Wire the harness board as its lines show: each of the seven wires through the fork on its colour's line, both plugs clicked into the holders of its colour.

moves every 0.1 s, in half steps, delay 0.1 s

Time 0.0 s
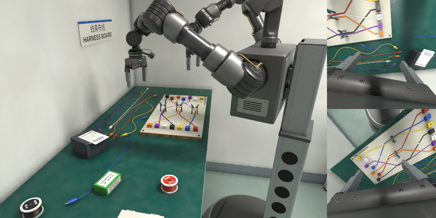C521 R543566592500600500444500417110e604466593 L466572532500600500445500417110e496493476

hold
R500496500 L500496500
R500490500e500490500 L500490500e500490500
R500478500e500478500 L500478500e500478500
R502468499e498466501 L502468499e499466498
R502458499e500458500 L502458499e500458500
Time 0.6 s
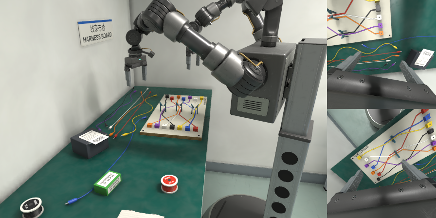C521 R543564592500600500444500417110e604464593 L466570532500600500445500417110e496491476

R502448499e502452499 L502448499e503452500
R500442500e505450496 L500442500e504448502
R500446500e503452498 L500446500e503450500
R500454500e500454500 L500452500e500454500
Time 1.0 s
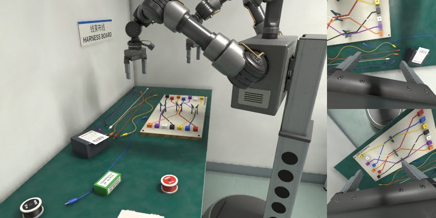C521 R543555592500600500444500417110e605455592 L466560532500600500445500417110e496482476

R500456500e498454501 L500454500e500456500
R500454500e500454500 L498454501e500454500
R500452500e500454500 L500452500e500454500
R500454500e500454500 L500454500e500454500
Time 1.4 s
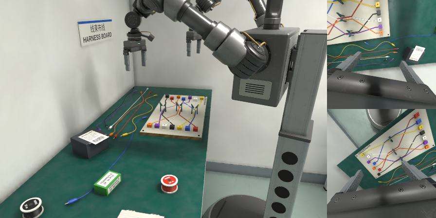C521 R543546592500600500444500417110e605446592 L466551532500600500445500417110e496473476

R500452500e500454500 L502452499e500454500
R502456499e500456500 L500456500e500456500
R500458500e500456500 L500458500e500456500
R500456500e500456500 L500456500e500456500
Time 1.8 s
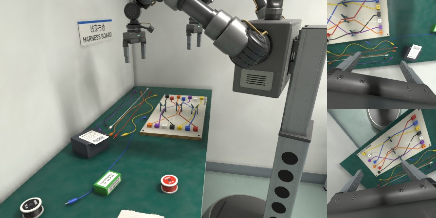C521 R543536592500600500444500417110e605438592 L466542532500600500445500417110e496464476

R500456500e498456501 L500456500e500456500
R502456499e500454500 L500454500e500456500
R500456500e500454500 L500456500e500456500
R500456500e500454500 L500456500e500456500
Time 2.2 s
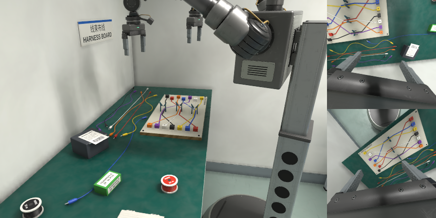C521 R543528592500600500444500417110e605429592 L466533532500600500445500417110e496455476

R500454500e500454500 L500454500e500454500
R500456500e500454500 L500454500e500454500
R500454500e500454500 L503454500e500454500
R502456499e498456501 L503456500e500456500
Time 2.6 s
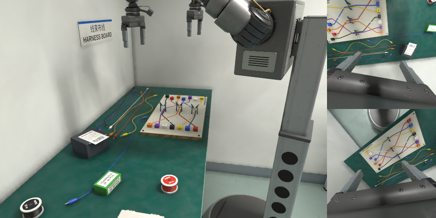C521 R543519592500600500444500417110e605420592 L466524532500600500445500417110e496447476

R502458499e498456501 L500458500e499456498
R500464500e495458504 L500464500e496460498
R500474500e495466504 L500474500e494468499
R500486500 L500486500
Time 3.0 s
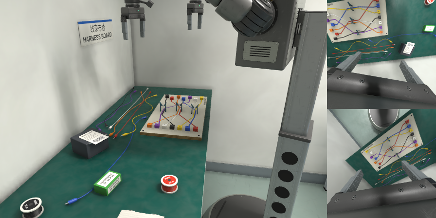C521 R543511592500600500444500417110e605412593 L466516532500600500445500417110e496438476

hold
hold
hold
hold
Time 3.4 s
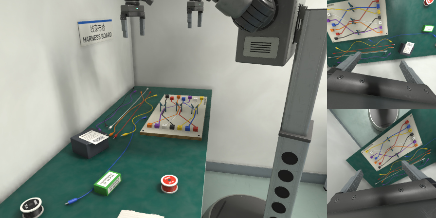C521 R543510592500600500444500417110e604409593 L466515532500600500445500417110e496436476

R511512502501514502460e501506519 L512512496498504501460
R522528506503530500460e502516540 L524528492497510500460
R540556510506558501460e500536574 L542552486493520498460
R555576514508578501460e496560600 L555570484490526497460
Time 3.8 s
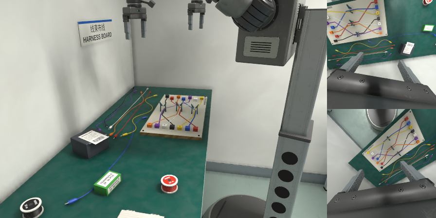C521 R546513593500600501434501425096e605410596 L469518531500600499441499419091e495437475

R567592517510594503460e489584620 L567586480489530498460
R573598521511600502460e482604620 L572592477489532498460
R574600520511604502460e475600595 L574594476490534497464
R573600518512604503473 L573594474489534495500
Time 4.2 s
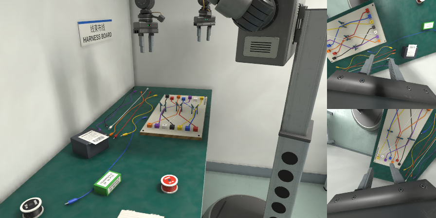C521 R558531596501600508403503478039e603425617 L481535527500600491426494433034e491441475

R570596521512604503500e474576549 L567590476489534495500
R563590525512602506500e477578547 L560586473488534497500e481558531
R556586539513604511500e487584549 L545582477489534498500
R546582553515604514500e496590548 L535578480489534498500
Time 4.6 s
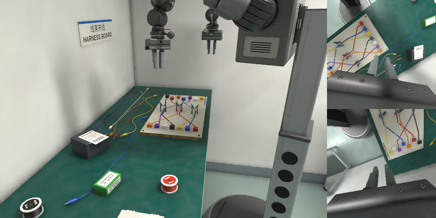C521 R571549600505599513410499545019e598442629 L494552522499599484413491452019e488450480

R539580560516604515500 L524574482489534498500
R535576561518602514500 L521570482489534495500
R535574561519602516500 L520570480489534495500
R535574558519602516500e506562525 L518570477489534498500
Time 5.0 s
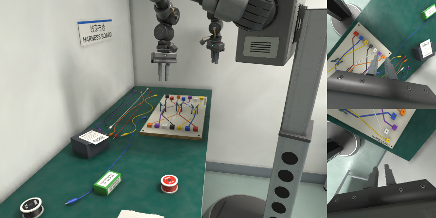C521 R579565612508598520460485590019e598458638 L499567518496597477404490474019e487460487

R535574558519602516500e512560526 L519570479489534498500
R534572560520600517500e520572530 L519568481489534498500
R533566558520600520500e531576532 L518562484489534498500
R531558552521600522500 L514554485489534498500e505552531
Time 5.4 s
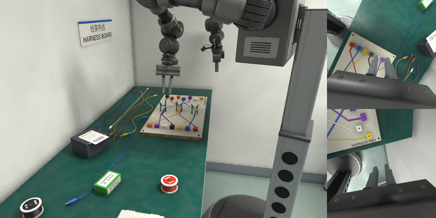C521 R586579623513596526527472592019e600471643 L502580514492595471400491497019e487470494

R523544545523600525500 L509542486489534498500e505554524
R517534537527598527500 L507532485489534498500
R515528534527596527500 L505528486489534498500
R516526533527596527500 L505526489490534497500
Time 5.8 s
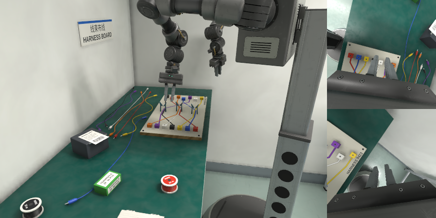C521 R590588632516594531581470550019e604481646 L504588512486593466403493521019e489480500

R516526535529596529500 L506526491489534498500
R518528534529596529500 L505524494489534498500
R516526533526592528500e500526503 L506524491489532498500
R516524528525588527500e500520503 L503522490490530497500
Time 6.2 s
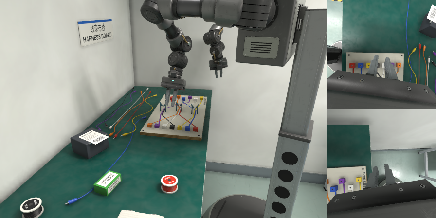C521 R594593639521591537598484485019e604487647 L505593510479591463410496543019e492485505

R511518522520568520500 L504518492493522498500
R508512514512546513500 L502512496494516499500
R505506506508524507500 L502506499
hold
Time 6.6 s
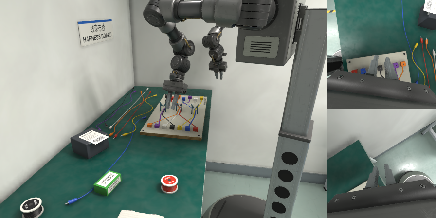C521 R596597643525589537584499446019e605491647 L505597509475589462417500556019e494488509

hold
hold
hold
R500498500
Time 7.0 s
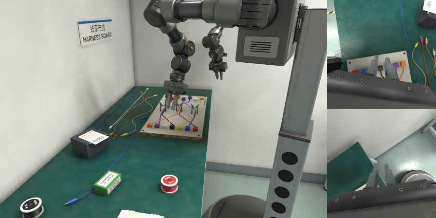C521 R596597643525589538583500444019e605491647 L506597509475589462417500556019e495488509

hold
R500498500
R500498500
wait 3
B503500502
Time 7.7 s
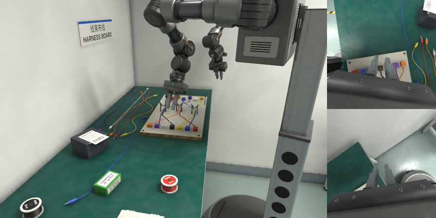C521 R596596643525589538583500444019e605491647 L506597509475589462417500556019e495488509

B512500506
B526500514
B540501521
R488504504 L490506503 B551501527
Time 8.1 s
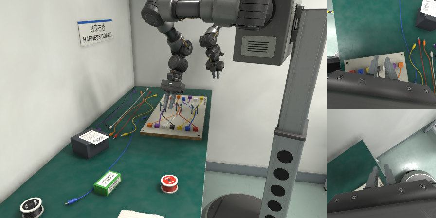C521 R588596646524589539584501446019e598491650 L501596509475589462416499554019e490488510

R488504504499500498500 B557501529
B561502531
R503498498 B562502533
B558502530
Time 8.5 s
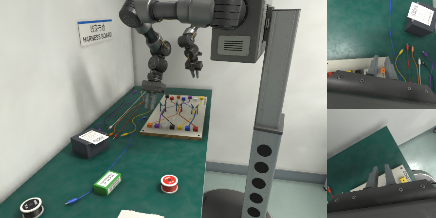C521 R551597655521589540589500454019e565491659 L478597511479589459411500546019e470488511

B551501525
B543501522
B531501515
B517500509
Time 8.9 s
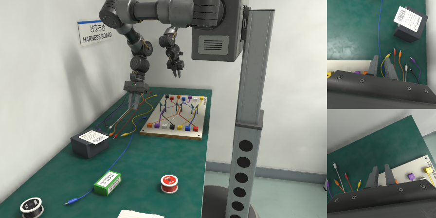C521 R522597660518589542592500461019e534491666 L459597512482589458408500539019e450488510

B509500507
B514500519
B527501537
B538502551
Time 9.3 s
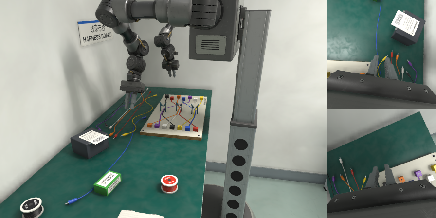C521 R513596660515589543593501465019e523491667 L456596509483589457406499535019e444488508

B541502553
R484502499 L488506497 B536502545
R503496498 L503498498 B524501530
hold
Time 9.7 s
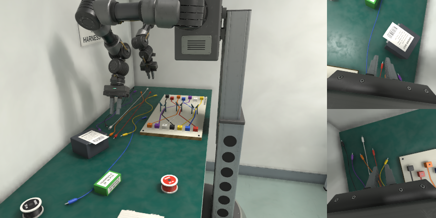C521 R474597655511589544598499478019e487491663 L440598497491589455402501521019e433488495

R530496500
hold
hold
hold
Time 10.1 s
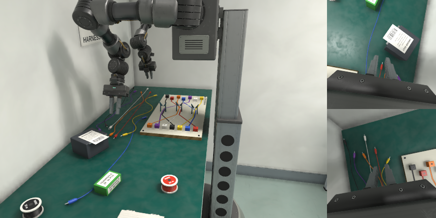C521 R476597655509589544598500479019e483490663 L442596497490589455402500521019e431488493

L482506499
hold
hold
hold
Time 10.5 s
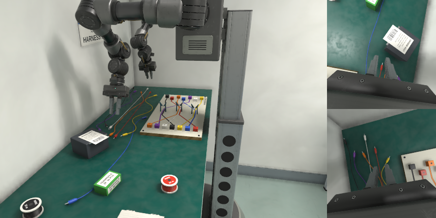C521 R474597654510589545598500479019e482491662 L440597496491589455402500521019e431488493

hold
hold
R499508498502508499500 L501510504500508500500
R494524502505518496500 L501524514500518500500
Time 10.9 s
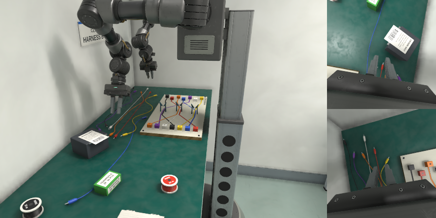C521 R476596655509589545598501479019e482491662 L442596496490589456402500521019e431488493

R498542507508532494500 L513540531502534499500
R506554508510546493500 L525550541502548499500
R511564505512554493500 L534562550502556499500e528566561
R511570505514558492500 L536568556501560502500e530580555
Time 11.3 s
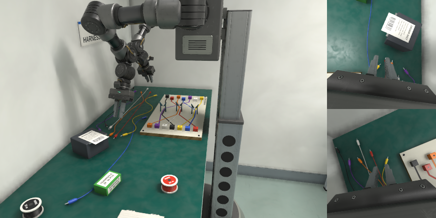C521 R476605656524586545590498456019e479497658 L445605502480589460410500544019e433494500

R506572505514558492500 L533570555501560502500e535582551
R502568503512554493500 L529566553502556499500e534580537
R501554502509542496500 L522552541502544499500e526566518
R503536500506528498500 L517534527502530499500e518546507
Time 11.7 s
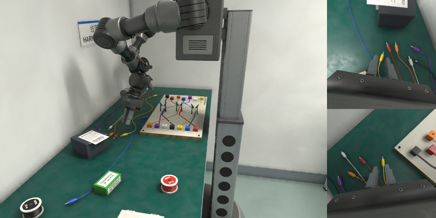C521 R477619656545580540567499426019e475512650 L451618513467590470434500575019e440509510

R503516500504514499500 L509516513501514502500
hold
R500500500500500500500
L500498500
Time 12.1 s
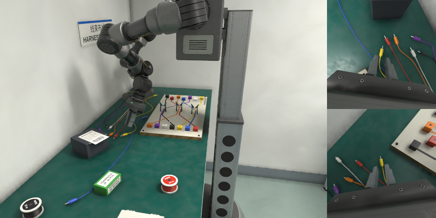C521 R478622657549579537560501420019e474518646 L453621515464590474441500581019e442516511

hold
hold
hold
hold
hold
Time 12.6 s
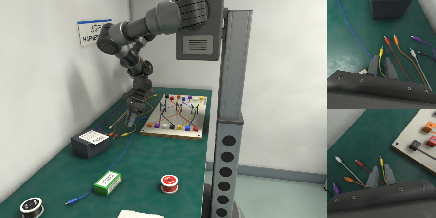C521 R478622657549579537560500420019e474517646 L453621516464590474441500581019e442515511

R498500501 L499500498
hold
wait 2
R508510504 L494512495500502500500
R515520511 L488524491e494524475
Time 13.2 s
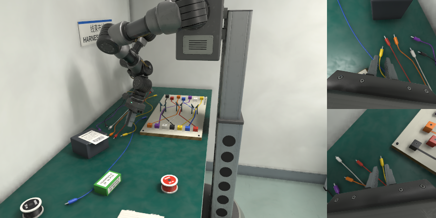C521 R477622657549579537560500420019e474517646 L453621515464590474441500581019e442515511

R523532518 L482536486e492540459
R526536518 L481542484502502499500e495540459
R522534513 L485540486e498534467
R514526509 L491530492e501530474
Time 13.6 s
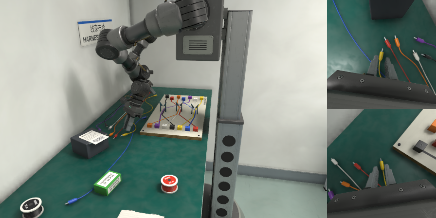C521 R481627659549579537560500420019e476521647 L450627513464590474442500581019e441521505

R509518506 L495520496500500500500e502526479
R504512505 L498514497e501520482
R501508502 L499508498e502512489
hold
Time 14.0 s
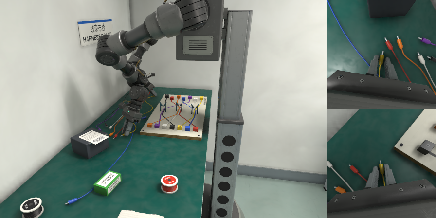C521 R483631661549579537560500420019e477524647 L448632512464590475442500581019e441526501

hold
R500498500500498500481 L500500500500500500481
hold
hold
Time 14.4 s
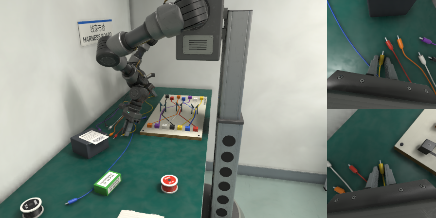C521 R483632661549579537561500421019e477525646 L448632512464590475442500582019e442527500

hold
hold
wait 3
R498484501494500502500 L497482500505498496500
R495466504488496507500 L493464498510496493500
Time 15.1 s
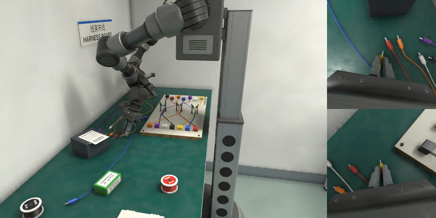C521 R483632661549579538561500421010e477524646 L448632512464590475442500582010e442527500

R490434507478492514500e541428586 L488434494521492487500
R488412507470490520500 L487412492529488481500
R489398508462488523500 L487398492535484477500
R495404504459486525500 L493402490537484476500
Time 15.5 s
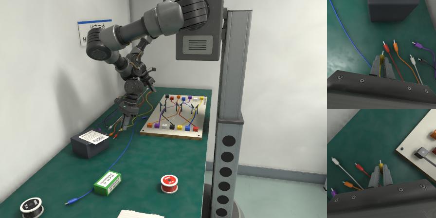C521 R481621662540587529565495424010e484512660 L446621511472595484438495578010e434516488

R505422496457486526500 L503420488538484474500
R514442492457486526500e628460580 L515438487538484474500
R521458487457486526500e636482566 L525456487540482473500
R525464487456484528500e632488554 L529462486541482475500
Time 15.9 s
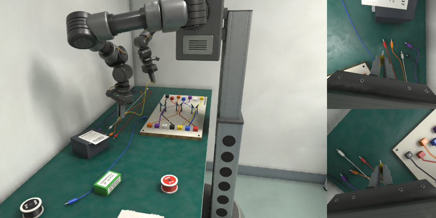C521 R482605662523597506573487433010e506497679 L447605509489599506429488569010e429503460

R528466487456484528500 L531466485541482475500e541504350
R531466485456484528500 L531466485540484473500e551506356
R531464485456486528500 L531464485540484473500e560508366
R535468484457486526500 L537468483540484473500e569516375
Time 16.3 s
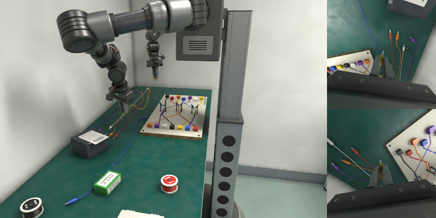C521 R487598659505598479582484446010e531495687 L452598506504595531419485556010e435503431

R548474477459486525500 L550472480538484477500e575520386
R566480471462488523500 L569480479535486480500e577524399
R588490465465488520500 L592488477530486480500
R605496460470490517500 L611496473527488483500
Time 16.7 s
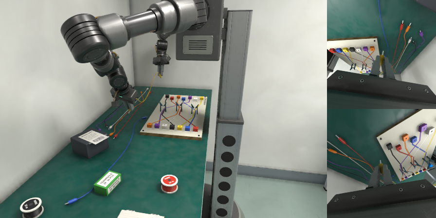C521 R496593655492588454590486458010e552494689 L461593503514583554411486544010e449506409

R614500456472490516500 L622500470525490484500
R616500455473492517500 L624502469525490484500
R616500455473492517500 L622500470524490482500
R617502456472490516500 L622500470523490483500e588518448
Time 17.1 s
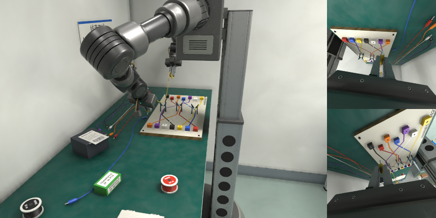C521 R516592647486576437594489466010e571493686 L484592497518570569407489535010e466513394

R615500457473490515500e535476490 L622500470524490485500e588516455
R615500457473490515500e510472497 L621502468524490485500e586516462
R614500459475492516500e493478500 L616502469524490485500
R606500462476492515500e478492507 L609500472522490486500e566516479
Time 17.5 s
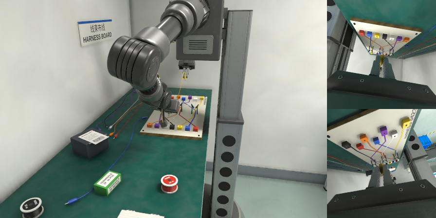C521 R539592638483562424596494474010e579489684 L507592491519557580404495527010e484517385

R580500471481494511500e476500508 L583498478517492490500
R555500480488494507500e479506505 L558500485511496492500
R527500490492496503500e488506504 L530500493506498495500
R510500497e494502502
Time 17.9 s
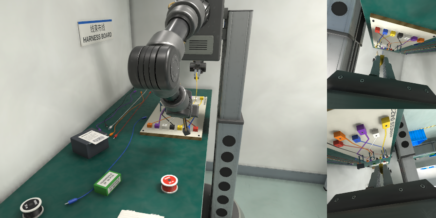C521 R555592632482550415598500479010e576488685 L524592487519545587402499521010e493519381

hold
hold
hold
hold
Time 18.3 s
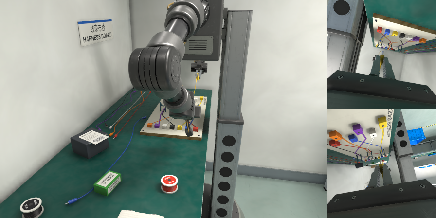C521 R557592632482549415598499479010e575489685 L526592486519544588402500521010e494520381

R502500499 L503500500
R503502498 L504502502
R506504498 L508504504
R509504498 L512504506
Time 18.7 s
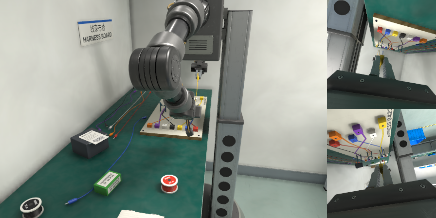C521 R557593632482549415598499479010e575489685 L526592487519544588402500521010e494520381

R512504499 L515504511
R513506498 L516506515
R509508498501500502500e488506504 L513508525
R504512499 L512512536
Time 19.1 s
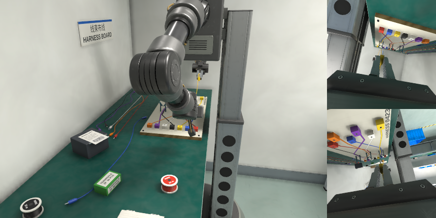C521 R559593631482549415598499479010e574490686 L529593489519544588402500521010e494523383

R503514500 L507514547
R502518503502500499500 L504518552
R508522507508500497500 L485522558
R513528511513500498500 L466530562
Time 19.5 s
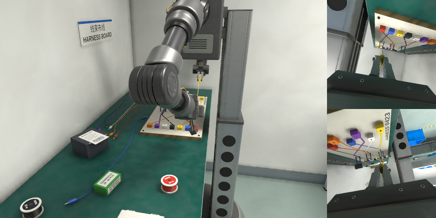C521 R560596631482549415598500479010e572492686 L531596497519544588402500521010e492532388

R519540516518500497500 L446540565
R519552519519500496500 L437552563
R514564512515500497500 L450562554
R507566500510500497500e476554501 L470566547e475552553
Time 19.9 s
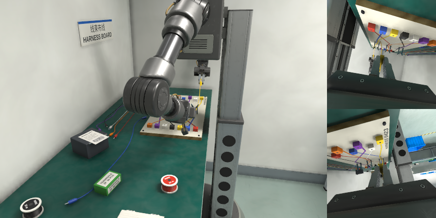C521 R563603634483558420598500479010e570494687 L522603509519544588402500521010e486542397

R501554484e486548498 L491552539
R499536476e495540496 L503536535
R497520475e493524498 L507518527
R496510481 L506512518
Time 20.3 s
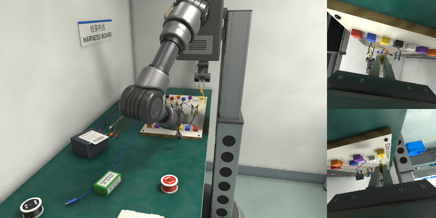C521 R563614632484562423598500479010e566504687 L519614518519544588402500521010e482551407

hold
hold
hold
hold
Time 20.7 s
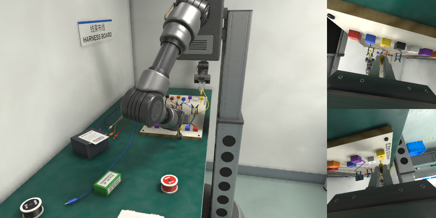C521 R563615630484562423598500479010e565505686 L519615520519544588402500521010e483554409

R504508492500502500500 L499510496500502500500
R506516488500504500500 L498520494
R506518488 L496520495
R502512496 L499512498
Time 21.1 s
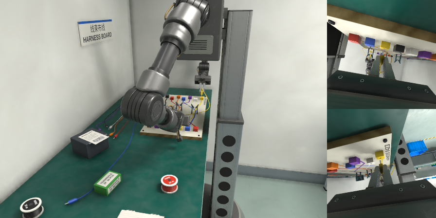C521 R564617629483562423598500478010e565507686 L519617519519544588402500522010e483554409

R500508500 L500508500
R500506500 L500506500
R500508500 L500508500499502498500
R500510500 L501508502
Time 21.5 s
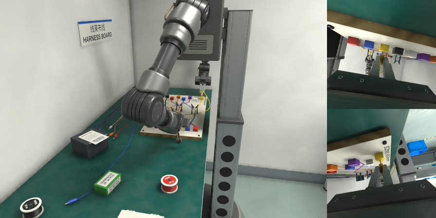C521 R564618628482561423597500478010e565509686 L519619519519544588402500522010e483554410

hold
R500512500 L502502503500500500500
hold
hold
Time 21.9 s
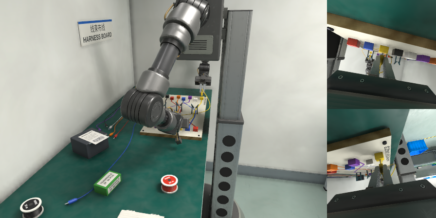C521 R564618628482561423597500478010e565510686 L519620519520544588403500522010e482554410

R500506500
R500500500
R501500502
R501500504
R502502506
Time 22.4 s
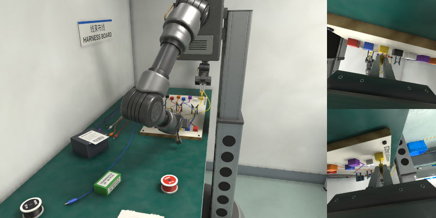C521 R564618628483562423597500478010e565509686 L519620519520544587403500522010e483554410

R501504504
R500508500
R500508500
hold
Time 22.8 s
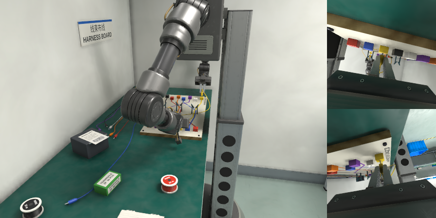C521 R564619629483562423598500478010e565510686 L519620519520544587403500522010e483554410

hold
hold
R500510500 L501506502
R500516500 L501514502
R501522502 L502522503
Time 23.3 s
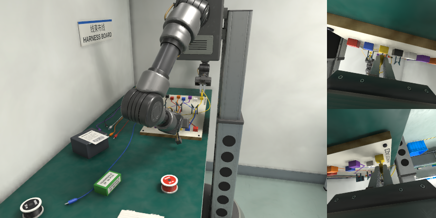C521 R564620629483562423598500478010e564511685 L519620519520544587403500522010e483554410

R500524500 L502524503
R500522500 L502522503
R500524500 L502524503
hold
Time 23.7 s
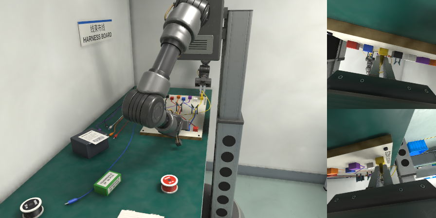C521 R564621629482560422597501478010e564513685 L519621519520541589403500522010e483555411

R500522500 L502522503
R500514500 L502514503
R500504500 L502504503
R500502500
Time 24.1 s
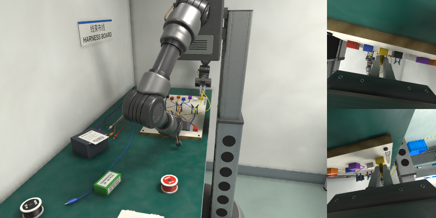C521 R564621629482560422597500478010e564513685 L519621519520541589402500522010e483555411

L502502503
hold
hold
hold
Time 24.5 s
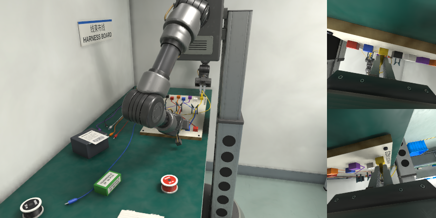C521 R564621629482561423597500478010e564512685 L519621519520544588402500522010e483555410

R501504502 L502504503
R501514502 L502514503
R501524502 L502524503
R501528502 L502528503
hold
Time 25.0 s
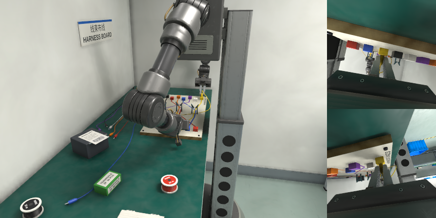C521 R564621629482560422597500478010e564513685 L519621519520542589403500522010e483555411

hold
hold
hold
hold
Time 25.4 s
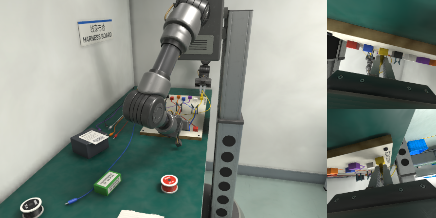C521 R564621629482559421597500478010e564514685 L519621519520540589402500522010e484555411

hold
R498516501506500498510 L502516503491500502510
R498504501506500498509 L502504503491500502509
R500502500 L502494506
R503492500
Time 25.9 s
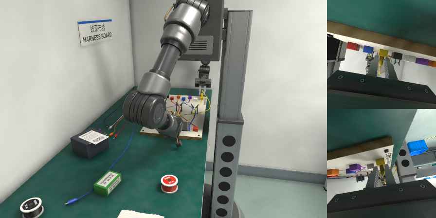C521 R564622629482560422597500477020e564514685 L519622518520542588402500522020e484556410

hold
R500494497 L499496498
R497474490 L500474503e488490497
R497454485 L500452507
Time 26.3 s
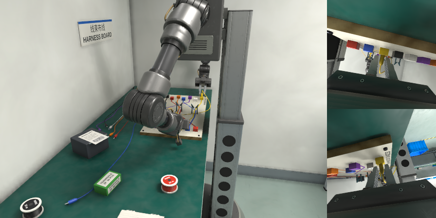C521 R564621629482561423597500477019e564512685 L519621519520543588402500522019e483555410

R496460488 L500458507
L501480502
hold
R500502500500500500488 L500500500500500500488
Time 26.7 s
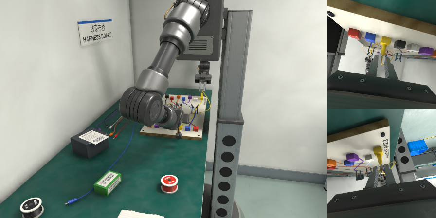C521 R563614627482562423597500477019e566505686 L519614520520544588402500522019e482553409

L500502500
hold
hold
L500502500
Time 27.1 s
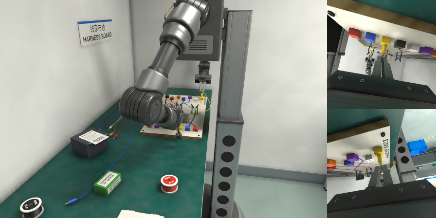C521 R563614627482562423597500477004e566506686 L519614520520544588402500522004e482553409

hold
R500502500
L500502500
R500502500
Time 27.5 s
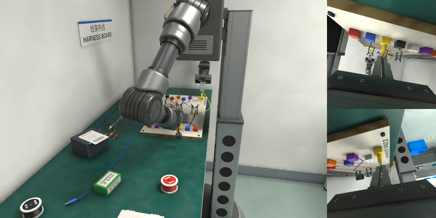C521 R563615627482562423597500477005e566506686 L519614520520544588402500522004e482553409

R500504500 L500504500
R500508500 L500506500
R500510500 L500510500
R500510500 L500512500
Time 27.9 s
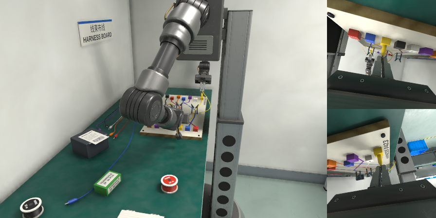C521 R563615627482561423597500477005e566506686 L519615520520544588402500522004e482553409

R500516500 L500516500
R500524500 L500524497
R500528503 L500526497
R500528507 L500530497
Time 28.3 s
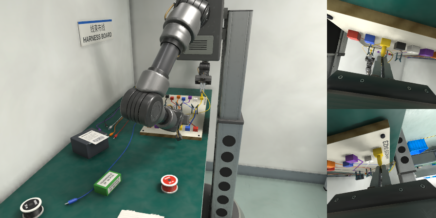C521 R563616626482560422597500477005e565508686 L519615520520541589402500522004e482554410

R500528507506498498497
R500528507506498498500
hold
hold
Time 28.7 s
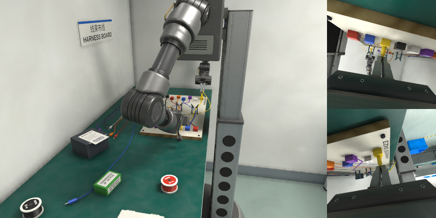C521 R564616626482559421597501478005e565509686 L519615520520539590402500522004e483554410

R499528508508500497505
hold
hold
hold
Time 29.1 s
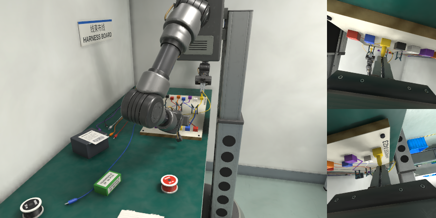C521 R564616626482558421597500477004e565509686 L519615520520539590402500522004e483554410

R499516508509500498516 L500516497487500502515
R499506508 L500506497
R494504509 L500504497
hold
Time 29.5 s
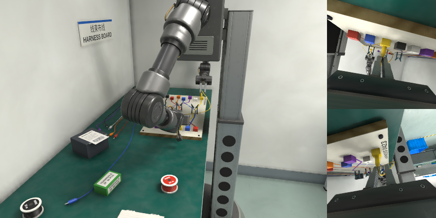C521 R564616626482559422597500478019e566509686 L520615520520541589403500522013e482554409

L497498502
R495502506504500499500 L497496500
R500486510506502498500 L498486494495502504500
R499470518511504495500 L495474484490506507500
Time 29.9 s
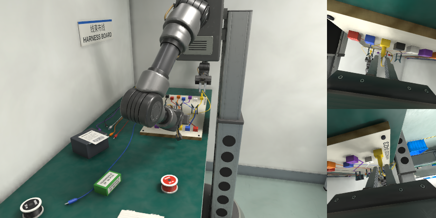C521 R563616627482561423598500478020e566508686 L519615520520544588402500522019e482554409

R483456525517508490500 L480460473482508513500
R459448525522510486500 L460452465475510516500
R425456520525512484500 L431458467471512519500e435432489
R398470513525512484500 L413470472470514520500e418430506
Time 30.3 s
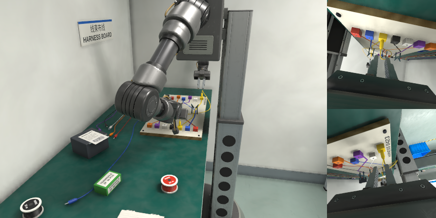C521 R560609631483570430596497473020e569495687 L515608515520554581404496527019e478546405

R376482507525512484500 L397482479470514520500e411428521
R370486506525512484500 L394486481470514520500e413428530
R369486504525514484500 L391486481470514520500e411422538
R371486500525514484500 L393486477470514520500e416420542
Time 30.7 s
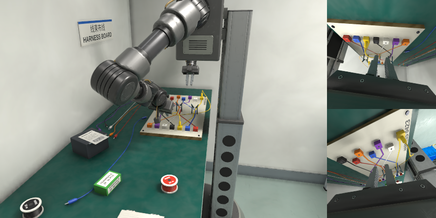C521 R539604633486582445593492464020e570489687 L497603511518572567408489537019e462533407

R380490489527512483500 L398490463470512520500e432420535
R388494473529512481500 L404496447468514521500
R406502450529514481500e382590498 L415504418465514520500
R420506432529514481500e348592485 L423508395465514520500
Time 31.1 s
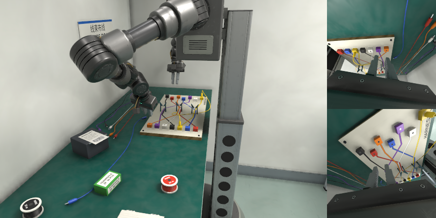C521 R515601631492592461588488455020e559499688 L478601504513585550413485547019e449517413

R431510419531514482500 L428512379464514522500
R433510413533514481500 L431514372465516523500
R434512410532514479500e264560408 L431516372465516523500
R434512410530514480500e257520378 L432516371464516522500e529480461
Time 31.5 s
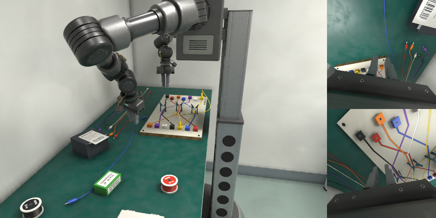C521 R501603617501598480582488444020e526517682 L463602483503596529421484559019e450506408

R439514413530514480500e272486352 L431516372464514522500
R442516414531514482500e299468338 L435520371467514522500
R445524411529514481500e333464327 L438526372470512520500
R449530411524512485500e372470329 L444534373471512519500
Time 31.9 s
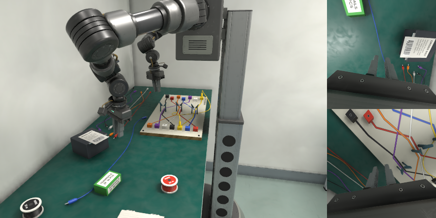C521 R488605600512599499575490435020e482517657 L450605459490599507429488570019e456502400

R451536407522510486500e400480327 L445538374475510516500
R452538408521510487500e428494335 L449540376475510516500e553518461
R453540406519510489500e454514343 L449542376476510515500
R454540407519510489500e474526350 L450540378477510517500
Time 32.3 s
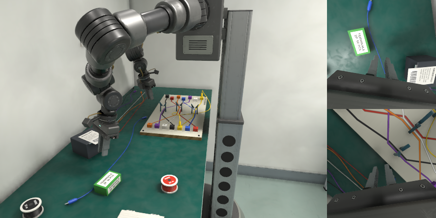C521 R478612583523596514569494428020e461513624 L439612434479597491436493576019e465503393

R458538412519508489500e485520345 L449538384477510517500
R458536419517508490500e496516346 L453534393479508515500
R465528436514506492500 L464528414484506512500
R475518456509504496500 L475518442489504508500
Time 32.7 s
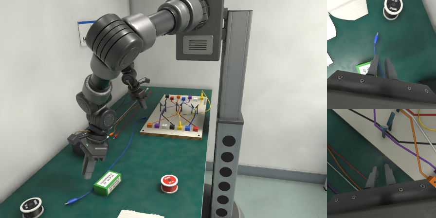C521 R469619566531592525564498423020e457516594 L429620411468592479441498581019e471506389

R487510479 L488508474
L495500494497502502500
hold
R501500502
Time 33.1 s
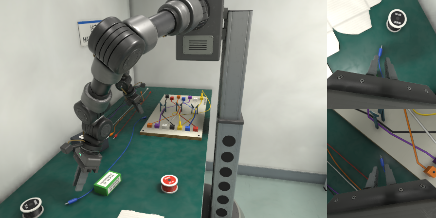C521 R466622560534590528563500422020e459519582 L425622404464590475443500582019e472507388

hold
hold
hold
hold
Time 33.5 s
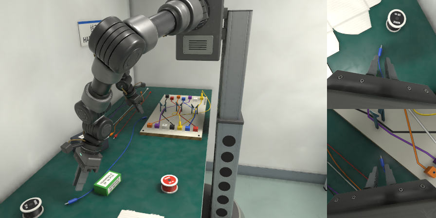C521 R466622560534590528563500422020e459519583 L425622404464590475443501582019e472507388

hold
R501502504 L501500504
hold
hold
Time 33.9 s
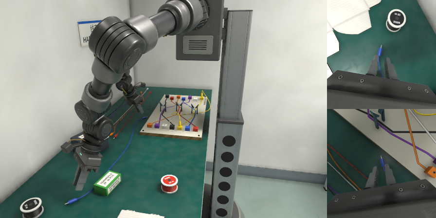C521 R466622560534590528563500422020e459519583 L426622404464590475443501582019e472507388

hold
R505510504 L495510494
R510522507 L491520487e504518502
R517534510 L486532481
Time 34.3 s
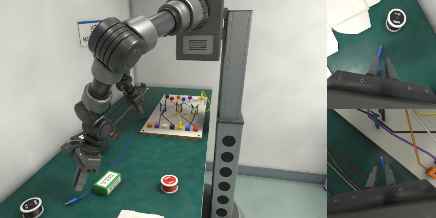C521 R466623561534590528563500422020e459519583 L425623403464590475443501582019e472508389

R517538510 L484538482501500502500
R513534508 L485536486
R508528507 L491528492
R505520506 L495518496
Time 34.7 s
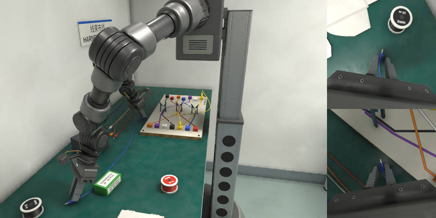C521 R469630562534590528563500422020e461525583 L422630400464590475443500582019e471513391

R505514504 L499512498
L498506501
L498502501
R500502500499500498481 L500500500500500500481
hold
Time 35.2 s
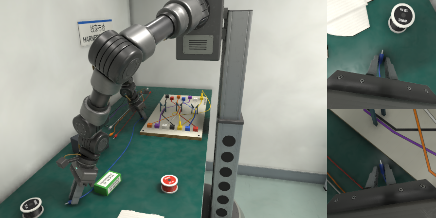C521 R470632563534590528563500422020e462527583 L422632400464590475443500582019e470515392

hold
hold
R502502499500500500500
hold
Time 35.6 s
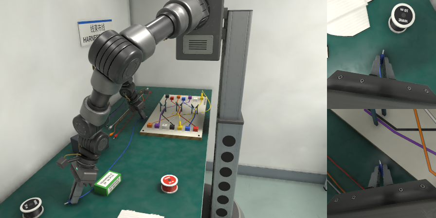C521 R469632563534590528563500422010e462527583 L422632400464590475443500582010e470515392

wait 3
L497502500
L499502498
L498502497
hold
hold
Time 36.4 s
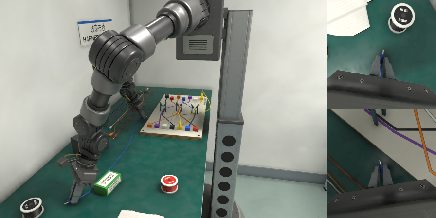C521 R469632563534590528563500422010e462527583 L422632400464590475443500582010e470515392

hold
hold
R502486499495498504500 L501486504505498496500
R502466499488496507500 L503466508511496492500
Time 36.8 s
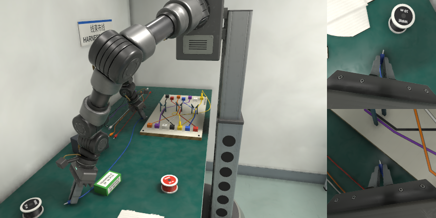C521 R469632563534590528563500422010e462527583 L422632400464590475443500582010e470515392

R498432501479492513500 L505432516521492485500
R500408503470488517500e471418603 L509406526530488480500
R502396513465486520500 L514396539535484477500
R509404528463486520500 L522402553537484476500
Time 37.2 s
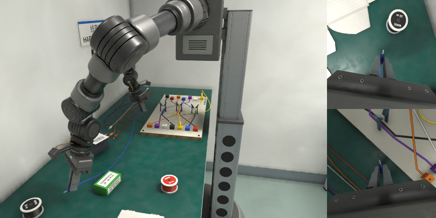C521 R469619563523596515568495427010e458517597 L422619403474596488438493578010e473507387

R516424555463488520500 L532424574535484474500
R521444579463488520500 L539442593534484475500
R526460600465488520500e575472693 L546458610534486475500e491486502
R531466609465486520500e606478698 L549462618534486475500
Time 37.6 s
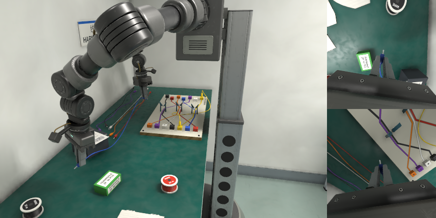C521 R472605574509599493575489435010e461505627 L428605418490599508429487569010e477500384

R533468612465486520500 L553466620535486477500
R532466611465488520500 L552466618535486477500
R535468611465488520500 L552466618535486477500
R535468608467488522500 L554466617535486477500
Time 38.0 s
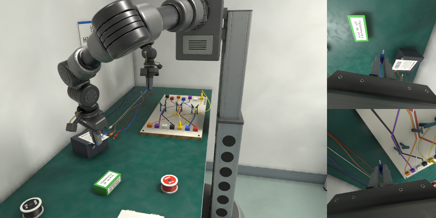C521 R478598595497596471582486445010e486501665 L438598440503595530420484559010e476499385

R547472597468488521500 L563472605533486478500
R560478582470488520500 L575478592530486480500
R584488560473488517500 L596488573527488480500
R600494541475490516500 L613494559529488481500
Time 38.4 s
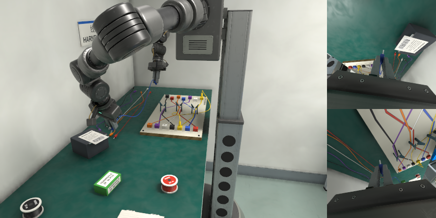C521 R488593613488586451588487455010e526499686 L451593459512586549413485548010e476500385

R611500530475490516500 L622498547527488483500
R615500527475490516500 L625500545525488484500
R616502526476490515500 L625502545525490484500
R615502527475492513500 L624502543525490484500e529508489
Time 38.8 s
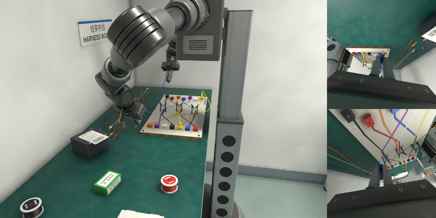C521 R509593619483575436592490463010e556497689 L474593469517575564409488539010e484502381

R615502527475492513500e576474489 L622500542525490484500
R615500527476490515500e556470489 L621500543523490483500
R613500526476490515500e530474493 L622500542523490483500
R615502527476490515500e513482498 L622502542524490485500
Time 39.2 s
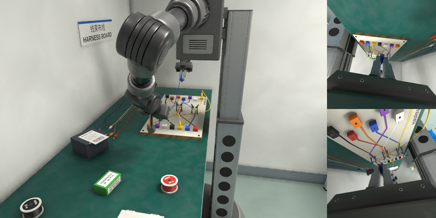C521 R532593624480562424595494470010e573492686 L498593478520562576405493531010e489505379

R611502525476490515500e494494502 L616500539524490485500e518556504
R605500525478492514500e485504503 L609500537522490486500e520564507
R582500517483494510500e484512505 L585498527516492488500e522554509
R557498513488496507500 L557498517511494492500e514538509
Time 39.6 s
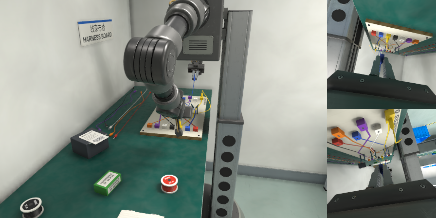C521 R553593629479548415597499476010e573490686 L520593485520548586403498524010e491515381

R528500504 L529500509e505520506
hold
hold
R500500500
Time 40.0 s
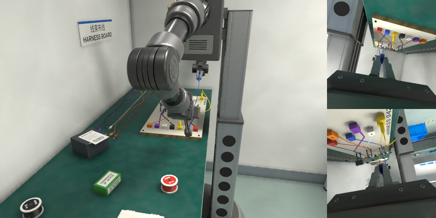C521 R558593630479544413597500477010e572492686 L525593487520544588402500522010e493520382

L500500500
hold
hold
R499500498
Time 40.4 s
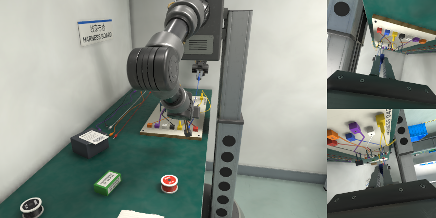C521 R558593630479544413597500477010e572492686 L525593487520544587402500522010e493520382

hold
hold
hold
hold
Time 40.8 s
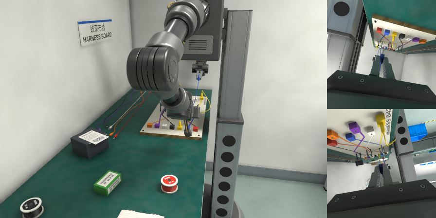C521 R558593630479544413597500477010e572492686 L525593487520544587402500522010e493520382

hold
R502500499 L503500500
R504502499 L504502502
R506504498500498500500 L508502507502500499500
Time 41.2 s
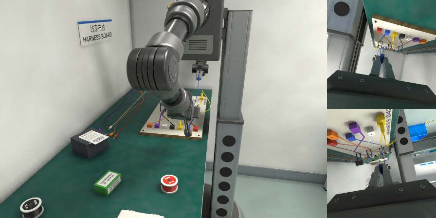C521 R558593630479544413597500477010e572492686 L525593487520544587402500522010e493520382

R507508500 L511504512
R504510499 L511506522e508526507
R503512500 L512510533
R500512500 L512512543
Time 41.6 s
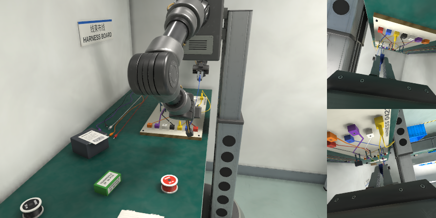C521 R559595630480544412598500478010e571493686 L527594490520543588402500522010e493523383

R496514501 L510514547
R478518504 L507518550
R455522506 L501522549
R427526509 L494526546
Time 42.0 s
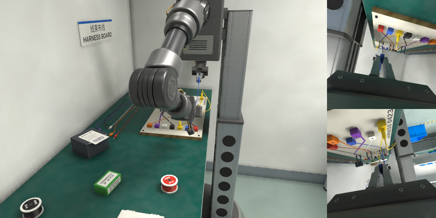C521 R557598631480544412598500478010e569496687 L529597499520543588402500522010e492533388

R407530512 L490530544
R406540510 L490540540
R415552506 L490550537
R442560495 L498560534
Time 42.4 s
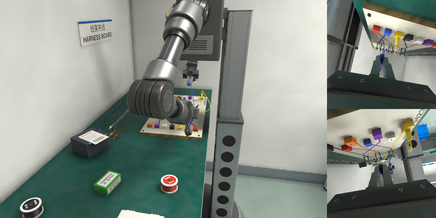C521 R540604633480544412598500478010e563502687 L527604507520543588402500522010e490543395

R467562482 L501562532
R484550472 L505550531e498542541
R492532469 L507534530e496534535
R495516474 L506518525
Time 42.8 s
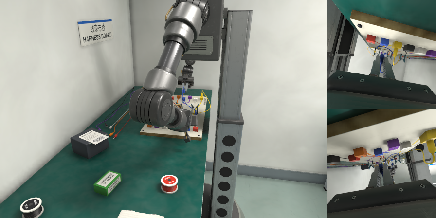C521 R533615629480544412598500478010e555514686 L528614514520543588402500522010e489552403

R496508481 L506508518
R498504491 L502502509
hold
L500500500
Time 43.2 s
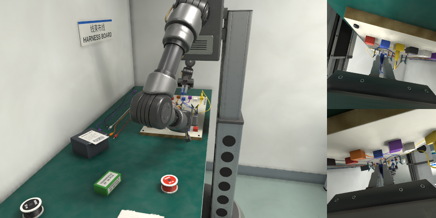C521 R533617626480544412598500478010e553516685 L528616517520543588402500522010e489555407

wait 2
R500502500 L499502498
R503506500 L500504497
R503508500 L500508497
R500508500 L500508500
R499508498 L500506500
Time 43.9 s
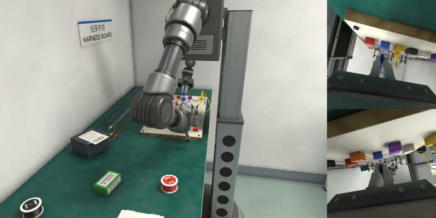C521 R533618626480544412598500478010e553517685 L529617517520544588402500522010e489555407

R499506498 L500506500
R500506500 L500506500
R500508500500500500500 L500506500
L500506500
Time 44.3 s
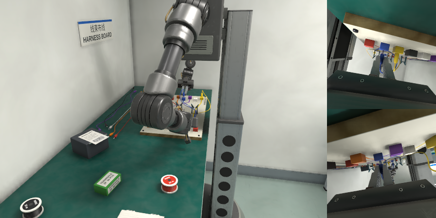C521 R533619626480544412598500478010e553518685 L528618517520543588402500522010e490556407

hold
hold
hold
R502508499 L501506502
R502516499 L501514502
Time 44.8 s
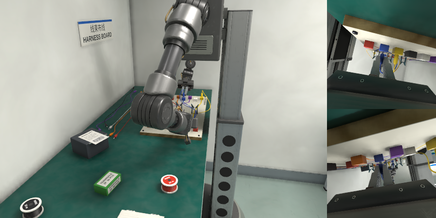C521 R533620626480544412598500478010e553519684 L528619517520544588402500522010e490556407

R502522499 L500520500
R502524499 L501522502
R502520499 L501520502498500501500
R500522497 L501520502
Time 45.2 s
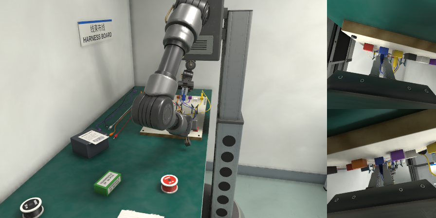C521 R533621626480542412598500478010e552522683 L528621517520542588402500522010e490557408

hold
R500520497
R500512497 L501510502
R500502497 L501502502
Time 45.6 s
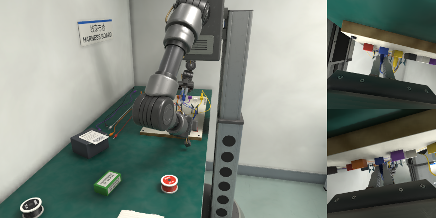C521 R533621626480542411597500478010e552522683 L528621517520541589402500522010e490557408

L501500502
R500500497
hold
hold
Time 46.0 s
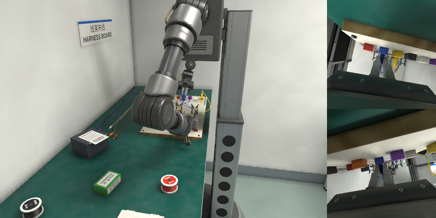C521 R533621626480543412598500478010e552521684 L528621517520544588402500522010e490557408

R502502499500500500510 L500502500500500500510
R502504499500500500509 L500502500500500500509
hold
L500502500
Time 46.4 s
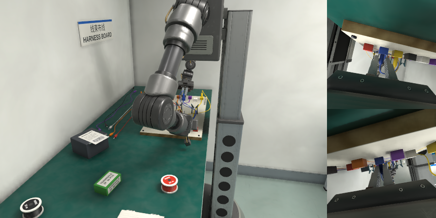C521 R533622626480544412598500478014e552521684 L528621517520544588402500522020e490557408

hold
R498498501 L500498500
R499484506504500499500 L499484496496500501500
R501464512509500498500 L496466488491500502500
R498442524519500496500 L486444481481500504500
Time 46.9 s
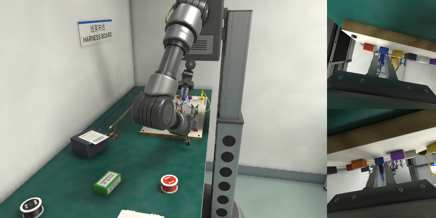C521 R533621626480545413598500478019e552520684 L528620517520544587402500522019e490556407

R488430531530500493500 L471434477472500506500e467454472
R466442535543500491500 L442446485462500508500
R443468534549498489500 L419470498454500509500
R428494533553498488500 L400494509450500510500
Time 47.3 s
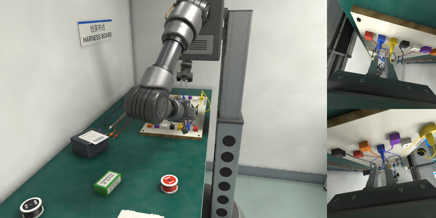C521 R530609632482561423597500477019e560502688 L523609513518560578402500522019e485549403

R419508535555498487500 L391506513447500509500
R418514533553500488500 L390514516448500511500e320448657
R419512532552500489500 L389514515448500511500e315418698
R423512534555500490500 L391516511447500512500e331388733
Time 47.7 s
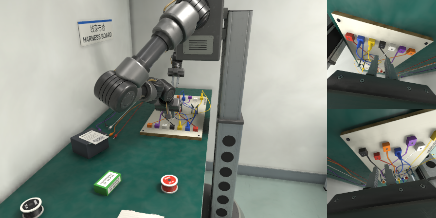C521 R516609638489585449598500478019e559500688 L504609515513583555402501522019e458543421

R426512537558500487500 L390516506442500513500
R428514541562498487500 L395516503438500513500
R438514543564498485500 L403516499436498515500
R445514543564498485500 L412516495436498515500
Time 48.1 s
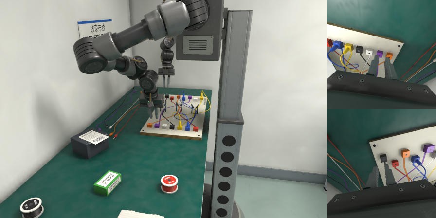C521 R502612645496599484598500479019e542506688 L484611517506597523402501522019e433521463

R448514544562500487500 L416516494438498513500
R444516546563500488500e334536433 L414516494439498512500
R439522555559500489500e333516422 L405520495444498511500
R431528568553500488500e344504413 L396526497450498510500
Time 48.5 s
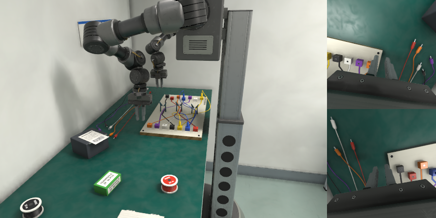C521 R491614654505597524598500480019e515513680 L467614516496599483402500521019e434512492

R426536579549500489500e373514412 L387532499454498509500
R431536575540500490500 L393532499463498507500
R448530558530500493500 L417526502475500506500
R471520539518500497500 L448516501484500505500
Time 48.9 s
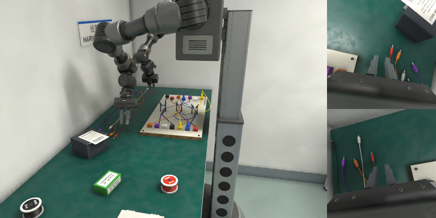C521 R477620668511584554598500480019e490516664 L446620516491589454402500519019e440514508

R489512518509500498500 L477508499
hold
L500502500
hold
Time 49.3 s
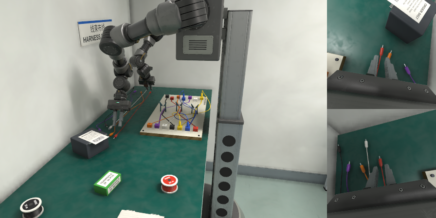C521 R473623673512579560598500480019e486519659 L439622516490585448402500519019e444518513

hold
hold
R502510509 L500508490
R502518516 L497520480500502500500
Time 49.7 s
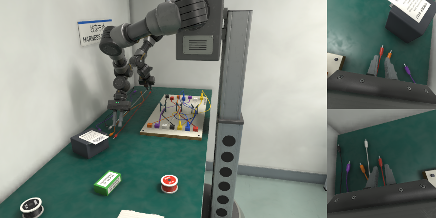C521 R473623673512579560598500480019e486520659 L439622516490585448402500519019e444518513

R502528526 L495532469
R500532530 L492536469500502500500e498532474
R502532526 L493536473e501536474
R501526519 L496530481e504526485
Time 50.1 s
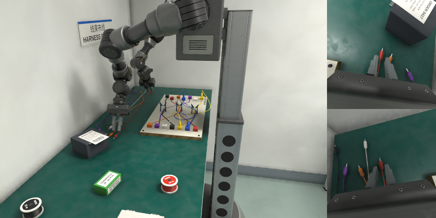C521 R473628677512579560598500480019e488522660 L438627511489585448402500521019e444522509

R502520509e513518501 L500522490e505516496
R502514506e515518504 L499514496
R502508503
hold
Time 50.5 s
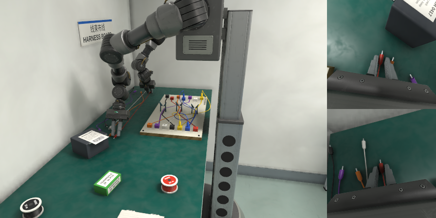C521 R473632680512579560598500480019e490526660 L437632509489585448402500521019e445526508

hold
R501502502500500500481 L499502498500500500481
hold
hold
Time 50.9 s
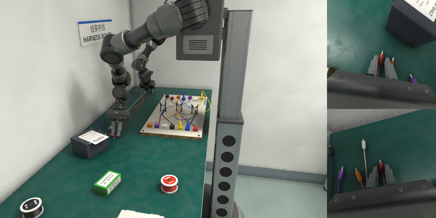C521 R473632680512579560598500480019e490526660 L437632509489585448402500521015e445526508

hold
hold
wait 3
R499492498493500500500 L498490501506500498500
R498478497484500502500 L500476503515500497500
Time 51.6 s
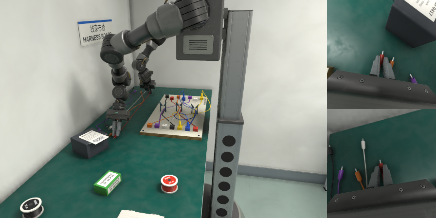C521 R473632680512579560598500480010e490526660 L437632509489585448402500521010e445526508

R496452491470500507500 L499452508528500494500
R495434484460500510500 L499434513538500492500
R496418478451502511500 L499418516546500488500
R498414477448502511500 L503414515549500489500e452432357
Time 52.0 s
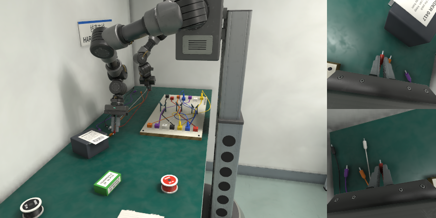C521 R473624678509588546598500480010e498516670 L437624510492592462402500521010e436516496

R507418475445500510500 L509418513551500488500e467448343
R516428471444500511500 L520428507552500489500
R535440467444500511500 L534440500551502488500
R548450464444500511500 L550450493551500488500
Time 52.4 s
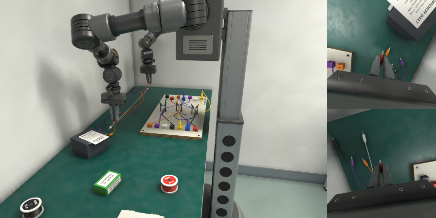C521 R474609674503599513598500479010e516503683 L438609512499600494402500521010e429504468

R559456462445500510500 L559456489551500488500
R560456461447502512500 L561458485552500489500
R563456461447502512500 L561460485552500489500
R568460460445500510500 L564460483551500488500
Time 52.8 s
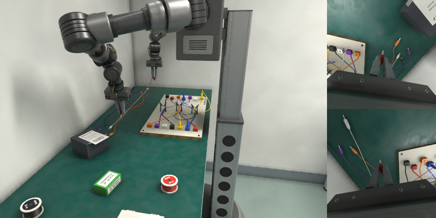C521 R483600667495597478598500479010e537498688 L449600511506596527402500522010e433504438

R576468454448500511500 L575468477547500490500e583528362
R584478448453500510500 L586478472545502490500e592532375
R599488442454500509500 L602490463541502492500e606536380
R607494436457500509500 L610496457538500492500e614536391
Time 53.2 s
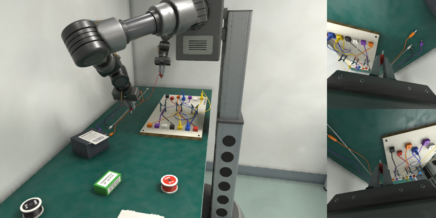C521 R497594658488584448598501478010e555496689 L463593507513583555402500522010e448510411

R612498433459502508500 L616500455538500492500e617528402
R612500433462502508500 L616500455537500490500e611520418
R610500437463500507500 L611500455536500491500e600510434
R602500443465500506500 L604500459532500494500
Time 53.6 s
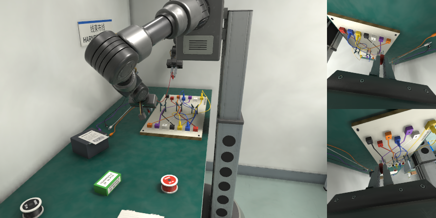C521 R518593645483566427597500478010e568493687 L484593498517565574403500522010e469515392

R577500456472500506500 L578500468526500495500
R552500469481500504500 L555500477518500497500
R525500484491500502500 L527502490509500498500
L510502497
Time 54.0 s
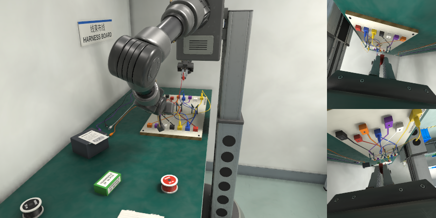C521 R534593636480550416597500478010e571493686 L500593491519550584402500522010e483516385

L500500500502502499500
L500500500
hold
hold
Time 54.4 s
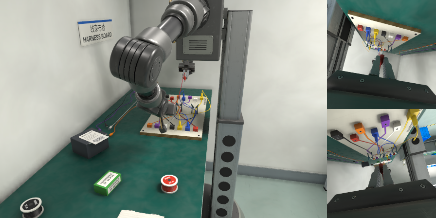C521 R535593635481549415597500478010e571493686 L502593491520549585403500523010e483516385

hold
hold
hold
hold
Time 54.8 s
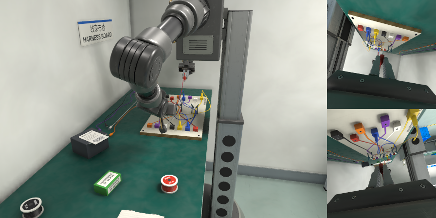C521 R535593635481549415597500478010e571493686 L502593491520549585403500523010e483517385

hold
hold
hold
R500502500 L502502506
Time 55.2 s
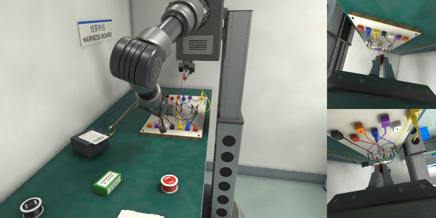C521 R535593635481549415597500478010e571493686 L502593491520549585403500523010e483517385

R500504500 L504504512
R503506500 L508506524
R503508500 L510510535
R504512499 L512512541
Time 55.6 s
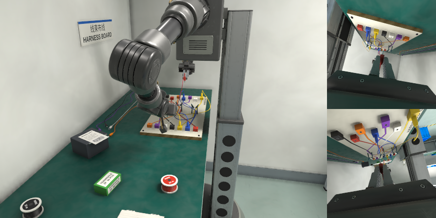C521 R535594635481549415597500478010e570494687 L502594493520549585403500523010e482519386

R503512500 L515512541
R497514500 L522514541
R488514501503500500500 L532516536498498501500
R471518504506500498500 L553520528496498501500e502550526
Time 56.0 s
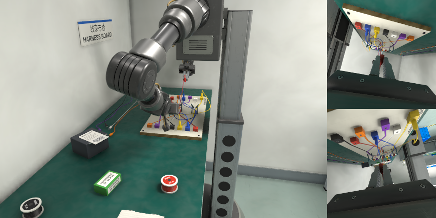C521 R536596635481549415597500478010e568495687 L505596501520549585403500523010e479527391

R452520508510500497500 L577522520
R433524510513500498500 L597524513496500501500
R426528510516500498500 L606528509496500501500
R430538507515500497500 L599536507496500501500
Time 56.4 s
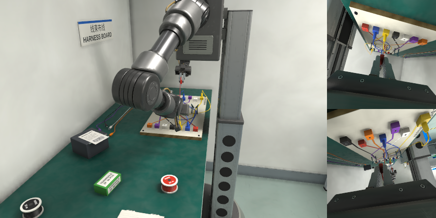C521 R527600637481554418597500478010e564498688 L519600506519551584402500522010e482537395

R442548503512500496500e453536500 L584548510496500501500
R460558492 L556558516
R477560482504500499500 L532560524e512552541
R485550473 L516550528
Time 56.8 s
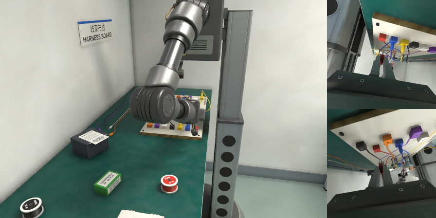C521 R516609637483561422598499478010e554504688 L535609508519553583402500522010e491550400

R492532469 L510532530
R495516474 L506516525
R499506481 L505508516
R498502491 L502504509
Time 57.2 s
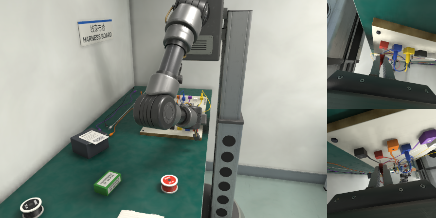C521 R514616632483561423598500478010e549510687 L538616513519553583402500522010e492557407

hold
R499500498
hold
hold
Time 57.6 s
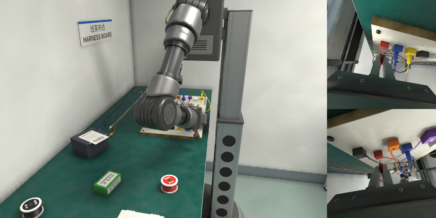C521 R513616631483562423598500478010e549511687 L538617515519553583402500522010e492558408

hold
hold
R500504500 L502502499
R498508501 L502504499
R498508501 L502506499
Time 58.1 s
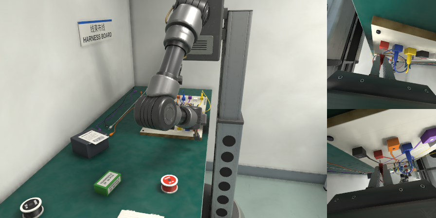C521 R513617631483561423598500478010e549511687 L538617515519553583402500522010e492558408

R501508502 L502506499
R501506502 L502506499
R500506500 L500506500
R500506500 L499506498
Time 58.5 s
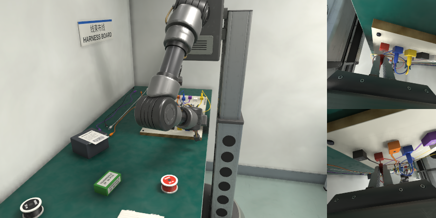C521 R513618631483561423598500478010e548512687 L538618514519553583402500522010e493558408

R500506500 L499506498
L500506500
hold
hold
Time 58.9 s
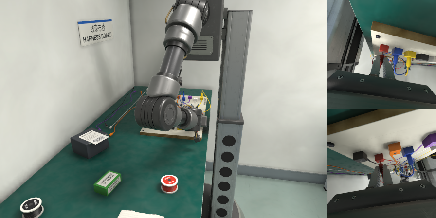C521 R513619631482561423598500478010e547513686 L538619514519553583402500522010e493558408

hold
R502510499 L500508500
R502516499 L500514500
R502522499 L500520500
R502522499 L500522500
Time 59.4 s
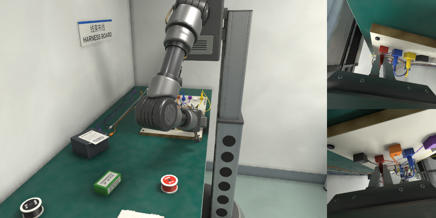C521 R513620631482561423597500478010e547514686 L538620514519553583402500522010e493559408

R502520499 L500520500
R502522499 L501520502
hold
R502520499
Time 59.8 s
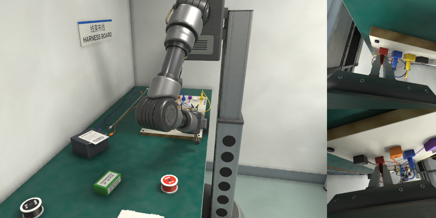C521 R513621631482560422597500478010e546515686 L538621514519550584402500522010e493559409

R502512499 L501510502
R502504499 L501502502
R502502499 L501500502
hold
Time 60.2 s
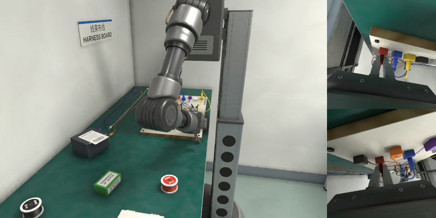C521 R513621631482560422598500478010e547515686 L538621514519552584402500522010e493559409

hold
R502502499502500499510 L500502500500500500510
R500504500502500499509 L500502500500500500509
L500504500
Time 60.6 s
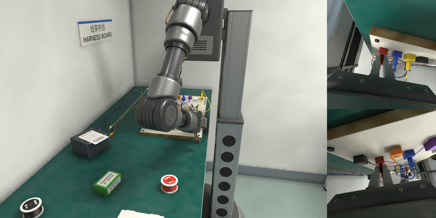C521 R513621631482561423598500478016e547515686 L538621514519553583402500522010e493559409

hold
hold
R500498500 L500496500
R501484504503500500500 L499482496496502501500
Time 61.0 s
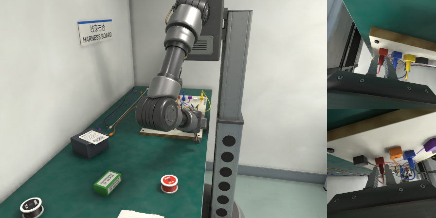C521 R513622631483562423598500478019e546515686 L538622514519553583402500522019e493559409

R502464513507498500500 L496464488492502503500
R499440523517498500500 L486442481485502506500e484470475
R493430530523496498500 L469430478480502507500
R472442533528496497500 L437442489476502508500
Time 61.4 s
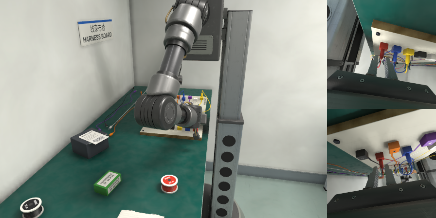C521 R513615633483566426598501478019e550508687 L537615512518557580403499523019e492556406

R449466532529494499500 L407464502473502507500
R429490532529494499500 L379490517473502507500e377462548
R419506532530494497500 L365502525473504507500e347448575
R415512530530494497500 L359510527474504509500e333430598
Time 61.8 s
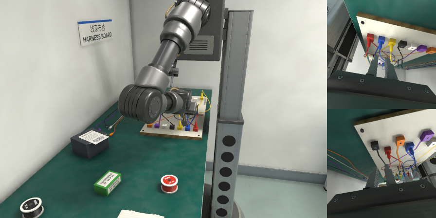C521 R506607640486579440598504482019e553501688 L522607512516571569403498524019e478549407

R417514529532494499500 L357512525473504510500e348418604
R420510529532496499500 L358512523472502509500e371412605
R421510528533496498500 L361512523469502508500
R425510533536494498500e419506488 L367514518465504510500
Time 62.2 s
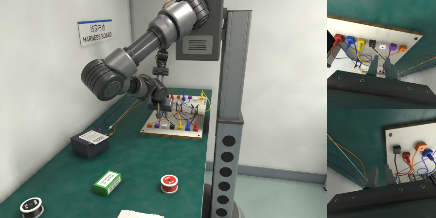C521 R490610646489589457599506487019e541504688 L495609517513582555404497527019e450535425

R428514538542492496500e417502484 L375516515461506511500
R439516545550492498500e413504480 L386516510453506514500
R447516546558490497500 L396518504447504516500
R452514550562490497500 L403518499443506517500
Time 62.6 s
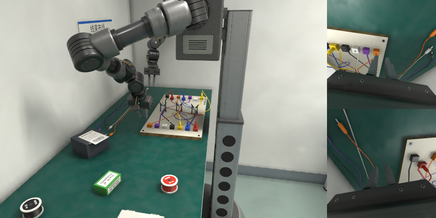C521 R476612653492598482600506493019e525505685 L470612520507594533405496531019e433518449

R454516552562490497500 L406518497443506517500
R452522553563490498500 L406522497441506518500
R456528555564490495500 L408528496444506519500e522508638
R459534552562490497500 L414532494446506517500e535530628
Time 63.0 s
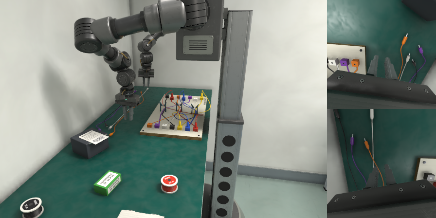C521 R466615663494597522600506502019e507508678 L451615520496600497407497536019e430509479

R462536550558490497500 L424532494449504515500
R473530537546492498500 L442526495459504512500
R483522527533494498500 L462520498472502509500
R495512514 L482512499485502506500
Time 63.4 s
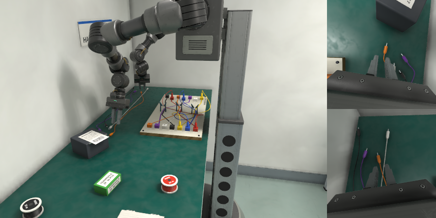C521 R458621672493583555599501510019e491517665 L435620519485593466408499539019e437514501

hold
R503500500
L502500499
hold
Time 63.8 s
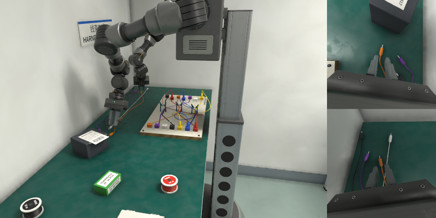C521 R458623674493579561599500511019e488520661 L433622519482590460408499540019e440516506

hold
R499508508 L497510492
R496516518 L495522484
R493524528 L491536474500500497500
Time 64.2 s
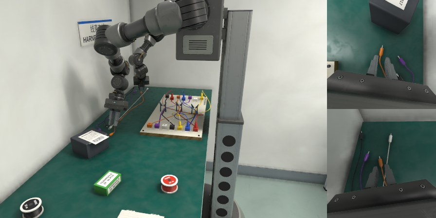C521 R457624675493579561599500511019e489520661 L433623518482590460408499540019e440516505

R493528530501498502500 L490542473
R493528525 L491538477
R497526517 L495530486
R499518508 L498520494e506524491
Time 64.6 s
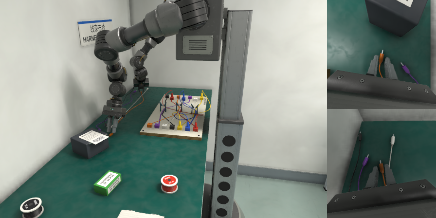C521 R456629680493579561599500512019e490523661 L431630513483590460408501540019e440521502

R501512504500500500500 L500514497e505522489
R500506500 L500508497e502516493
R500504500
hold
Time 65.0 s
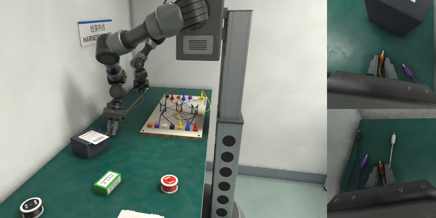C521 R456631681493579561599500512019e490524660 L431632513483590460408501540019e441525501

R500500500500500500481 L499502498500500500481
hold
hold
hold
hold
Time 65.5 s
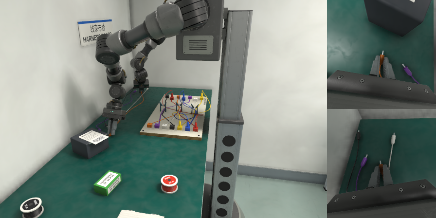C521 R456631681493579561599500512010e490525660 L431632513483590460408500540010e441525500

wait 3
R499484498493500500500e501478512 L503486500504498499500
R499466496486502501500 L501466502512498496500
R500434493474504502500 L499432506522498493500
R503412490464506502500 L503410508532496489500
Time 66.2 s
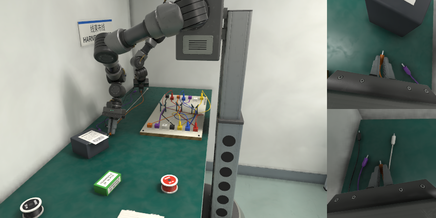C521 R456628681493581558599501511010e490521663 L431630513484591463408500539010e439522498

R509398486456506500500 L509398506539496486500
R520402480451508501500 L520402503544496485500
R541422472447508502500 L534420495544496485500
R562442467447508502500 L546440488545496484500e493464356
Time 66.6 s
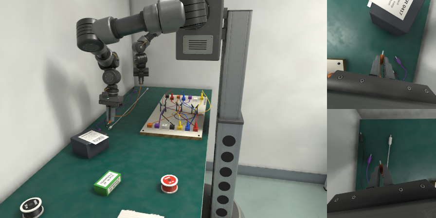C521 R458611678494594535600504507010e503505676 L432612514492599485407498537010e430507477

R579456462447506502500 L555454484545496484500
R585462457447508502500 L561460482547494483500
R587464456445508503500 L565464480547494483500
R588464455445508503500 L565466477548496484500
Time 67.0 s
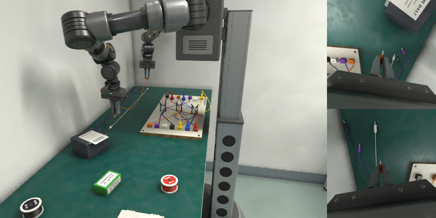C521 R471602672493600502600507499010e524498686 L442602512501599514406497533010e430503449

R590466456445508503500 L568466477547496486500
R590468456447508502500 L569466476547496486500
R596476452447506502500 L578474475544496485500
R601484445450506502500 L589482469544496485500
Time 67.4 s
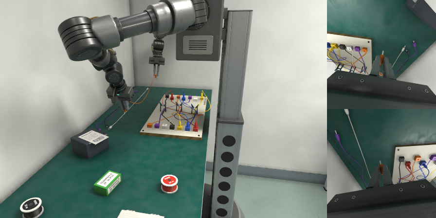C521 R488595663490594467599508491010e547496689 L455595507510589544405496529010e441507420

R608492441451506501500 L602492467542496486500e604532391
R611498438452508503500 L610498461541496488500
R611502435452508503500 L616500459541496488500
R611502438454508502500 L616500459539496486500
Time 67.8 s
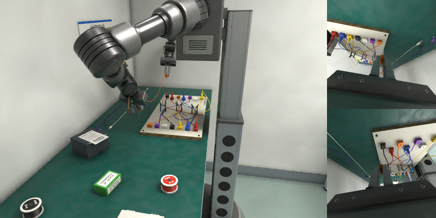C521 R507593652486579440599505485010e563494688 L473593501516573567403497526010e461514399

R606502442457506502500 L610500461538496487500
R598500448460506502500 L601500465536496488500
R578500458467504502500 L579500472528498491500
R553500471478502501500 L553500481518498494500
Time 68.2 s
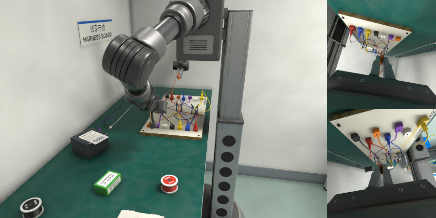C521 R528593640482557420598502479010e571493687 L495593494519552583403499523010e480517386

R527500485490500500500 L526500491510500497500
L509502496
R500500500
L500500500
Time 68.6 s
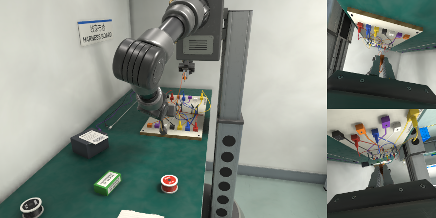C521 R535593636481549415598500478010e571493687 L502593491520544588403500522010e485517384

hold
hold
hold
hold
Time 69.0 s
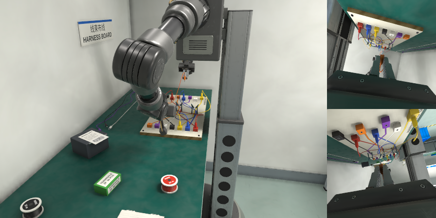C521 R535593636481549415598500478010e571493687 L502593491520544588403500522010e484517384

hold
R502502499 L504502502
R506504498 L508502504
R510506497 L513506511
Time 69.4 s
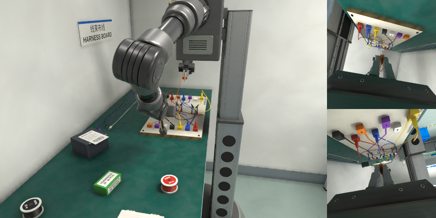C521 R535593636481549415598500478010e571493687 L502593491520544588403500522010e484518384

R510508497 L516508518499500498500
R509510498 L517510530e481530521
R506512498 L515512541
R503514500 L508514548
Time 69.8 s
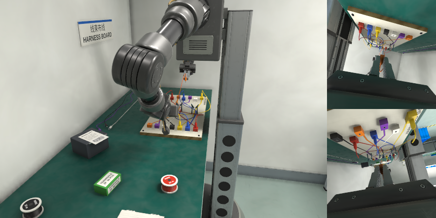C521 R537595636481549415598500478010e570494687 L505594494520544588403501522010e483521386

R497516502 L500516554
R487518509504500499500 L473518557
R476522515509500498500 L445522557
R467524522513500498500 L417526556
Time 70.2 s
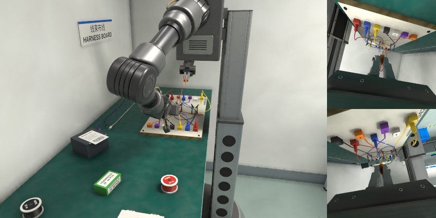C521 R537598636481550415598500478010e567496687 L505597504520544588403501522010e478530393

R462526526515500497500 L400528556e441518555
R462532526515502497500 L400534553e439516559
R465542523513500498500 L409542552e446520562
R475556513509500498500 L439554545e465532558
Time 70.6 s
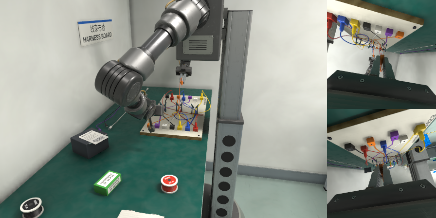C521 R530603641482558420597500478010e564498688 L487603515521544588403501523010e467534404

R486564501506500498500 L465562540e483542555
R491556484e465544496 L490556537e494542546
R494538475 L502540533e498536538
R495522474 L507522527e497524527
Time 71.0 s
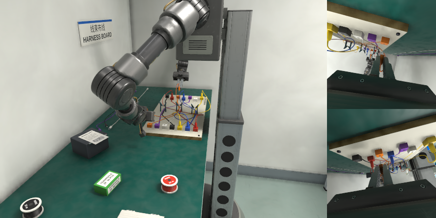C521 R526614642483561423598500478010e555505688 L479614524521544588403501523010e462541415

R496510481 L506512518
R497504490 L503504508
R499500496 L502500503
hold
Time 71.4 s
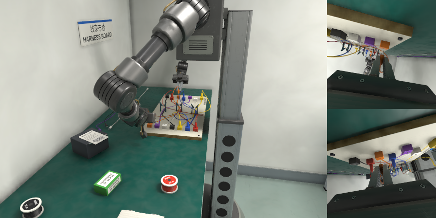C521 R525617638482562423597500478010e554508687 L480617528520544587403501522010e462545419

hold
L500500500
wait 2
R501504502 L499502498
R501506502 L500504497
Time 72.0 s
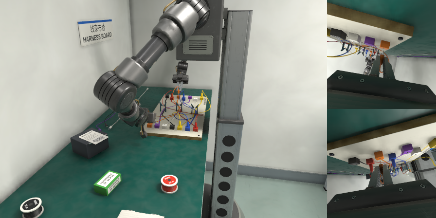C521 R525617638482562423597500478010e554508687 L480617528520544587403501522010e462545419

R503508500 L502508499
R503508500 L502508499
R500508500 L500508500
R500506500 L500506500
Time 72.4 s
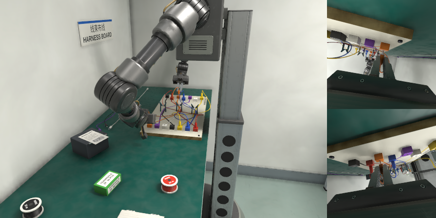C521 R525619638482561423597500478010e553509687 L480618528520544588403501522010e462545419

R500506500 L500506500
R500506500 L500508500
hold
hold
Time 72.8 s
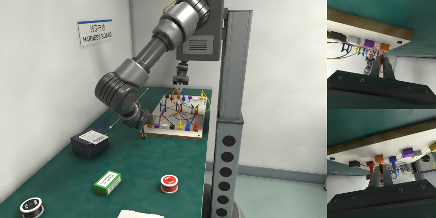C521 R525620638482561423597500478010e552510687 L480619528520544588403501522010e462546419

hold
hold
R502508499 L501508502501500502500
R502516499 L501514502
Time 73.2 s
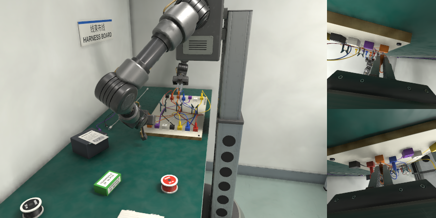C521 R525620638482562423597500478010e552510687 L480619528520544587403501522010e462546419

R502522499 L501522502
R502524499 L501522502
R502522499 L501520502
hold
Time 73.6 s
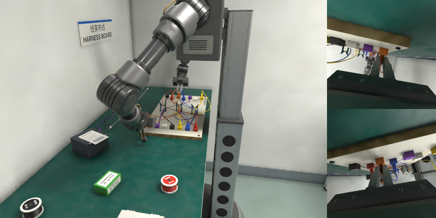C521 R525621638482560422597500477010e551513686 L480621528520542588403499523010e463547420

hold
hold
R502512499 L502510503
R502504499 L502502503
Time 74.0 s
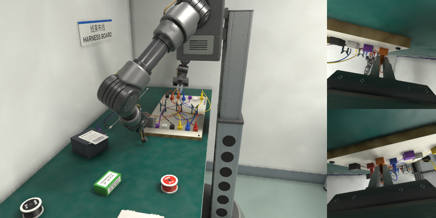C521 R525621638481559422597501477010e551513686 L480621527520541589403499522010e463548420

R502502499 L502500503
hold
hold
R502504499502500499510 L502502503500500500510
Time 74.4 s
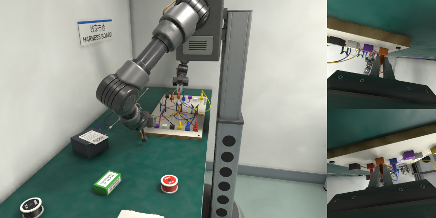C521 R525621638482561423597500478010e552512687 L480621528520544588403500522010e463547420

R502506499500500500509 L502504503500500500509
hold
hold
hold
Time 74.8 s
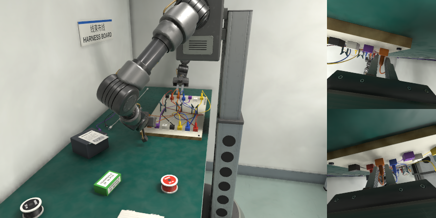C521 R526622638482561423597500478019e551513686 L480622528520544588403500522019e463548420

R500496500502500499500 L499498498
R501484504504500499500 L498484494496500501500
R502464513509500498500 L496464488491500502500
R497440527518500497500 L490438483482500503500e473444473
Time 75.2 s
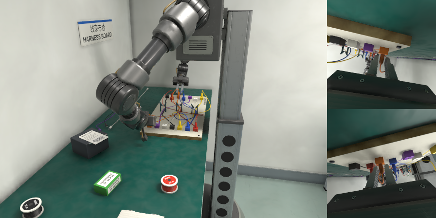C521 R526620638482563424597500478019e552512687 L480620527520545587403500522019e463547420

R490422540525500494500 L483424480476500505500e462428476
R468426551537500490500 L465426489466500508500
R446442562546498488500 L450442502457502509500
R423462571552498486500 L433460517450502510500
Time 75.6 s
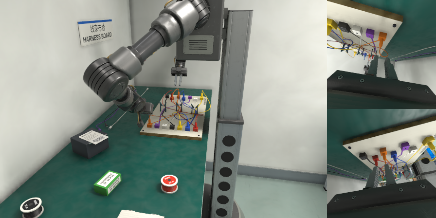C521 R522607646485577438597500477019e562498688 L475606524517561577402500522019e456535416

R409476582557500486500 L423472527444502511500
R403488584559500486500 L420486529442500513500e398412645
R403496581559500486500 L419496528443500514500e412410664
R408506578559500486500 L422508522442500513500
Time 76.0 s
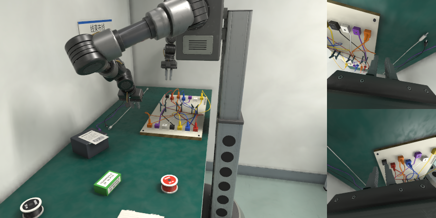C521 R505602662494595471597500478019e559496688 L461601529512585551403500523019e438519434

R410512576561500488500e375524495 L423514520441500514500
R410518576562500487500 L424520521441500514500
R410524576562500487500 L424526521441500514500
R412542572559500486500 L427540522442500513500
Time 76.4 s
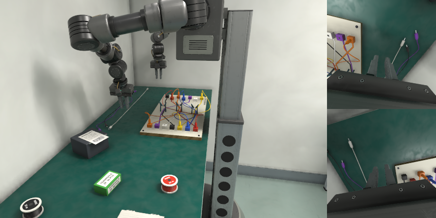C521 R488604677502599510597500478019e538500688 L446604533503599516403500523019e429506466

R417558569558500487500 L431554518444500511500
R425572563556500489500 L439566518448500511500
R431576555552500489500 L445570516451500511500
R446566542540500490500 L458558514463500510500
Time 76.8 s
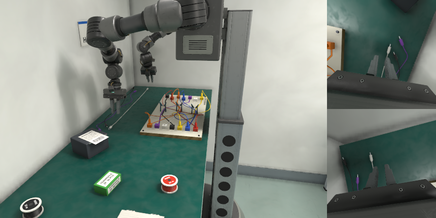C521 R473615691510589545597500478019e510510679 L433615536496598480403501523019e435508498

R461548528530500493500 L474540512473500507500
R481526514518500497500 L488520507
L497508502
hold
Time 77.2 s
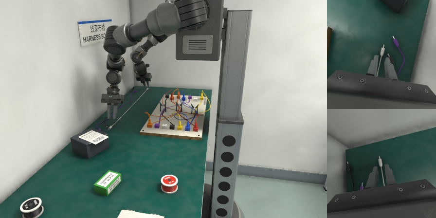C521 R466622696514579560597499477019e495521666 L428621538492593465403501523019e447518518

hold
hold
hold
hold
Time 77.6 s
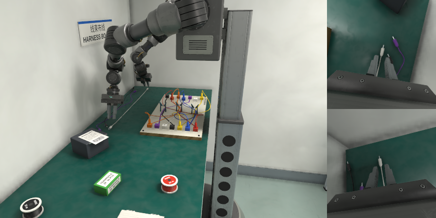C521 R466623696514579560597500477019e495522666 L428621538492593465403500523019e447518518

R502510509 L498510494
R501520519 L495524486
R501530529 L492536479500502500500e505534489
R498532531 L493542478e507542485
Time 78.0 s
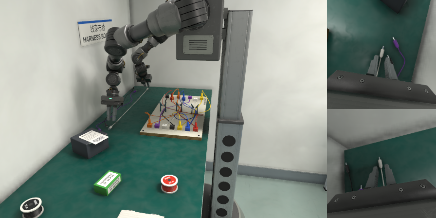C521 R466625698514579560597500477019e495523665 L427624536492593465403500523019e448519517

R501532524 L494538482e511540487
R502526516 L498530487e511532495
R503518508 L498520494e510524500
R504512505 L499516496e507518500
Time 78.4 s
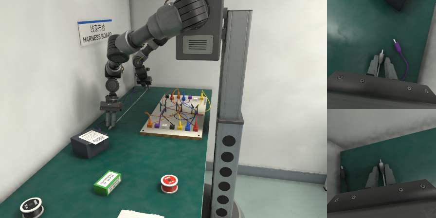C521 R467631703514579560597499477019e495527663 L426631533492593465403500524019e450526515

R500506503 L499508498e504510499
Le500504500
hold
R500504500500500500481 L500502500500500500481
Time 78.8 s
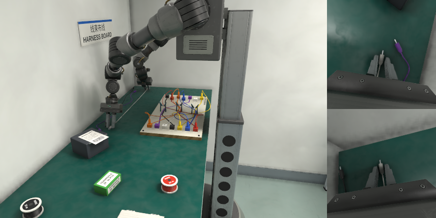C521 R467632703514579560597500477019e495528662 L426632533491593465403500524019e451529515

hold
hold
hold
hold
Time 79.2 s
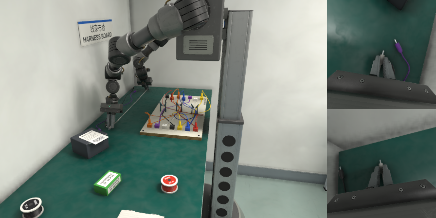C521 R467632703514579560597500477010e495529662 L426632533491593466403500524010e450529515

hold
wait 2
R499488496494500502500 L501488502504500499500
R500470490485500503500 L504470502510500497500
R501438482475500506500 L507438502521500495500
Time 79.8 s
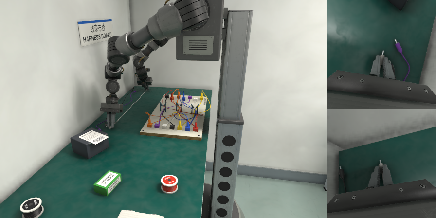C521 R467631702514580558597500477010e495528663 L426631533492594467403500524010e449528514

R503414470466500508500e550412568 L513414501528500491500
R509400461460500510500 L518398497536500491500
R516398454454500509500 L526396491538498492500
R533414446453500510500 L541412478540498490500
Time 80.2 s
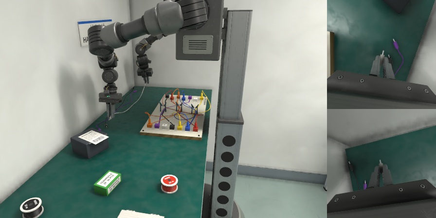C521 R468615697509592539597500478010e505513675 L429615533496599486403499524010e436515496

R547428438450500510500 L556426464542500489500
R563442431448500511500 L570440451543500488500
R570448426448500511500 L577446443545500487500e507494324
R575450423448500511500 L583450437545500487500
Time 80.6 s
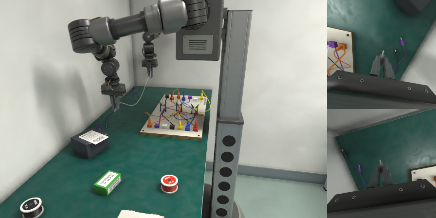C521 R477602685502600508597500478010e524502685 L439601526502599513403499523010e429509466

R572450422448500511500 L582450440543500488500
R575454423448500511500 L583454441543500488500
R578460423448500511500 L585462443543500488500
R586476424448500511500 L591476445545500490500
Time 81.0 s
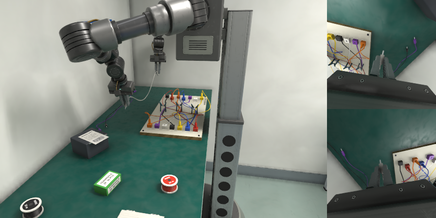C521 R491593670494597475597500478010e546497689 L455592515509591541403499523010e436510432

R592490425448500511500 L598490448543500488500
R598502423448500511500 L603502451542500489500e624536372
R600508424451500511500 L604508453542500489500e626524388
R600510427451500511500 L606510455541500492500e623514404
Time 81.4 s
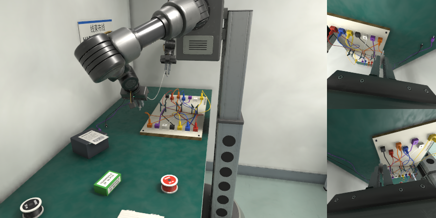C521 R508591656488583445597500478010e564493688 L474590505515575564403500523010e457517403

R601510428451500511500 L604512453541498492500
R598510431453500510500 L602510453540498490500
R591508435457500509500 L594508456537500490500
R572506449466500508500 L572506467530500493500
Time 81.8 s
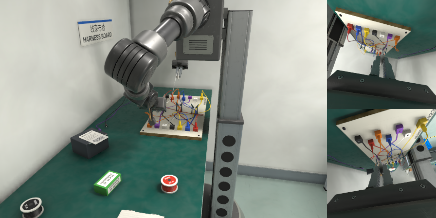C521 R527593642482561423598500478010e571491686 L494592496519555582402500522010e479519387

R548504467476500505500 L548506477519500496500
R523502483 L525504489510500497500
R508502494
hold
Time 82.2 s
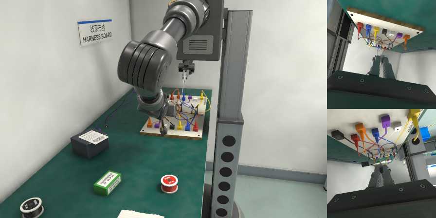C521 R535593636481549415597500478010e570493687 L502593492520544588402500522010e487519384

hold
hold
hold
R502500499 L501500502
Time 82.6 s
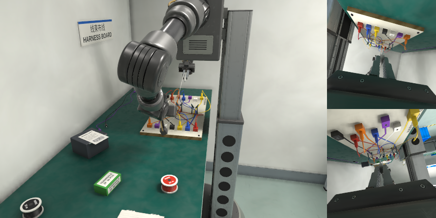C521 R535593636481549415598500478010e570493687 L502593492520544588402500522010e487519384

R504500499 L505502504
R509502498 L512504509
R509504498 L515508517
R509508498 L517510530
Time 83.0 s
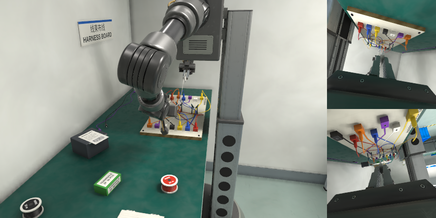C521 R536594635481549415598500478010e570493687 L503593493520544588402500522010e487520384

R504510499 L515512541
R504514499 L511514549
R510518497502500499500 L505516554
R530524490506500498500 L491524559498500501500e466550542
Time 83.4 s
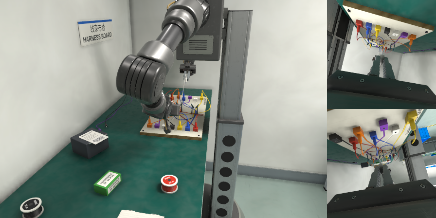C521 R537596635481549415598500478010e569494687 L506596501520543588402500522010e485527388

R553530484513500498500 L475530561
R569544476518500497500 L462544560
R573556471519500496500 L461556558
R556566469515500497500 L471566551
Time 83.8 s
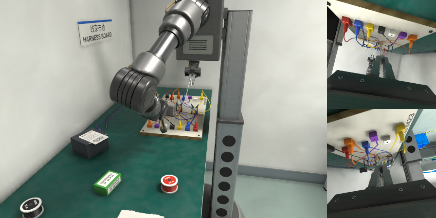C521 R548603632482557420598500478010e569495687 L501603513520544588403500522010e478537397

R532568469510500497500e469558498 L482568543
R509556468e478554497 L497556537
R500538466 L503538535
R494520472 L507520527
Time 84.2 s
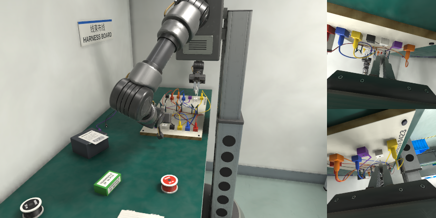C521 R553615625483561423598500478010e563505687 L498615521520544588403500522010e475547408

R495508479 L505510516
L503504508
R499500496
hold
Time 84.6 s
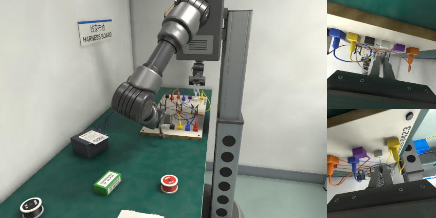C521 R552616622483562423598500478010e562508686 L499617524520544587402500522010e475551412

hold
hold
R500504500 L499502498
R500506503 L499504498502500499500
R500508503 L499506498
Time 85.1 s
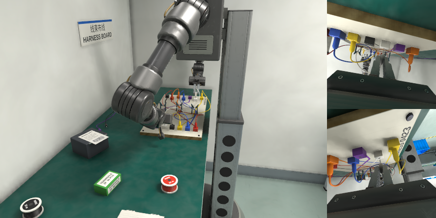C521 R552617622483562423598500478010e562508686 L499617524520544588403500522010e475551412

R500508503 L500508500
R500508500 L500508500
R500506500 L500506500
R500506500 L500506500
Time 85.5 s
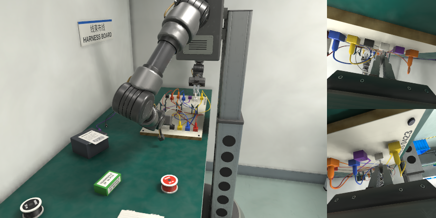C521 R552618622483561423598500478010e562510686 L499618524520543588403500522010e476552412

R500506500 L500508500
hold
hold
hold
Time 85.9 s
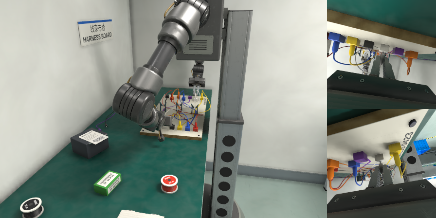C521 R552619622483561423598500478010e561511686 L499619524520543588402500522010e476552412

hold
R500508500 L501508502
R500516500 L501516502
R500522500 L500522503
R500524500 L500526503
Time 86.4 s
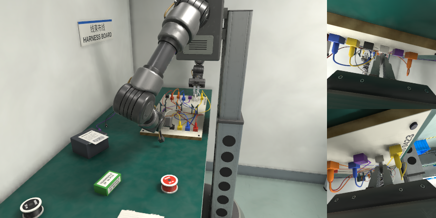C521 R552621622482561423598500478010e561512686 L499620524520542588402500522010e476552412

R500520500 L501528504
R500522500 L501528504
L501526504
L501524504
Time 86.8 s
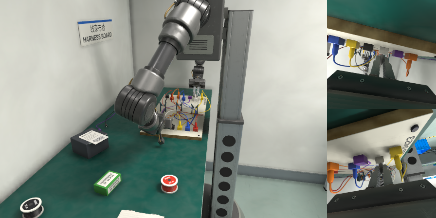C521 R552621622482560422597501478010e560514685 L499621524520539590402500522010e477553413

R500512500 L501512504
R500504500 L501502504490500503500
R500502500 L501500504
hold
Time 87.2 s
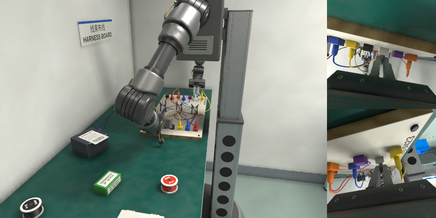C521 R552621622482561423598500478010e561513685 L499621524520541589402500522010e477553413

hold
R500504500500500500510 L501502504496500501510
R500504500500500500509 L501504504496500501509e490498507
hold
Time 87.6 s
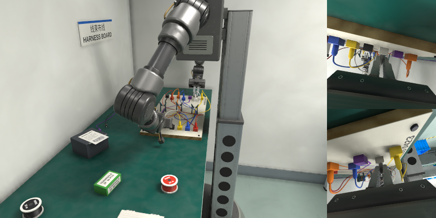C521 R552621622482561423598500478012e561513686 L499621524520542589402500522010e477553412

R500504500
hold
R500498500 L500498497
R502484503504500499500 L500484493497500502500
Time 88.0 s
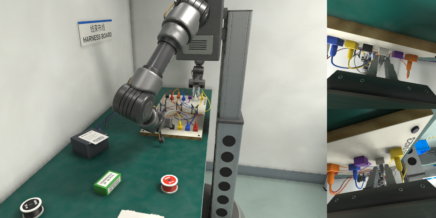C521 R552622622482561423598500478019e560513685 L499621524520544588402500522019e476553413

R502466513508498501500 L496468488492500503500
R497444527515496504500 L490444483486500505500
R487430539522492506511 L480430480479498508513
R461440551530490507500 L465440489473498510500
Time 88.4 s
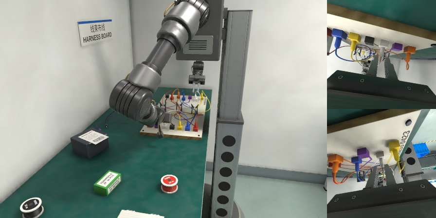C521 R552614626483566427598503480019e564506687 L498614522519550585402499522019e474549410

R435464563534490510500 L450464502470498510500
R409492572537490510500 L435490516468498511500
R392508579537488510500 L425506526465498513500e415476567
R385514580537488510500 L421512528464500512500e408472585
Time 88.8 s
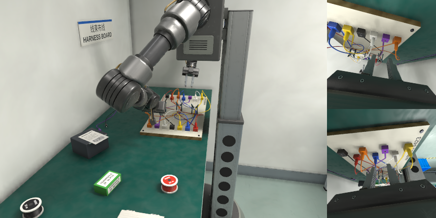C521 R539608638483581443599513488030e570491687 L488608522513567573402496521032e466542411

R384514583539488509500 L419512528464498512500e408466595
R388514580540490510500 L422512525464498512500e413460604
R385512580541488512500 L422512525463498514500
R386512579540488510500 L423512524461498514500
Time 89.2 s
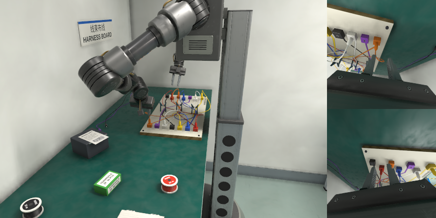C521 R517611654481592464598521501030e565494688 L473610528506583555403493521032e449536428

R386512581542488509500 L421514524461498514500
R386512581543488511500 L421514524461498514500
R386510581543488511500 L421514524461498514500
R386510579543488511500e433536497 L422512522461498514500
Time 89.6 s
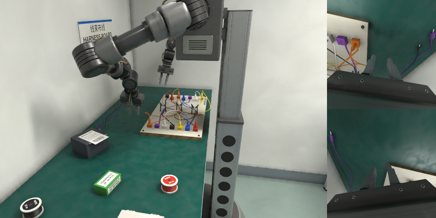C521 R495613670477597489596525515030e556501688 L457612532497594533403489522032e436527452

R386510579543488511500e426532494 L422512522461498514500
R386512579544488512500 L424514521461496514500
R385516580544488512500 L422516522461496514500
R388522580544488512500 L425518523461498514500
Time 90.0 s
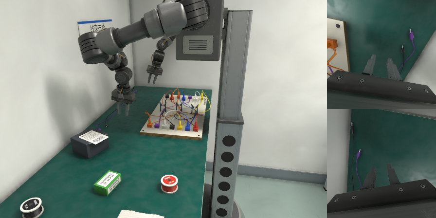C521 R473615685469594513592525530030e542508687 L442615537487599507404486524032e433520477

R388528577544488512500 L424520521461498514500e532492631
R393528574543488511500 L430522519461498514500
R401526568540488510500 L434522519463498514500
R423520554533490508500 L449518515473500510500
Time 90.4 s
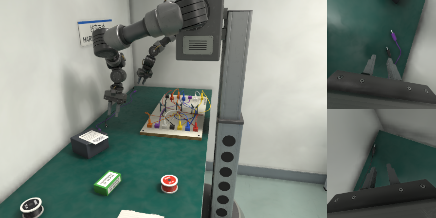C521 R451620700461585536587521544030e528517683 L427619541478596481405483526032e438519501

R449516535523494508500 L465512510482500509500
R475506516514498505500 L482506503491500504500
R494502505
hold
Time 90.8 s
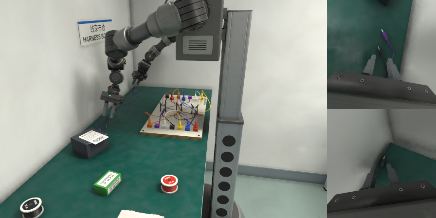C521 R442622707457578546585518550030e519524678 L421621543474592470406482528032e447522516

hold
hold
R500500500
hold
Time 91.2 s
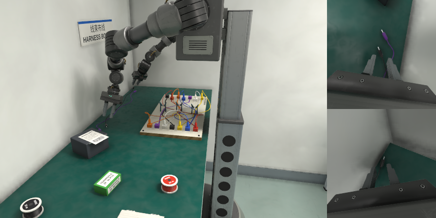C521 R442622707456577546585518550030e519524678 L421621543474592471406482528032e447522516

R497504502 L498506497
R490512510 L494516492
R483524517 L491528487
R478532524 L487538482
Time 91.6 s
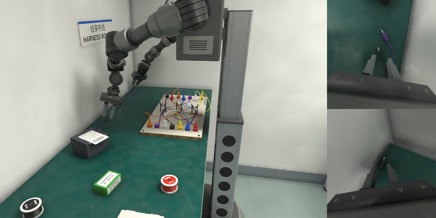C521 R441624708456577546585518550030e518525677 L420623542474592471406482528032e448523515

R480532520 L487540485
R485526513 L489534488
R492520509 L496524495
R496516505 L499516496
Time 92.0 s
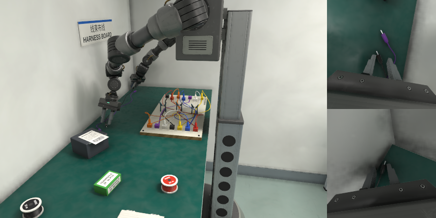C521 R437630712456578546585518550030e512530672 L418630540474592471406482528032e450528515

R498510504 L499510498
L499506498e506514501
hold
hold
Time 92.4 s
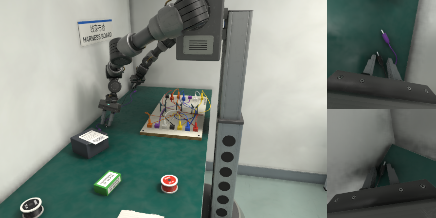C521 R437631712457577546585518550030e511532670 L418631539474592471406482528032e451530515

R498502501500500500470 L500502500500500500468
hold
hold
R497502500
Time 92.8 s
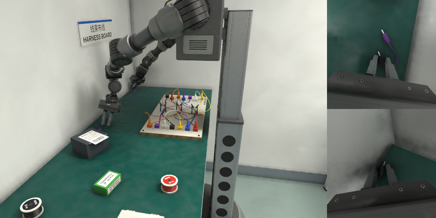C521 R437631713457577546585517550019e511532670 L418631539474592471406482528016e451530515

hold
hold
hold
hold
R502488496493502498500 L500488500504500499500
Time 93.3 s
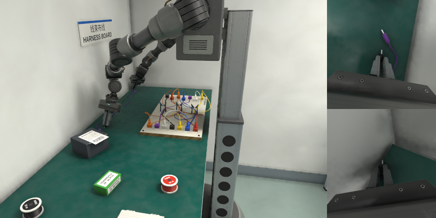C521 R437631712456577546585518550011e511532670 L418631540474592471406482528010e451530515

R505468489485502496500 L503468500510500497500
R506434481474506495500 L507436502520500493500
R511412472466508490500e524422542 L514412502529500489500
R520398463457510489500e524416542 L522398499535502487500
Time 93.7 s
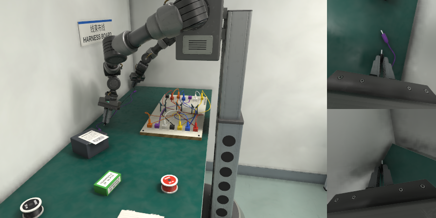C521 R437626711459582540586520547011e513527674 L419626540475594476405482527010e444525508

R532402459455510489500 L531400495538502484500
R552420452452512488500 L544418485540502483500
R573440447451512487500 L557438476543502484500
R590456444448512486500 L570456463543504484500e486496346
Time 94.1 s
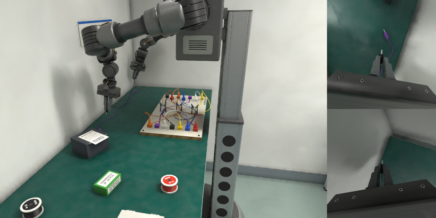C521 R443608703466592518590526534011e519513682 L424608539484599500404484524010e432514484

R598462441448512486500 L576462459543504484500
R601466438448512486500 L580466454543504484500
R603466437448512486500 L580466454543502484500
R603468437448510486500 L580466454543502484500
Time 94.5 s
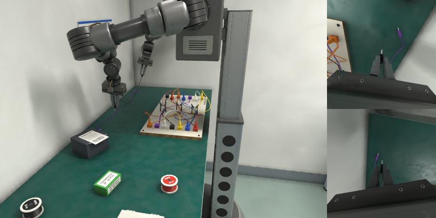C521 R460600692474596488595527517011e532506686 L438600532494596527403488522010e431515455

R600468437448510486500 L578468455543502484500
R598474431449512488500 L576474452543504484500
R594480421449512488500 L574482446543504484500
R591488411449512488500 L571490438541504485500
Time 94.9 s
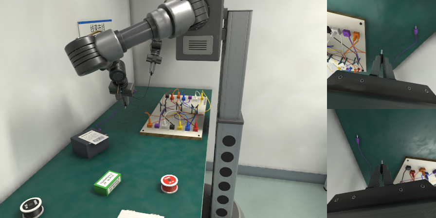C521 R479594680480589459597523502011e544502688 L453594523504585552403492521010e442520426

R588496403452510488500 L569498432539502486500e608510373
R587502399452510488500 L567502429539502486500e609498388
R584502398452512488500 L565502430539502486500
R581502404453512490500 L562502432538502487500
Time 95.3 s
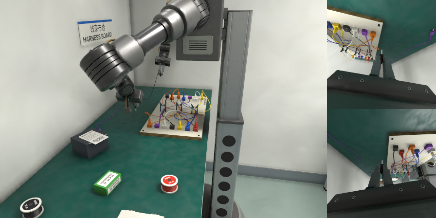C521 R496593662482573434598513488011e555500688 L466592510513568573402496521010e462523401

R575502413456510490500 L557502436536502488500
R559502432465508493500 L545502450527502490500
R540500453476506495500 L530502466520502493500
R519500476488502497500 L515502484
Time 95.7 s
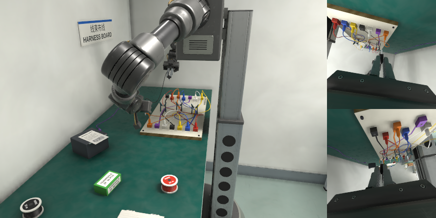C521 R510593645481553417598503479011e560500688 L477593498519548586402499522010e478521389

L506502495503500498500
hold
L500500500
hold
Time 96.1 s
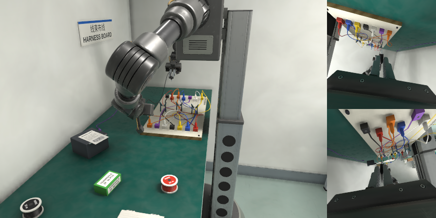C521 R512593642481549415598500478011e560500688 L479593496520544588402500522010e480520388

hold
hold
hold
hold
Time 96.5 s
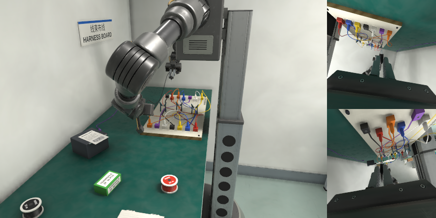C521 R512593642481549415598500478011e560500688 L479593496520544588402500522010e480520388

hold
hold
hold
hold
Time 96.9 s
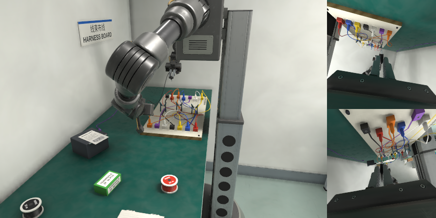C521 R512593642481549415598500478011e560500688 L479593496520544588402500522010e480520388

R504500499501502502500 L503500500501500502500
R509500498502502506500 L508500501501500504500
R515502497502502513500 L516500501502500509500
R519504496504502519500 L521502502504502512500
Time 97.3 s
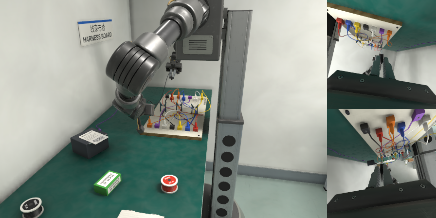C521 R513593642479549415597503478011e561499688 L480593496519544588402498522010e480521388

R521504495504504519500 L523502508504502512500
R518504494504504519500 L523504515504502512500
R513508498502504513500 L522508526502500509500
R507512500503502508500 L517510537502500506500
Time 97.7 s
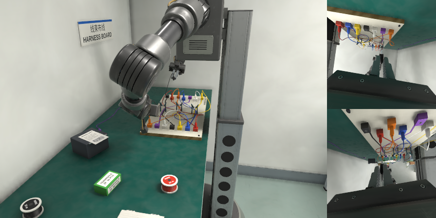C521 R517594641471548417596516476011e564497688 L484593498517543589403490523010e482522387

R501514502 L519514546
R494518505503500500500 L522516551
R479524513507500500500 L544524547e490548530
R467530522513500498500 L565530541
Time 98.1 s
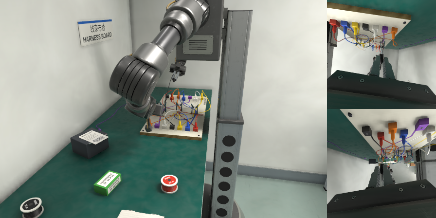C521 R517597641470549418595518476011e563499688 L488596507516543589403488523010e480529392

R457540529518500497500 L581542532
R455552533519500496500 L586554529
R464564522515500497500 L569566526
R475568506510500497500e459546495 L546568528
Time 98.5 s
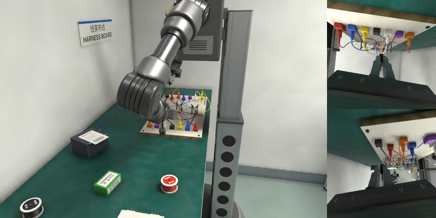C521 R509606647471558424596519478011e560504688 L504605513516543589403488523010e482540397

R486558488 L524558532
R489538478 L512538533
R495522474 L507522527
R497510480 L503510518
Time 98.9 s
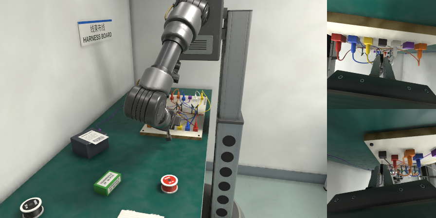C521 R506616645472561426596518478011e553511687 L508615519516543589403488523010e485551404

L502504509
R500500497
hold
R500500500
hold
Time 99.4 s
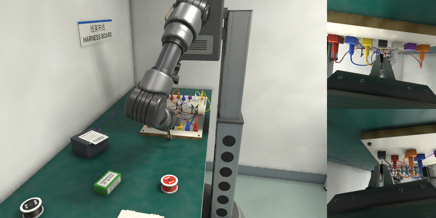C521 R505617643471561426596518478011e553513686 L509616521516543589403488523010e485553407

hold
R500504500 L500502497
R500508500 L499506498
R500510500 L499508498
R500508500 L500508500
R500506500 L502506499498500501500
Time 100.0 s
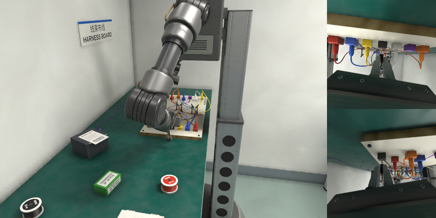C521 R505618643471561426596518478011e552514686 L508617521516543589403488523010e485553407

R500506500 L500506500
R500506500 L500506500
R500508500 L500506500
hold
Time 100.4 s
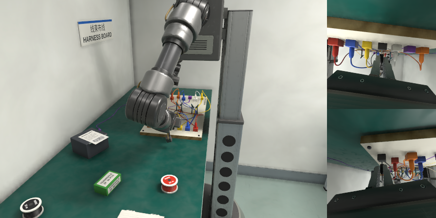C521 R505619643471560426596519478011e552515686 L509618521515543589404487523010e486554407

L500502500
hold
hold
R501508502 L500508500
R500516503 L500516500
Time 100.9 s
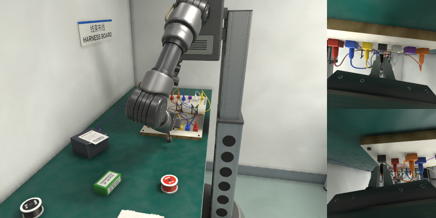C521 R505620643471560426596519478011e552515686 L509618521515543589403487523010e486554407

R500520503 L500522500499500498500
R501520502 L500524500
R501516502 L501526502
L501524502
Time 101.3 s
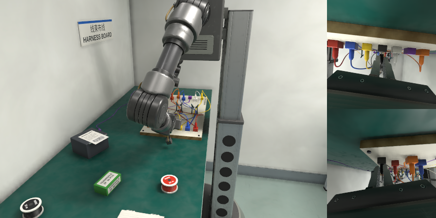C521 R505621643471559425596519478011e551517685 L509619521516540590403488522010e486554408

R501510502 L501518502
R501504502 L500512503
hold
hold
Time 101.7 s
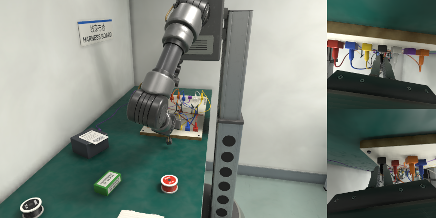C521 R505621643471560425596519478011e551517685 L509619521516541590403488522010e487554407

hold
L500510503
L500512503
R501514502 L500520503
R501524502 L501530502
R501526502 L501534502
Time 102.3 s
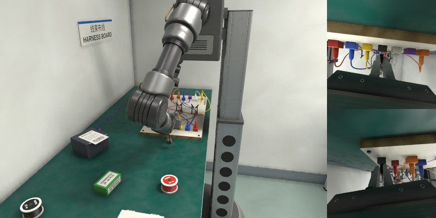C521 R505621643471560425596519478011e551517685 L509619521516541590403488523010e486554407

R501528502 L500534503
hold
hold
hold
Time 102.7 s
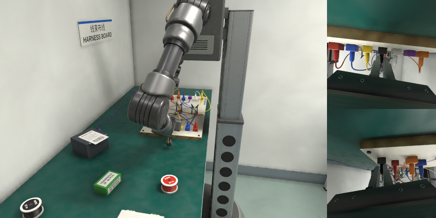C521 R505621643471558424596519478010e550518685 L509621520516539591403488522010e487555408

R500516500506500495510 L500514507490500503510
R500506500506500495509 L500506507490500503509
R500504500 L500504507
R500502500
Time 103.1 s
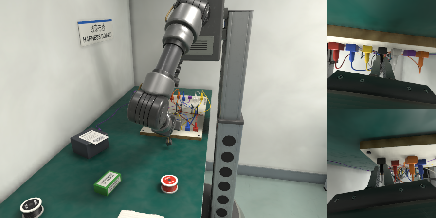C521 R506622643472559425596518478019e551518685 L509621520516542589403488523017e487555408

hold
R500496500 L499496496
R501482504506500501500 L497484492496500501500e490486493
R501466514510502500500 L493468488491498502500e485476483
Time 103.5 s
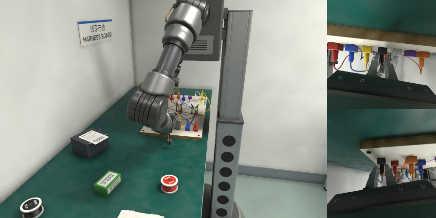C521 R506621643472560426596518478019e551517685 L509620521516543589403488523019e487555408

R497446527518502497500 L484446482484494502500
R488434534526504495504 L470434480474492502508
R466446538537504493500 L439446488465490503500
R444472541544506492500 L410472502456488505500
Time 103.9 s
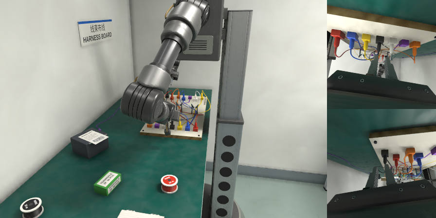C521 R504611648472571435596519479020e556506687 L505610517512555583403490521024e483549403

R422496545550506490500 L385498515452486506500
R410510549552508489500 L369512524449484505500e365468600
R404518548555508490500 L362518525446484505500
R407520549556508489500 L361520523443482507500
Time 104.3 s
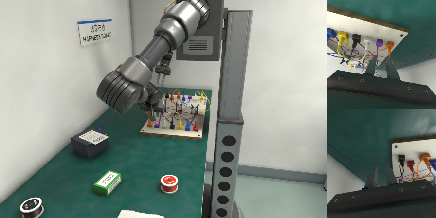C521 R490610657475589463596519481023e554503688 L483609520502578562401492514027e466543412

R408518548559508489500 L360520519442482508500
R410518549559508489500e389540480 L361522517440482507500
R407516549560508491500 L360520519440482507500
R407518549560510491500 L363520516439480508500e447438685
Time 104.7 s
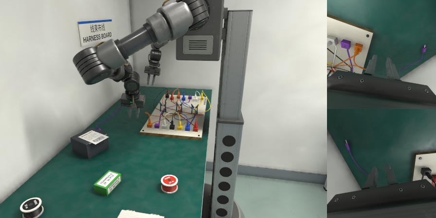C521 R472613666480598500597519483023e537511686 L456613524493595530401490506027e440530444

R410522546562510489500 L367522516438480506500e473452686
R414528546561508488500 L373526514439480505500e494454688
R425530540555508490500 L392526512446484505500e515466675
R435528533546506491500 L407522512455486506500e532484658
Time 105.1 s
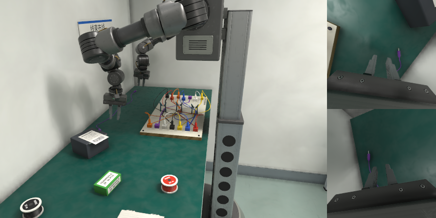C521 R455617676488591539597519485023e512519677 L431617527487599490401487498027e433520478

R449526525540506493500 L423520510462488506500
R460520520532504494500 L439516508468490504500
R472516513524504495500 L458512506480492503500
R488510507513502498500 L479506505488496501500
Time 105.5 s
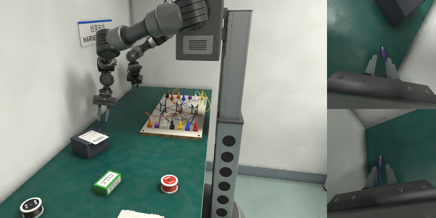C521 R445621681494580560598518487023e494527663 L417621529486593466402483495027e441520505

hold
hold
hold
hold
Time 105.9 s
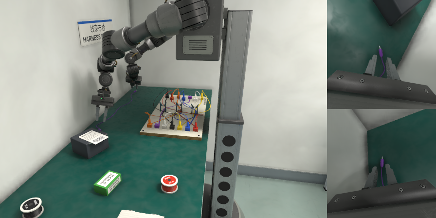C521 R444622681495577563598518487023e491529659 L415621530486592463402482494027e445522512

hold
hold
R500510510 L500512493
R499520518 L497522485
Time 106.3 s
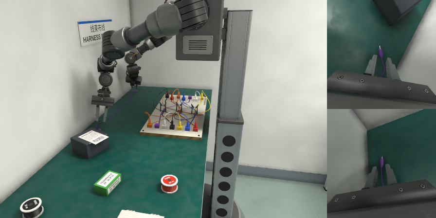C521 R444622681495577563598518487023e491529659 L415621530486592463402482494027e445522512

R497530530 L495534479
R495532531498498501500 L492540479501502502500
R496530525 L495538484
R500524517 L497530490
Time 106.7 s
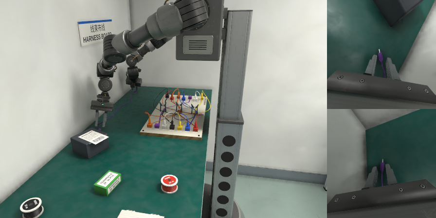C521 R443628687494578563598518487023e491531658 L414628526485592463402482495027e446526510

R502518509 L501520494
R500512507 L499514496
R498506501
L500504500
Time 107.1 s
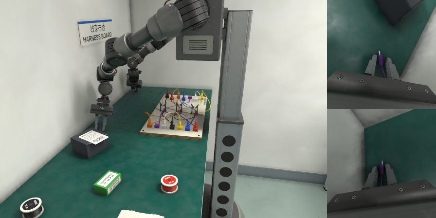C521 R443631689494578563598518487024e492533657 L414631525485592463402482495027e448529510

hold
R499502498500500500477 L500504500500500500473
hold
hold
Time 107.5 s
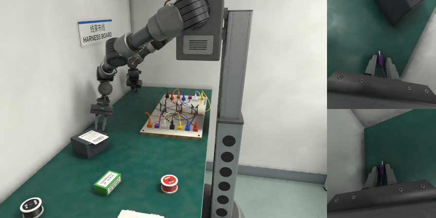C521 R443631689494578563598518487023e492533657 L414631525485592463402482495027e448529511

hold
hold
hold
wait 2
R502490499493500500500 L500494497506502498500
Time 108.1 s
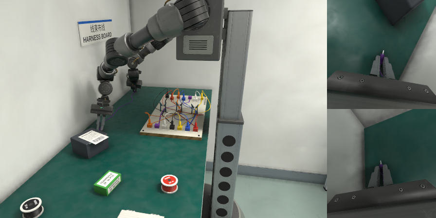C521 R443631689494578563598518487010e492533657 L414631525485592463402482495010e448529511

R503476498484500502500 L502480496513502498500e454474434
R506454498472498503500 L504454495525506494500
R508436494462498503500 L509434496534508492500
R511420492452498503500 L511418495541510492500
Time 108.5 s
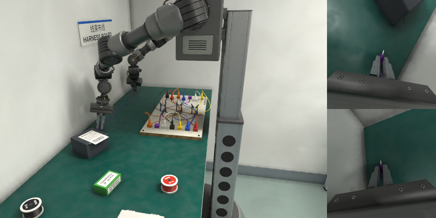C521 R444628688493583555597518486010e495529663 L414628525486595471401484495010e441525500

R516416488446498505500e560424568 L516414495546510491500
R531420485445498506500e572434564 L527416493547510490500
R548428477445498506500e585444559 L545424490547512490500
R572440467445496506500 L569438482547512490500
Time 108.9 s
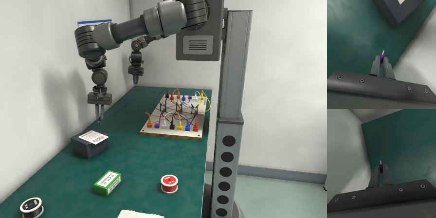C521 R447612686489596525597516482010e507515676 L417612523490599500401490498010e430513471

R594450456445496506500 L589448476548512492500
R609456449444496504500 L605456470547512490500
R615458447444498504500 L609456469547512490500
R617458446444498504500 L608458468547512490500e569520350
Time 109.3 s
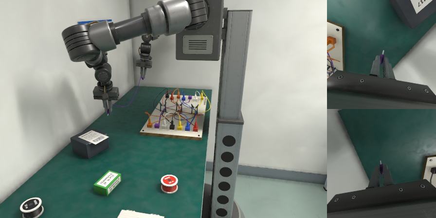C521 R463602679485598490597512479010e528508685 L432602519496595530400495504010e434512441

R616462445445496506500 L607462466547512490500e582522358
R611468438445496506500 L604470463549512489500e595522363
R606476432444496504500 L601476458550512490500
R600486419444498504500 L595488450548512492500
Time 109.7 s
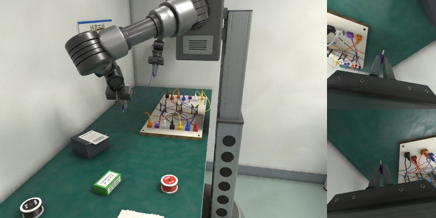C521 R484595668483588456597508477010e549501689 L452594513505582557401499510010e448516414

R592496412444498504500 L589496445548512492500
R586500412446498505500 L583502444546512491500
R580502416449498505500 L576504444544510492500
R564500435459498505500 L560502456535508494500
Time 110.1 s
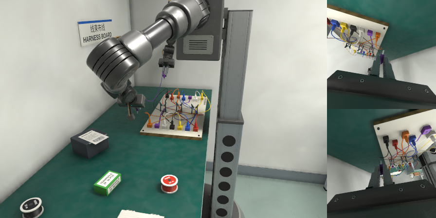C521 R502593652481566428597502477010e559498688 L470593503515559579402500518010e469519394

R544500455472498503500 L542500469524504495500
R523500478486498501500 L521500485512502496500
R508502491 L508502494504502499500
hold
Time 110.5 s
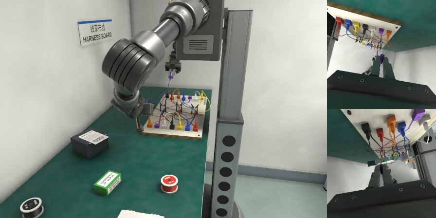C521 R512593642481550415598500478010e560500688 L479593496520544588402500522010e478519389

R498502501500500500500
R500500500
hold
hold
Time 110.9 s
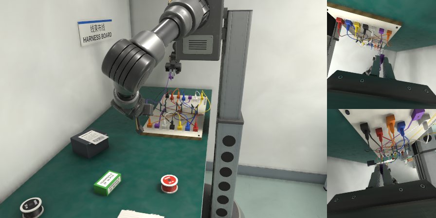C521 R512593642481549415598500478010e560500688 L479593496520544588403500522010e478519389

hold
hold
hold
hold
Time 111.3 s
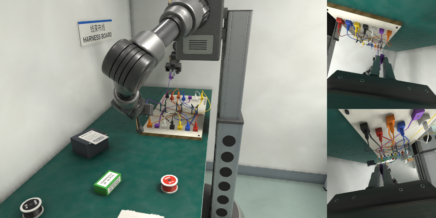C521 R512593642481549415598500478010e560500688 L479593496520544588403500522010e478519389

hold
hold
hold
hold
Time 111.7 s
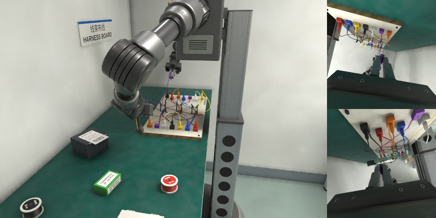C521 R512593642481549415598500478010e560500688 L479593496520544588403500522010e478519389

hold
hold
hold
hold
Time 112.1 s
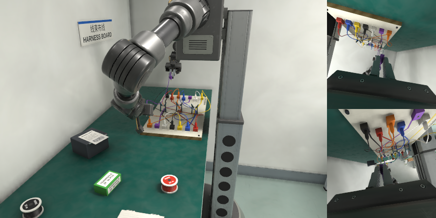C521 R512593642481549415598500478010e560500688 L479593496520544588403500522010e478519389

R500502500 L502502506
R498504501 L503504515
R497508500500500503500 L506506528
R496512501 L507508537
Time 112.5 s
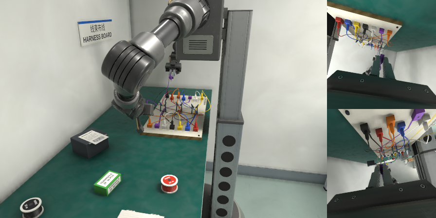C521 R512594642481549415598500478010e560500688 L479593498520544588403500522010e477520389

R497514500500502503500 L506512542e475526526
R497514500501502502500 L506512545
R509514498502502503500 L509514546
R524516499504500502500 L511514542
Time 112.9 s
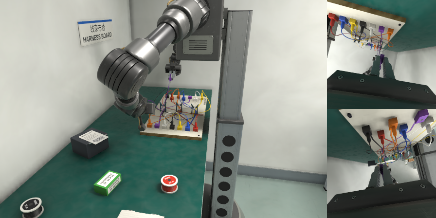C521 R511596642479549415597502477010e559502688 L480596506520544588403500523010e473525394

R558518497507500500500 L514518537
R585520494512500499500 L518520531
R607522491513500498500 L523524528
R614524490513500498500 L523526525
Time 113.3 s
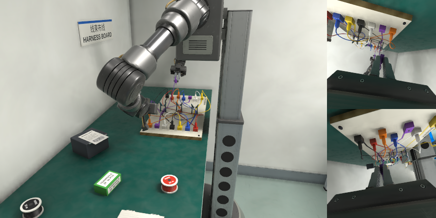C521 R523600641479553418597503477010e562500688 L483599513520544588403500523010e471532399

R607534491512500496500 L522534523
R593544491512500496500 L518544524
R560556491 L515556527
R533560488506500498500 L511560529
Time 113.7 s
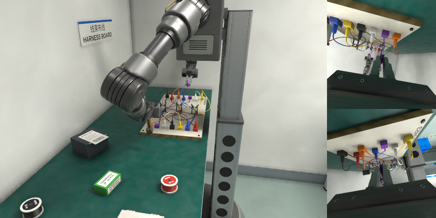C521 R543607639480560423597503477010e566497687 L488606518520543588403500523010e471539404

R510552480 L510550530
R499536476 L507536530
R497518475 L506520525
R496508481 L503510518e491510519
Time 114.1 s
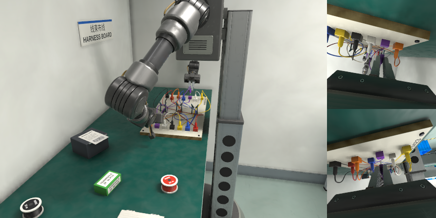C521 R545616635481562424597503478010e564505687 L489615524520543588403500523010e471547411

L502502509
L500500503
hold
R500500500
hold
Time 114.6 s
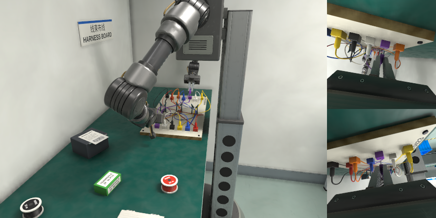C521 R545617634481562424597503477010e564507686 L490616526520544588403500522010e470548413

hold
R500504500 L500504500
R500508500 L500506500
R500508500e490510500 L500508500
R501508502 L499508498499498498500
R498506501 L499508498
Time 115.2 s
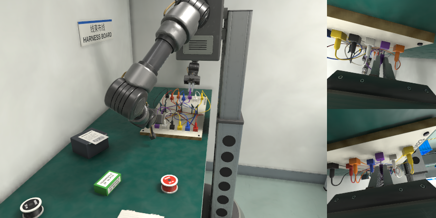C521 R545618633481562424597503478010e563508686 L490617526520544588403500522010e470549414

R500506500 L500508500
R500506500 L500506500
R500508500 L500506500
L501506502
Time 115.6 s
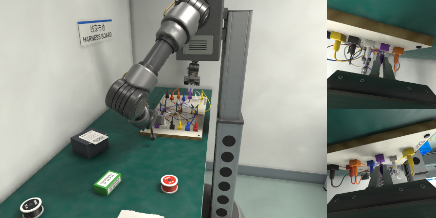C521 R544619634481562424597503477010e562509686 L489618525520544588402500522010e471549414

hold
hold
hold
R501508502 L501508502
R501514502 L501516502500502500500
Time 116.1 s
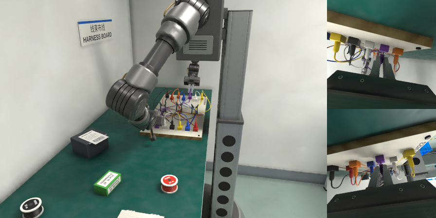C521 R544620633481562424597503478010e562509686 L489619525519544588402500521010e471550414

R500522500 L503522500
R500524500500498500500 L503530500
R500522500 L501532502
L502532503
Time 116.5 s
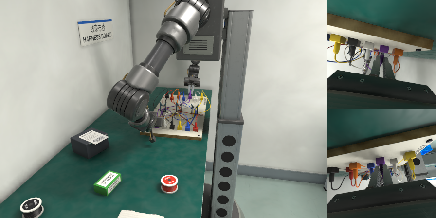C521 R545621634480560423597503478010e561512686 L489619525520540589403500522010e472550414

L502532503
L502530503
R500512500 L502520503
R500504500508500497500 L504504505
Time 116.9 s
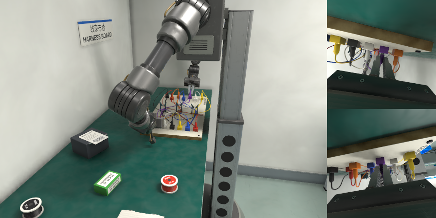C521 R545622634480559422597504478010e561513686 L489621525520539590402499522010e472551415

R500502500 L504502505
hold
hold
R500504500502500499510 L504504505497500500510
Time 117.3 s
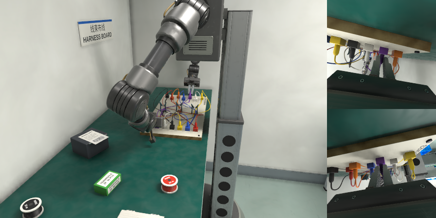C521 R545621634481561423597503478010e561511686 L489621525520543588402500522010e472551414

R500506500500500500509 L504506505497500500509
hold
hold
R500500500 L499500498500500500500
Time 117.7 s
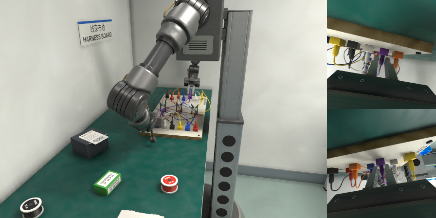C521 R545622634481561423597503478020e561512686 L490621526520544588402500522019e471551415

R500498500 L500498497
R501488504 L498488494
R502472509 L497474492
R502448513 L496448488
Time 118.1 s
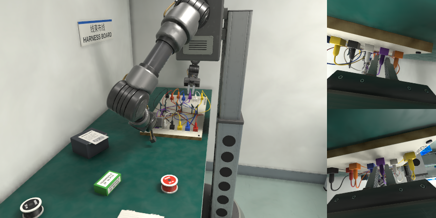C521 R545621634481561423597503478019e561511686 L490621525520544588402500522019e471550414

R505428516 L497428482
R505414516 L496416481e489448461
R503414515 L497418482e490450465
R503430510500500500500 L497434490e491460474
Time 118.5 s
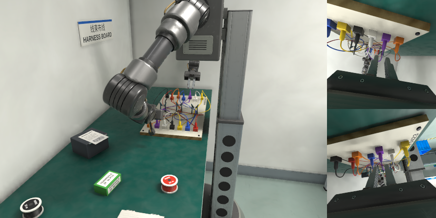C521 R545609637481561423597503478019e566499687 L489608522520544588402500522019e470543408

R502452509 L498456494
R501476504 L499476498
hold
hold
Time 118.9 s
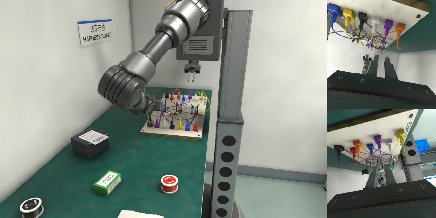C521 R546598639481562424597503478019e571489687 L488598521520544588402500522019e469537404

hold
hold
hold
hold
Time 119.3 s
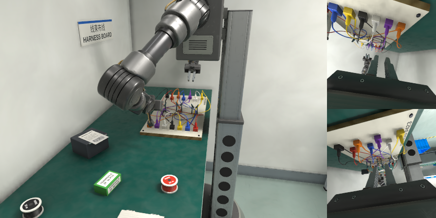C521 R546598639481561423597503478019e571489687 L488598521520544588402500522019e469537404

hold
hold
hold
hold
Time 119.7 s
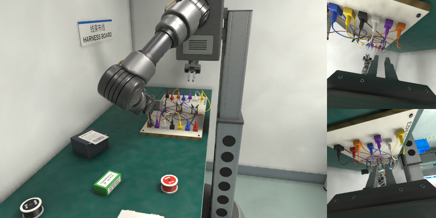C521 R546598639481561423597503478019e571489687 L488598521520544588402500522019e469537404

done
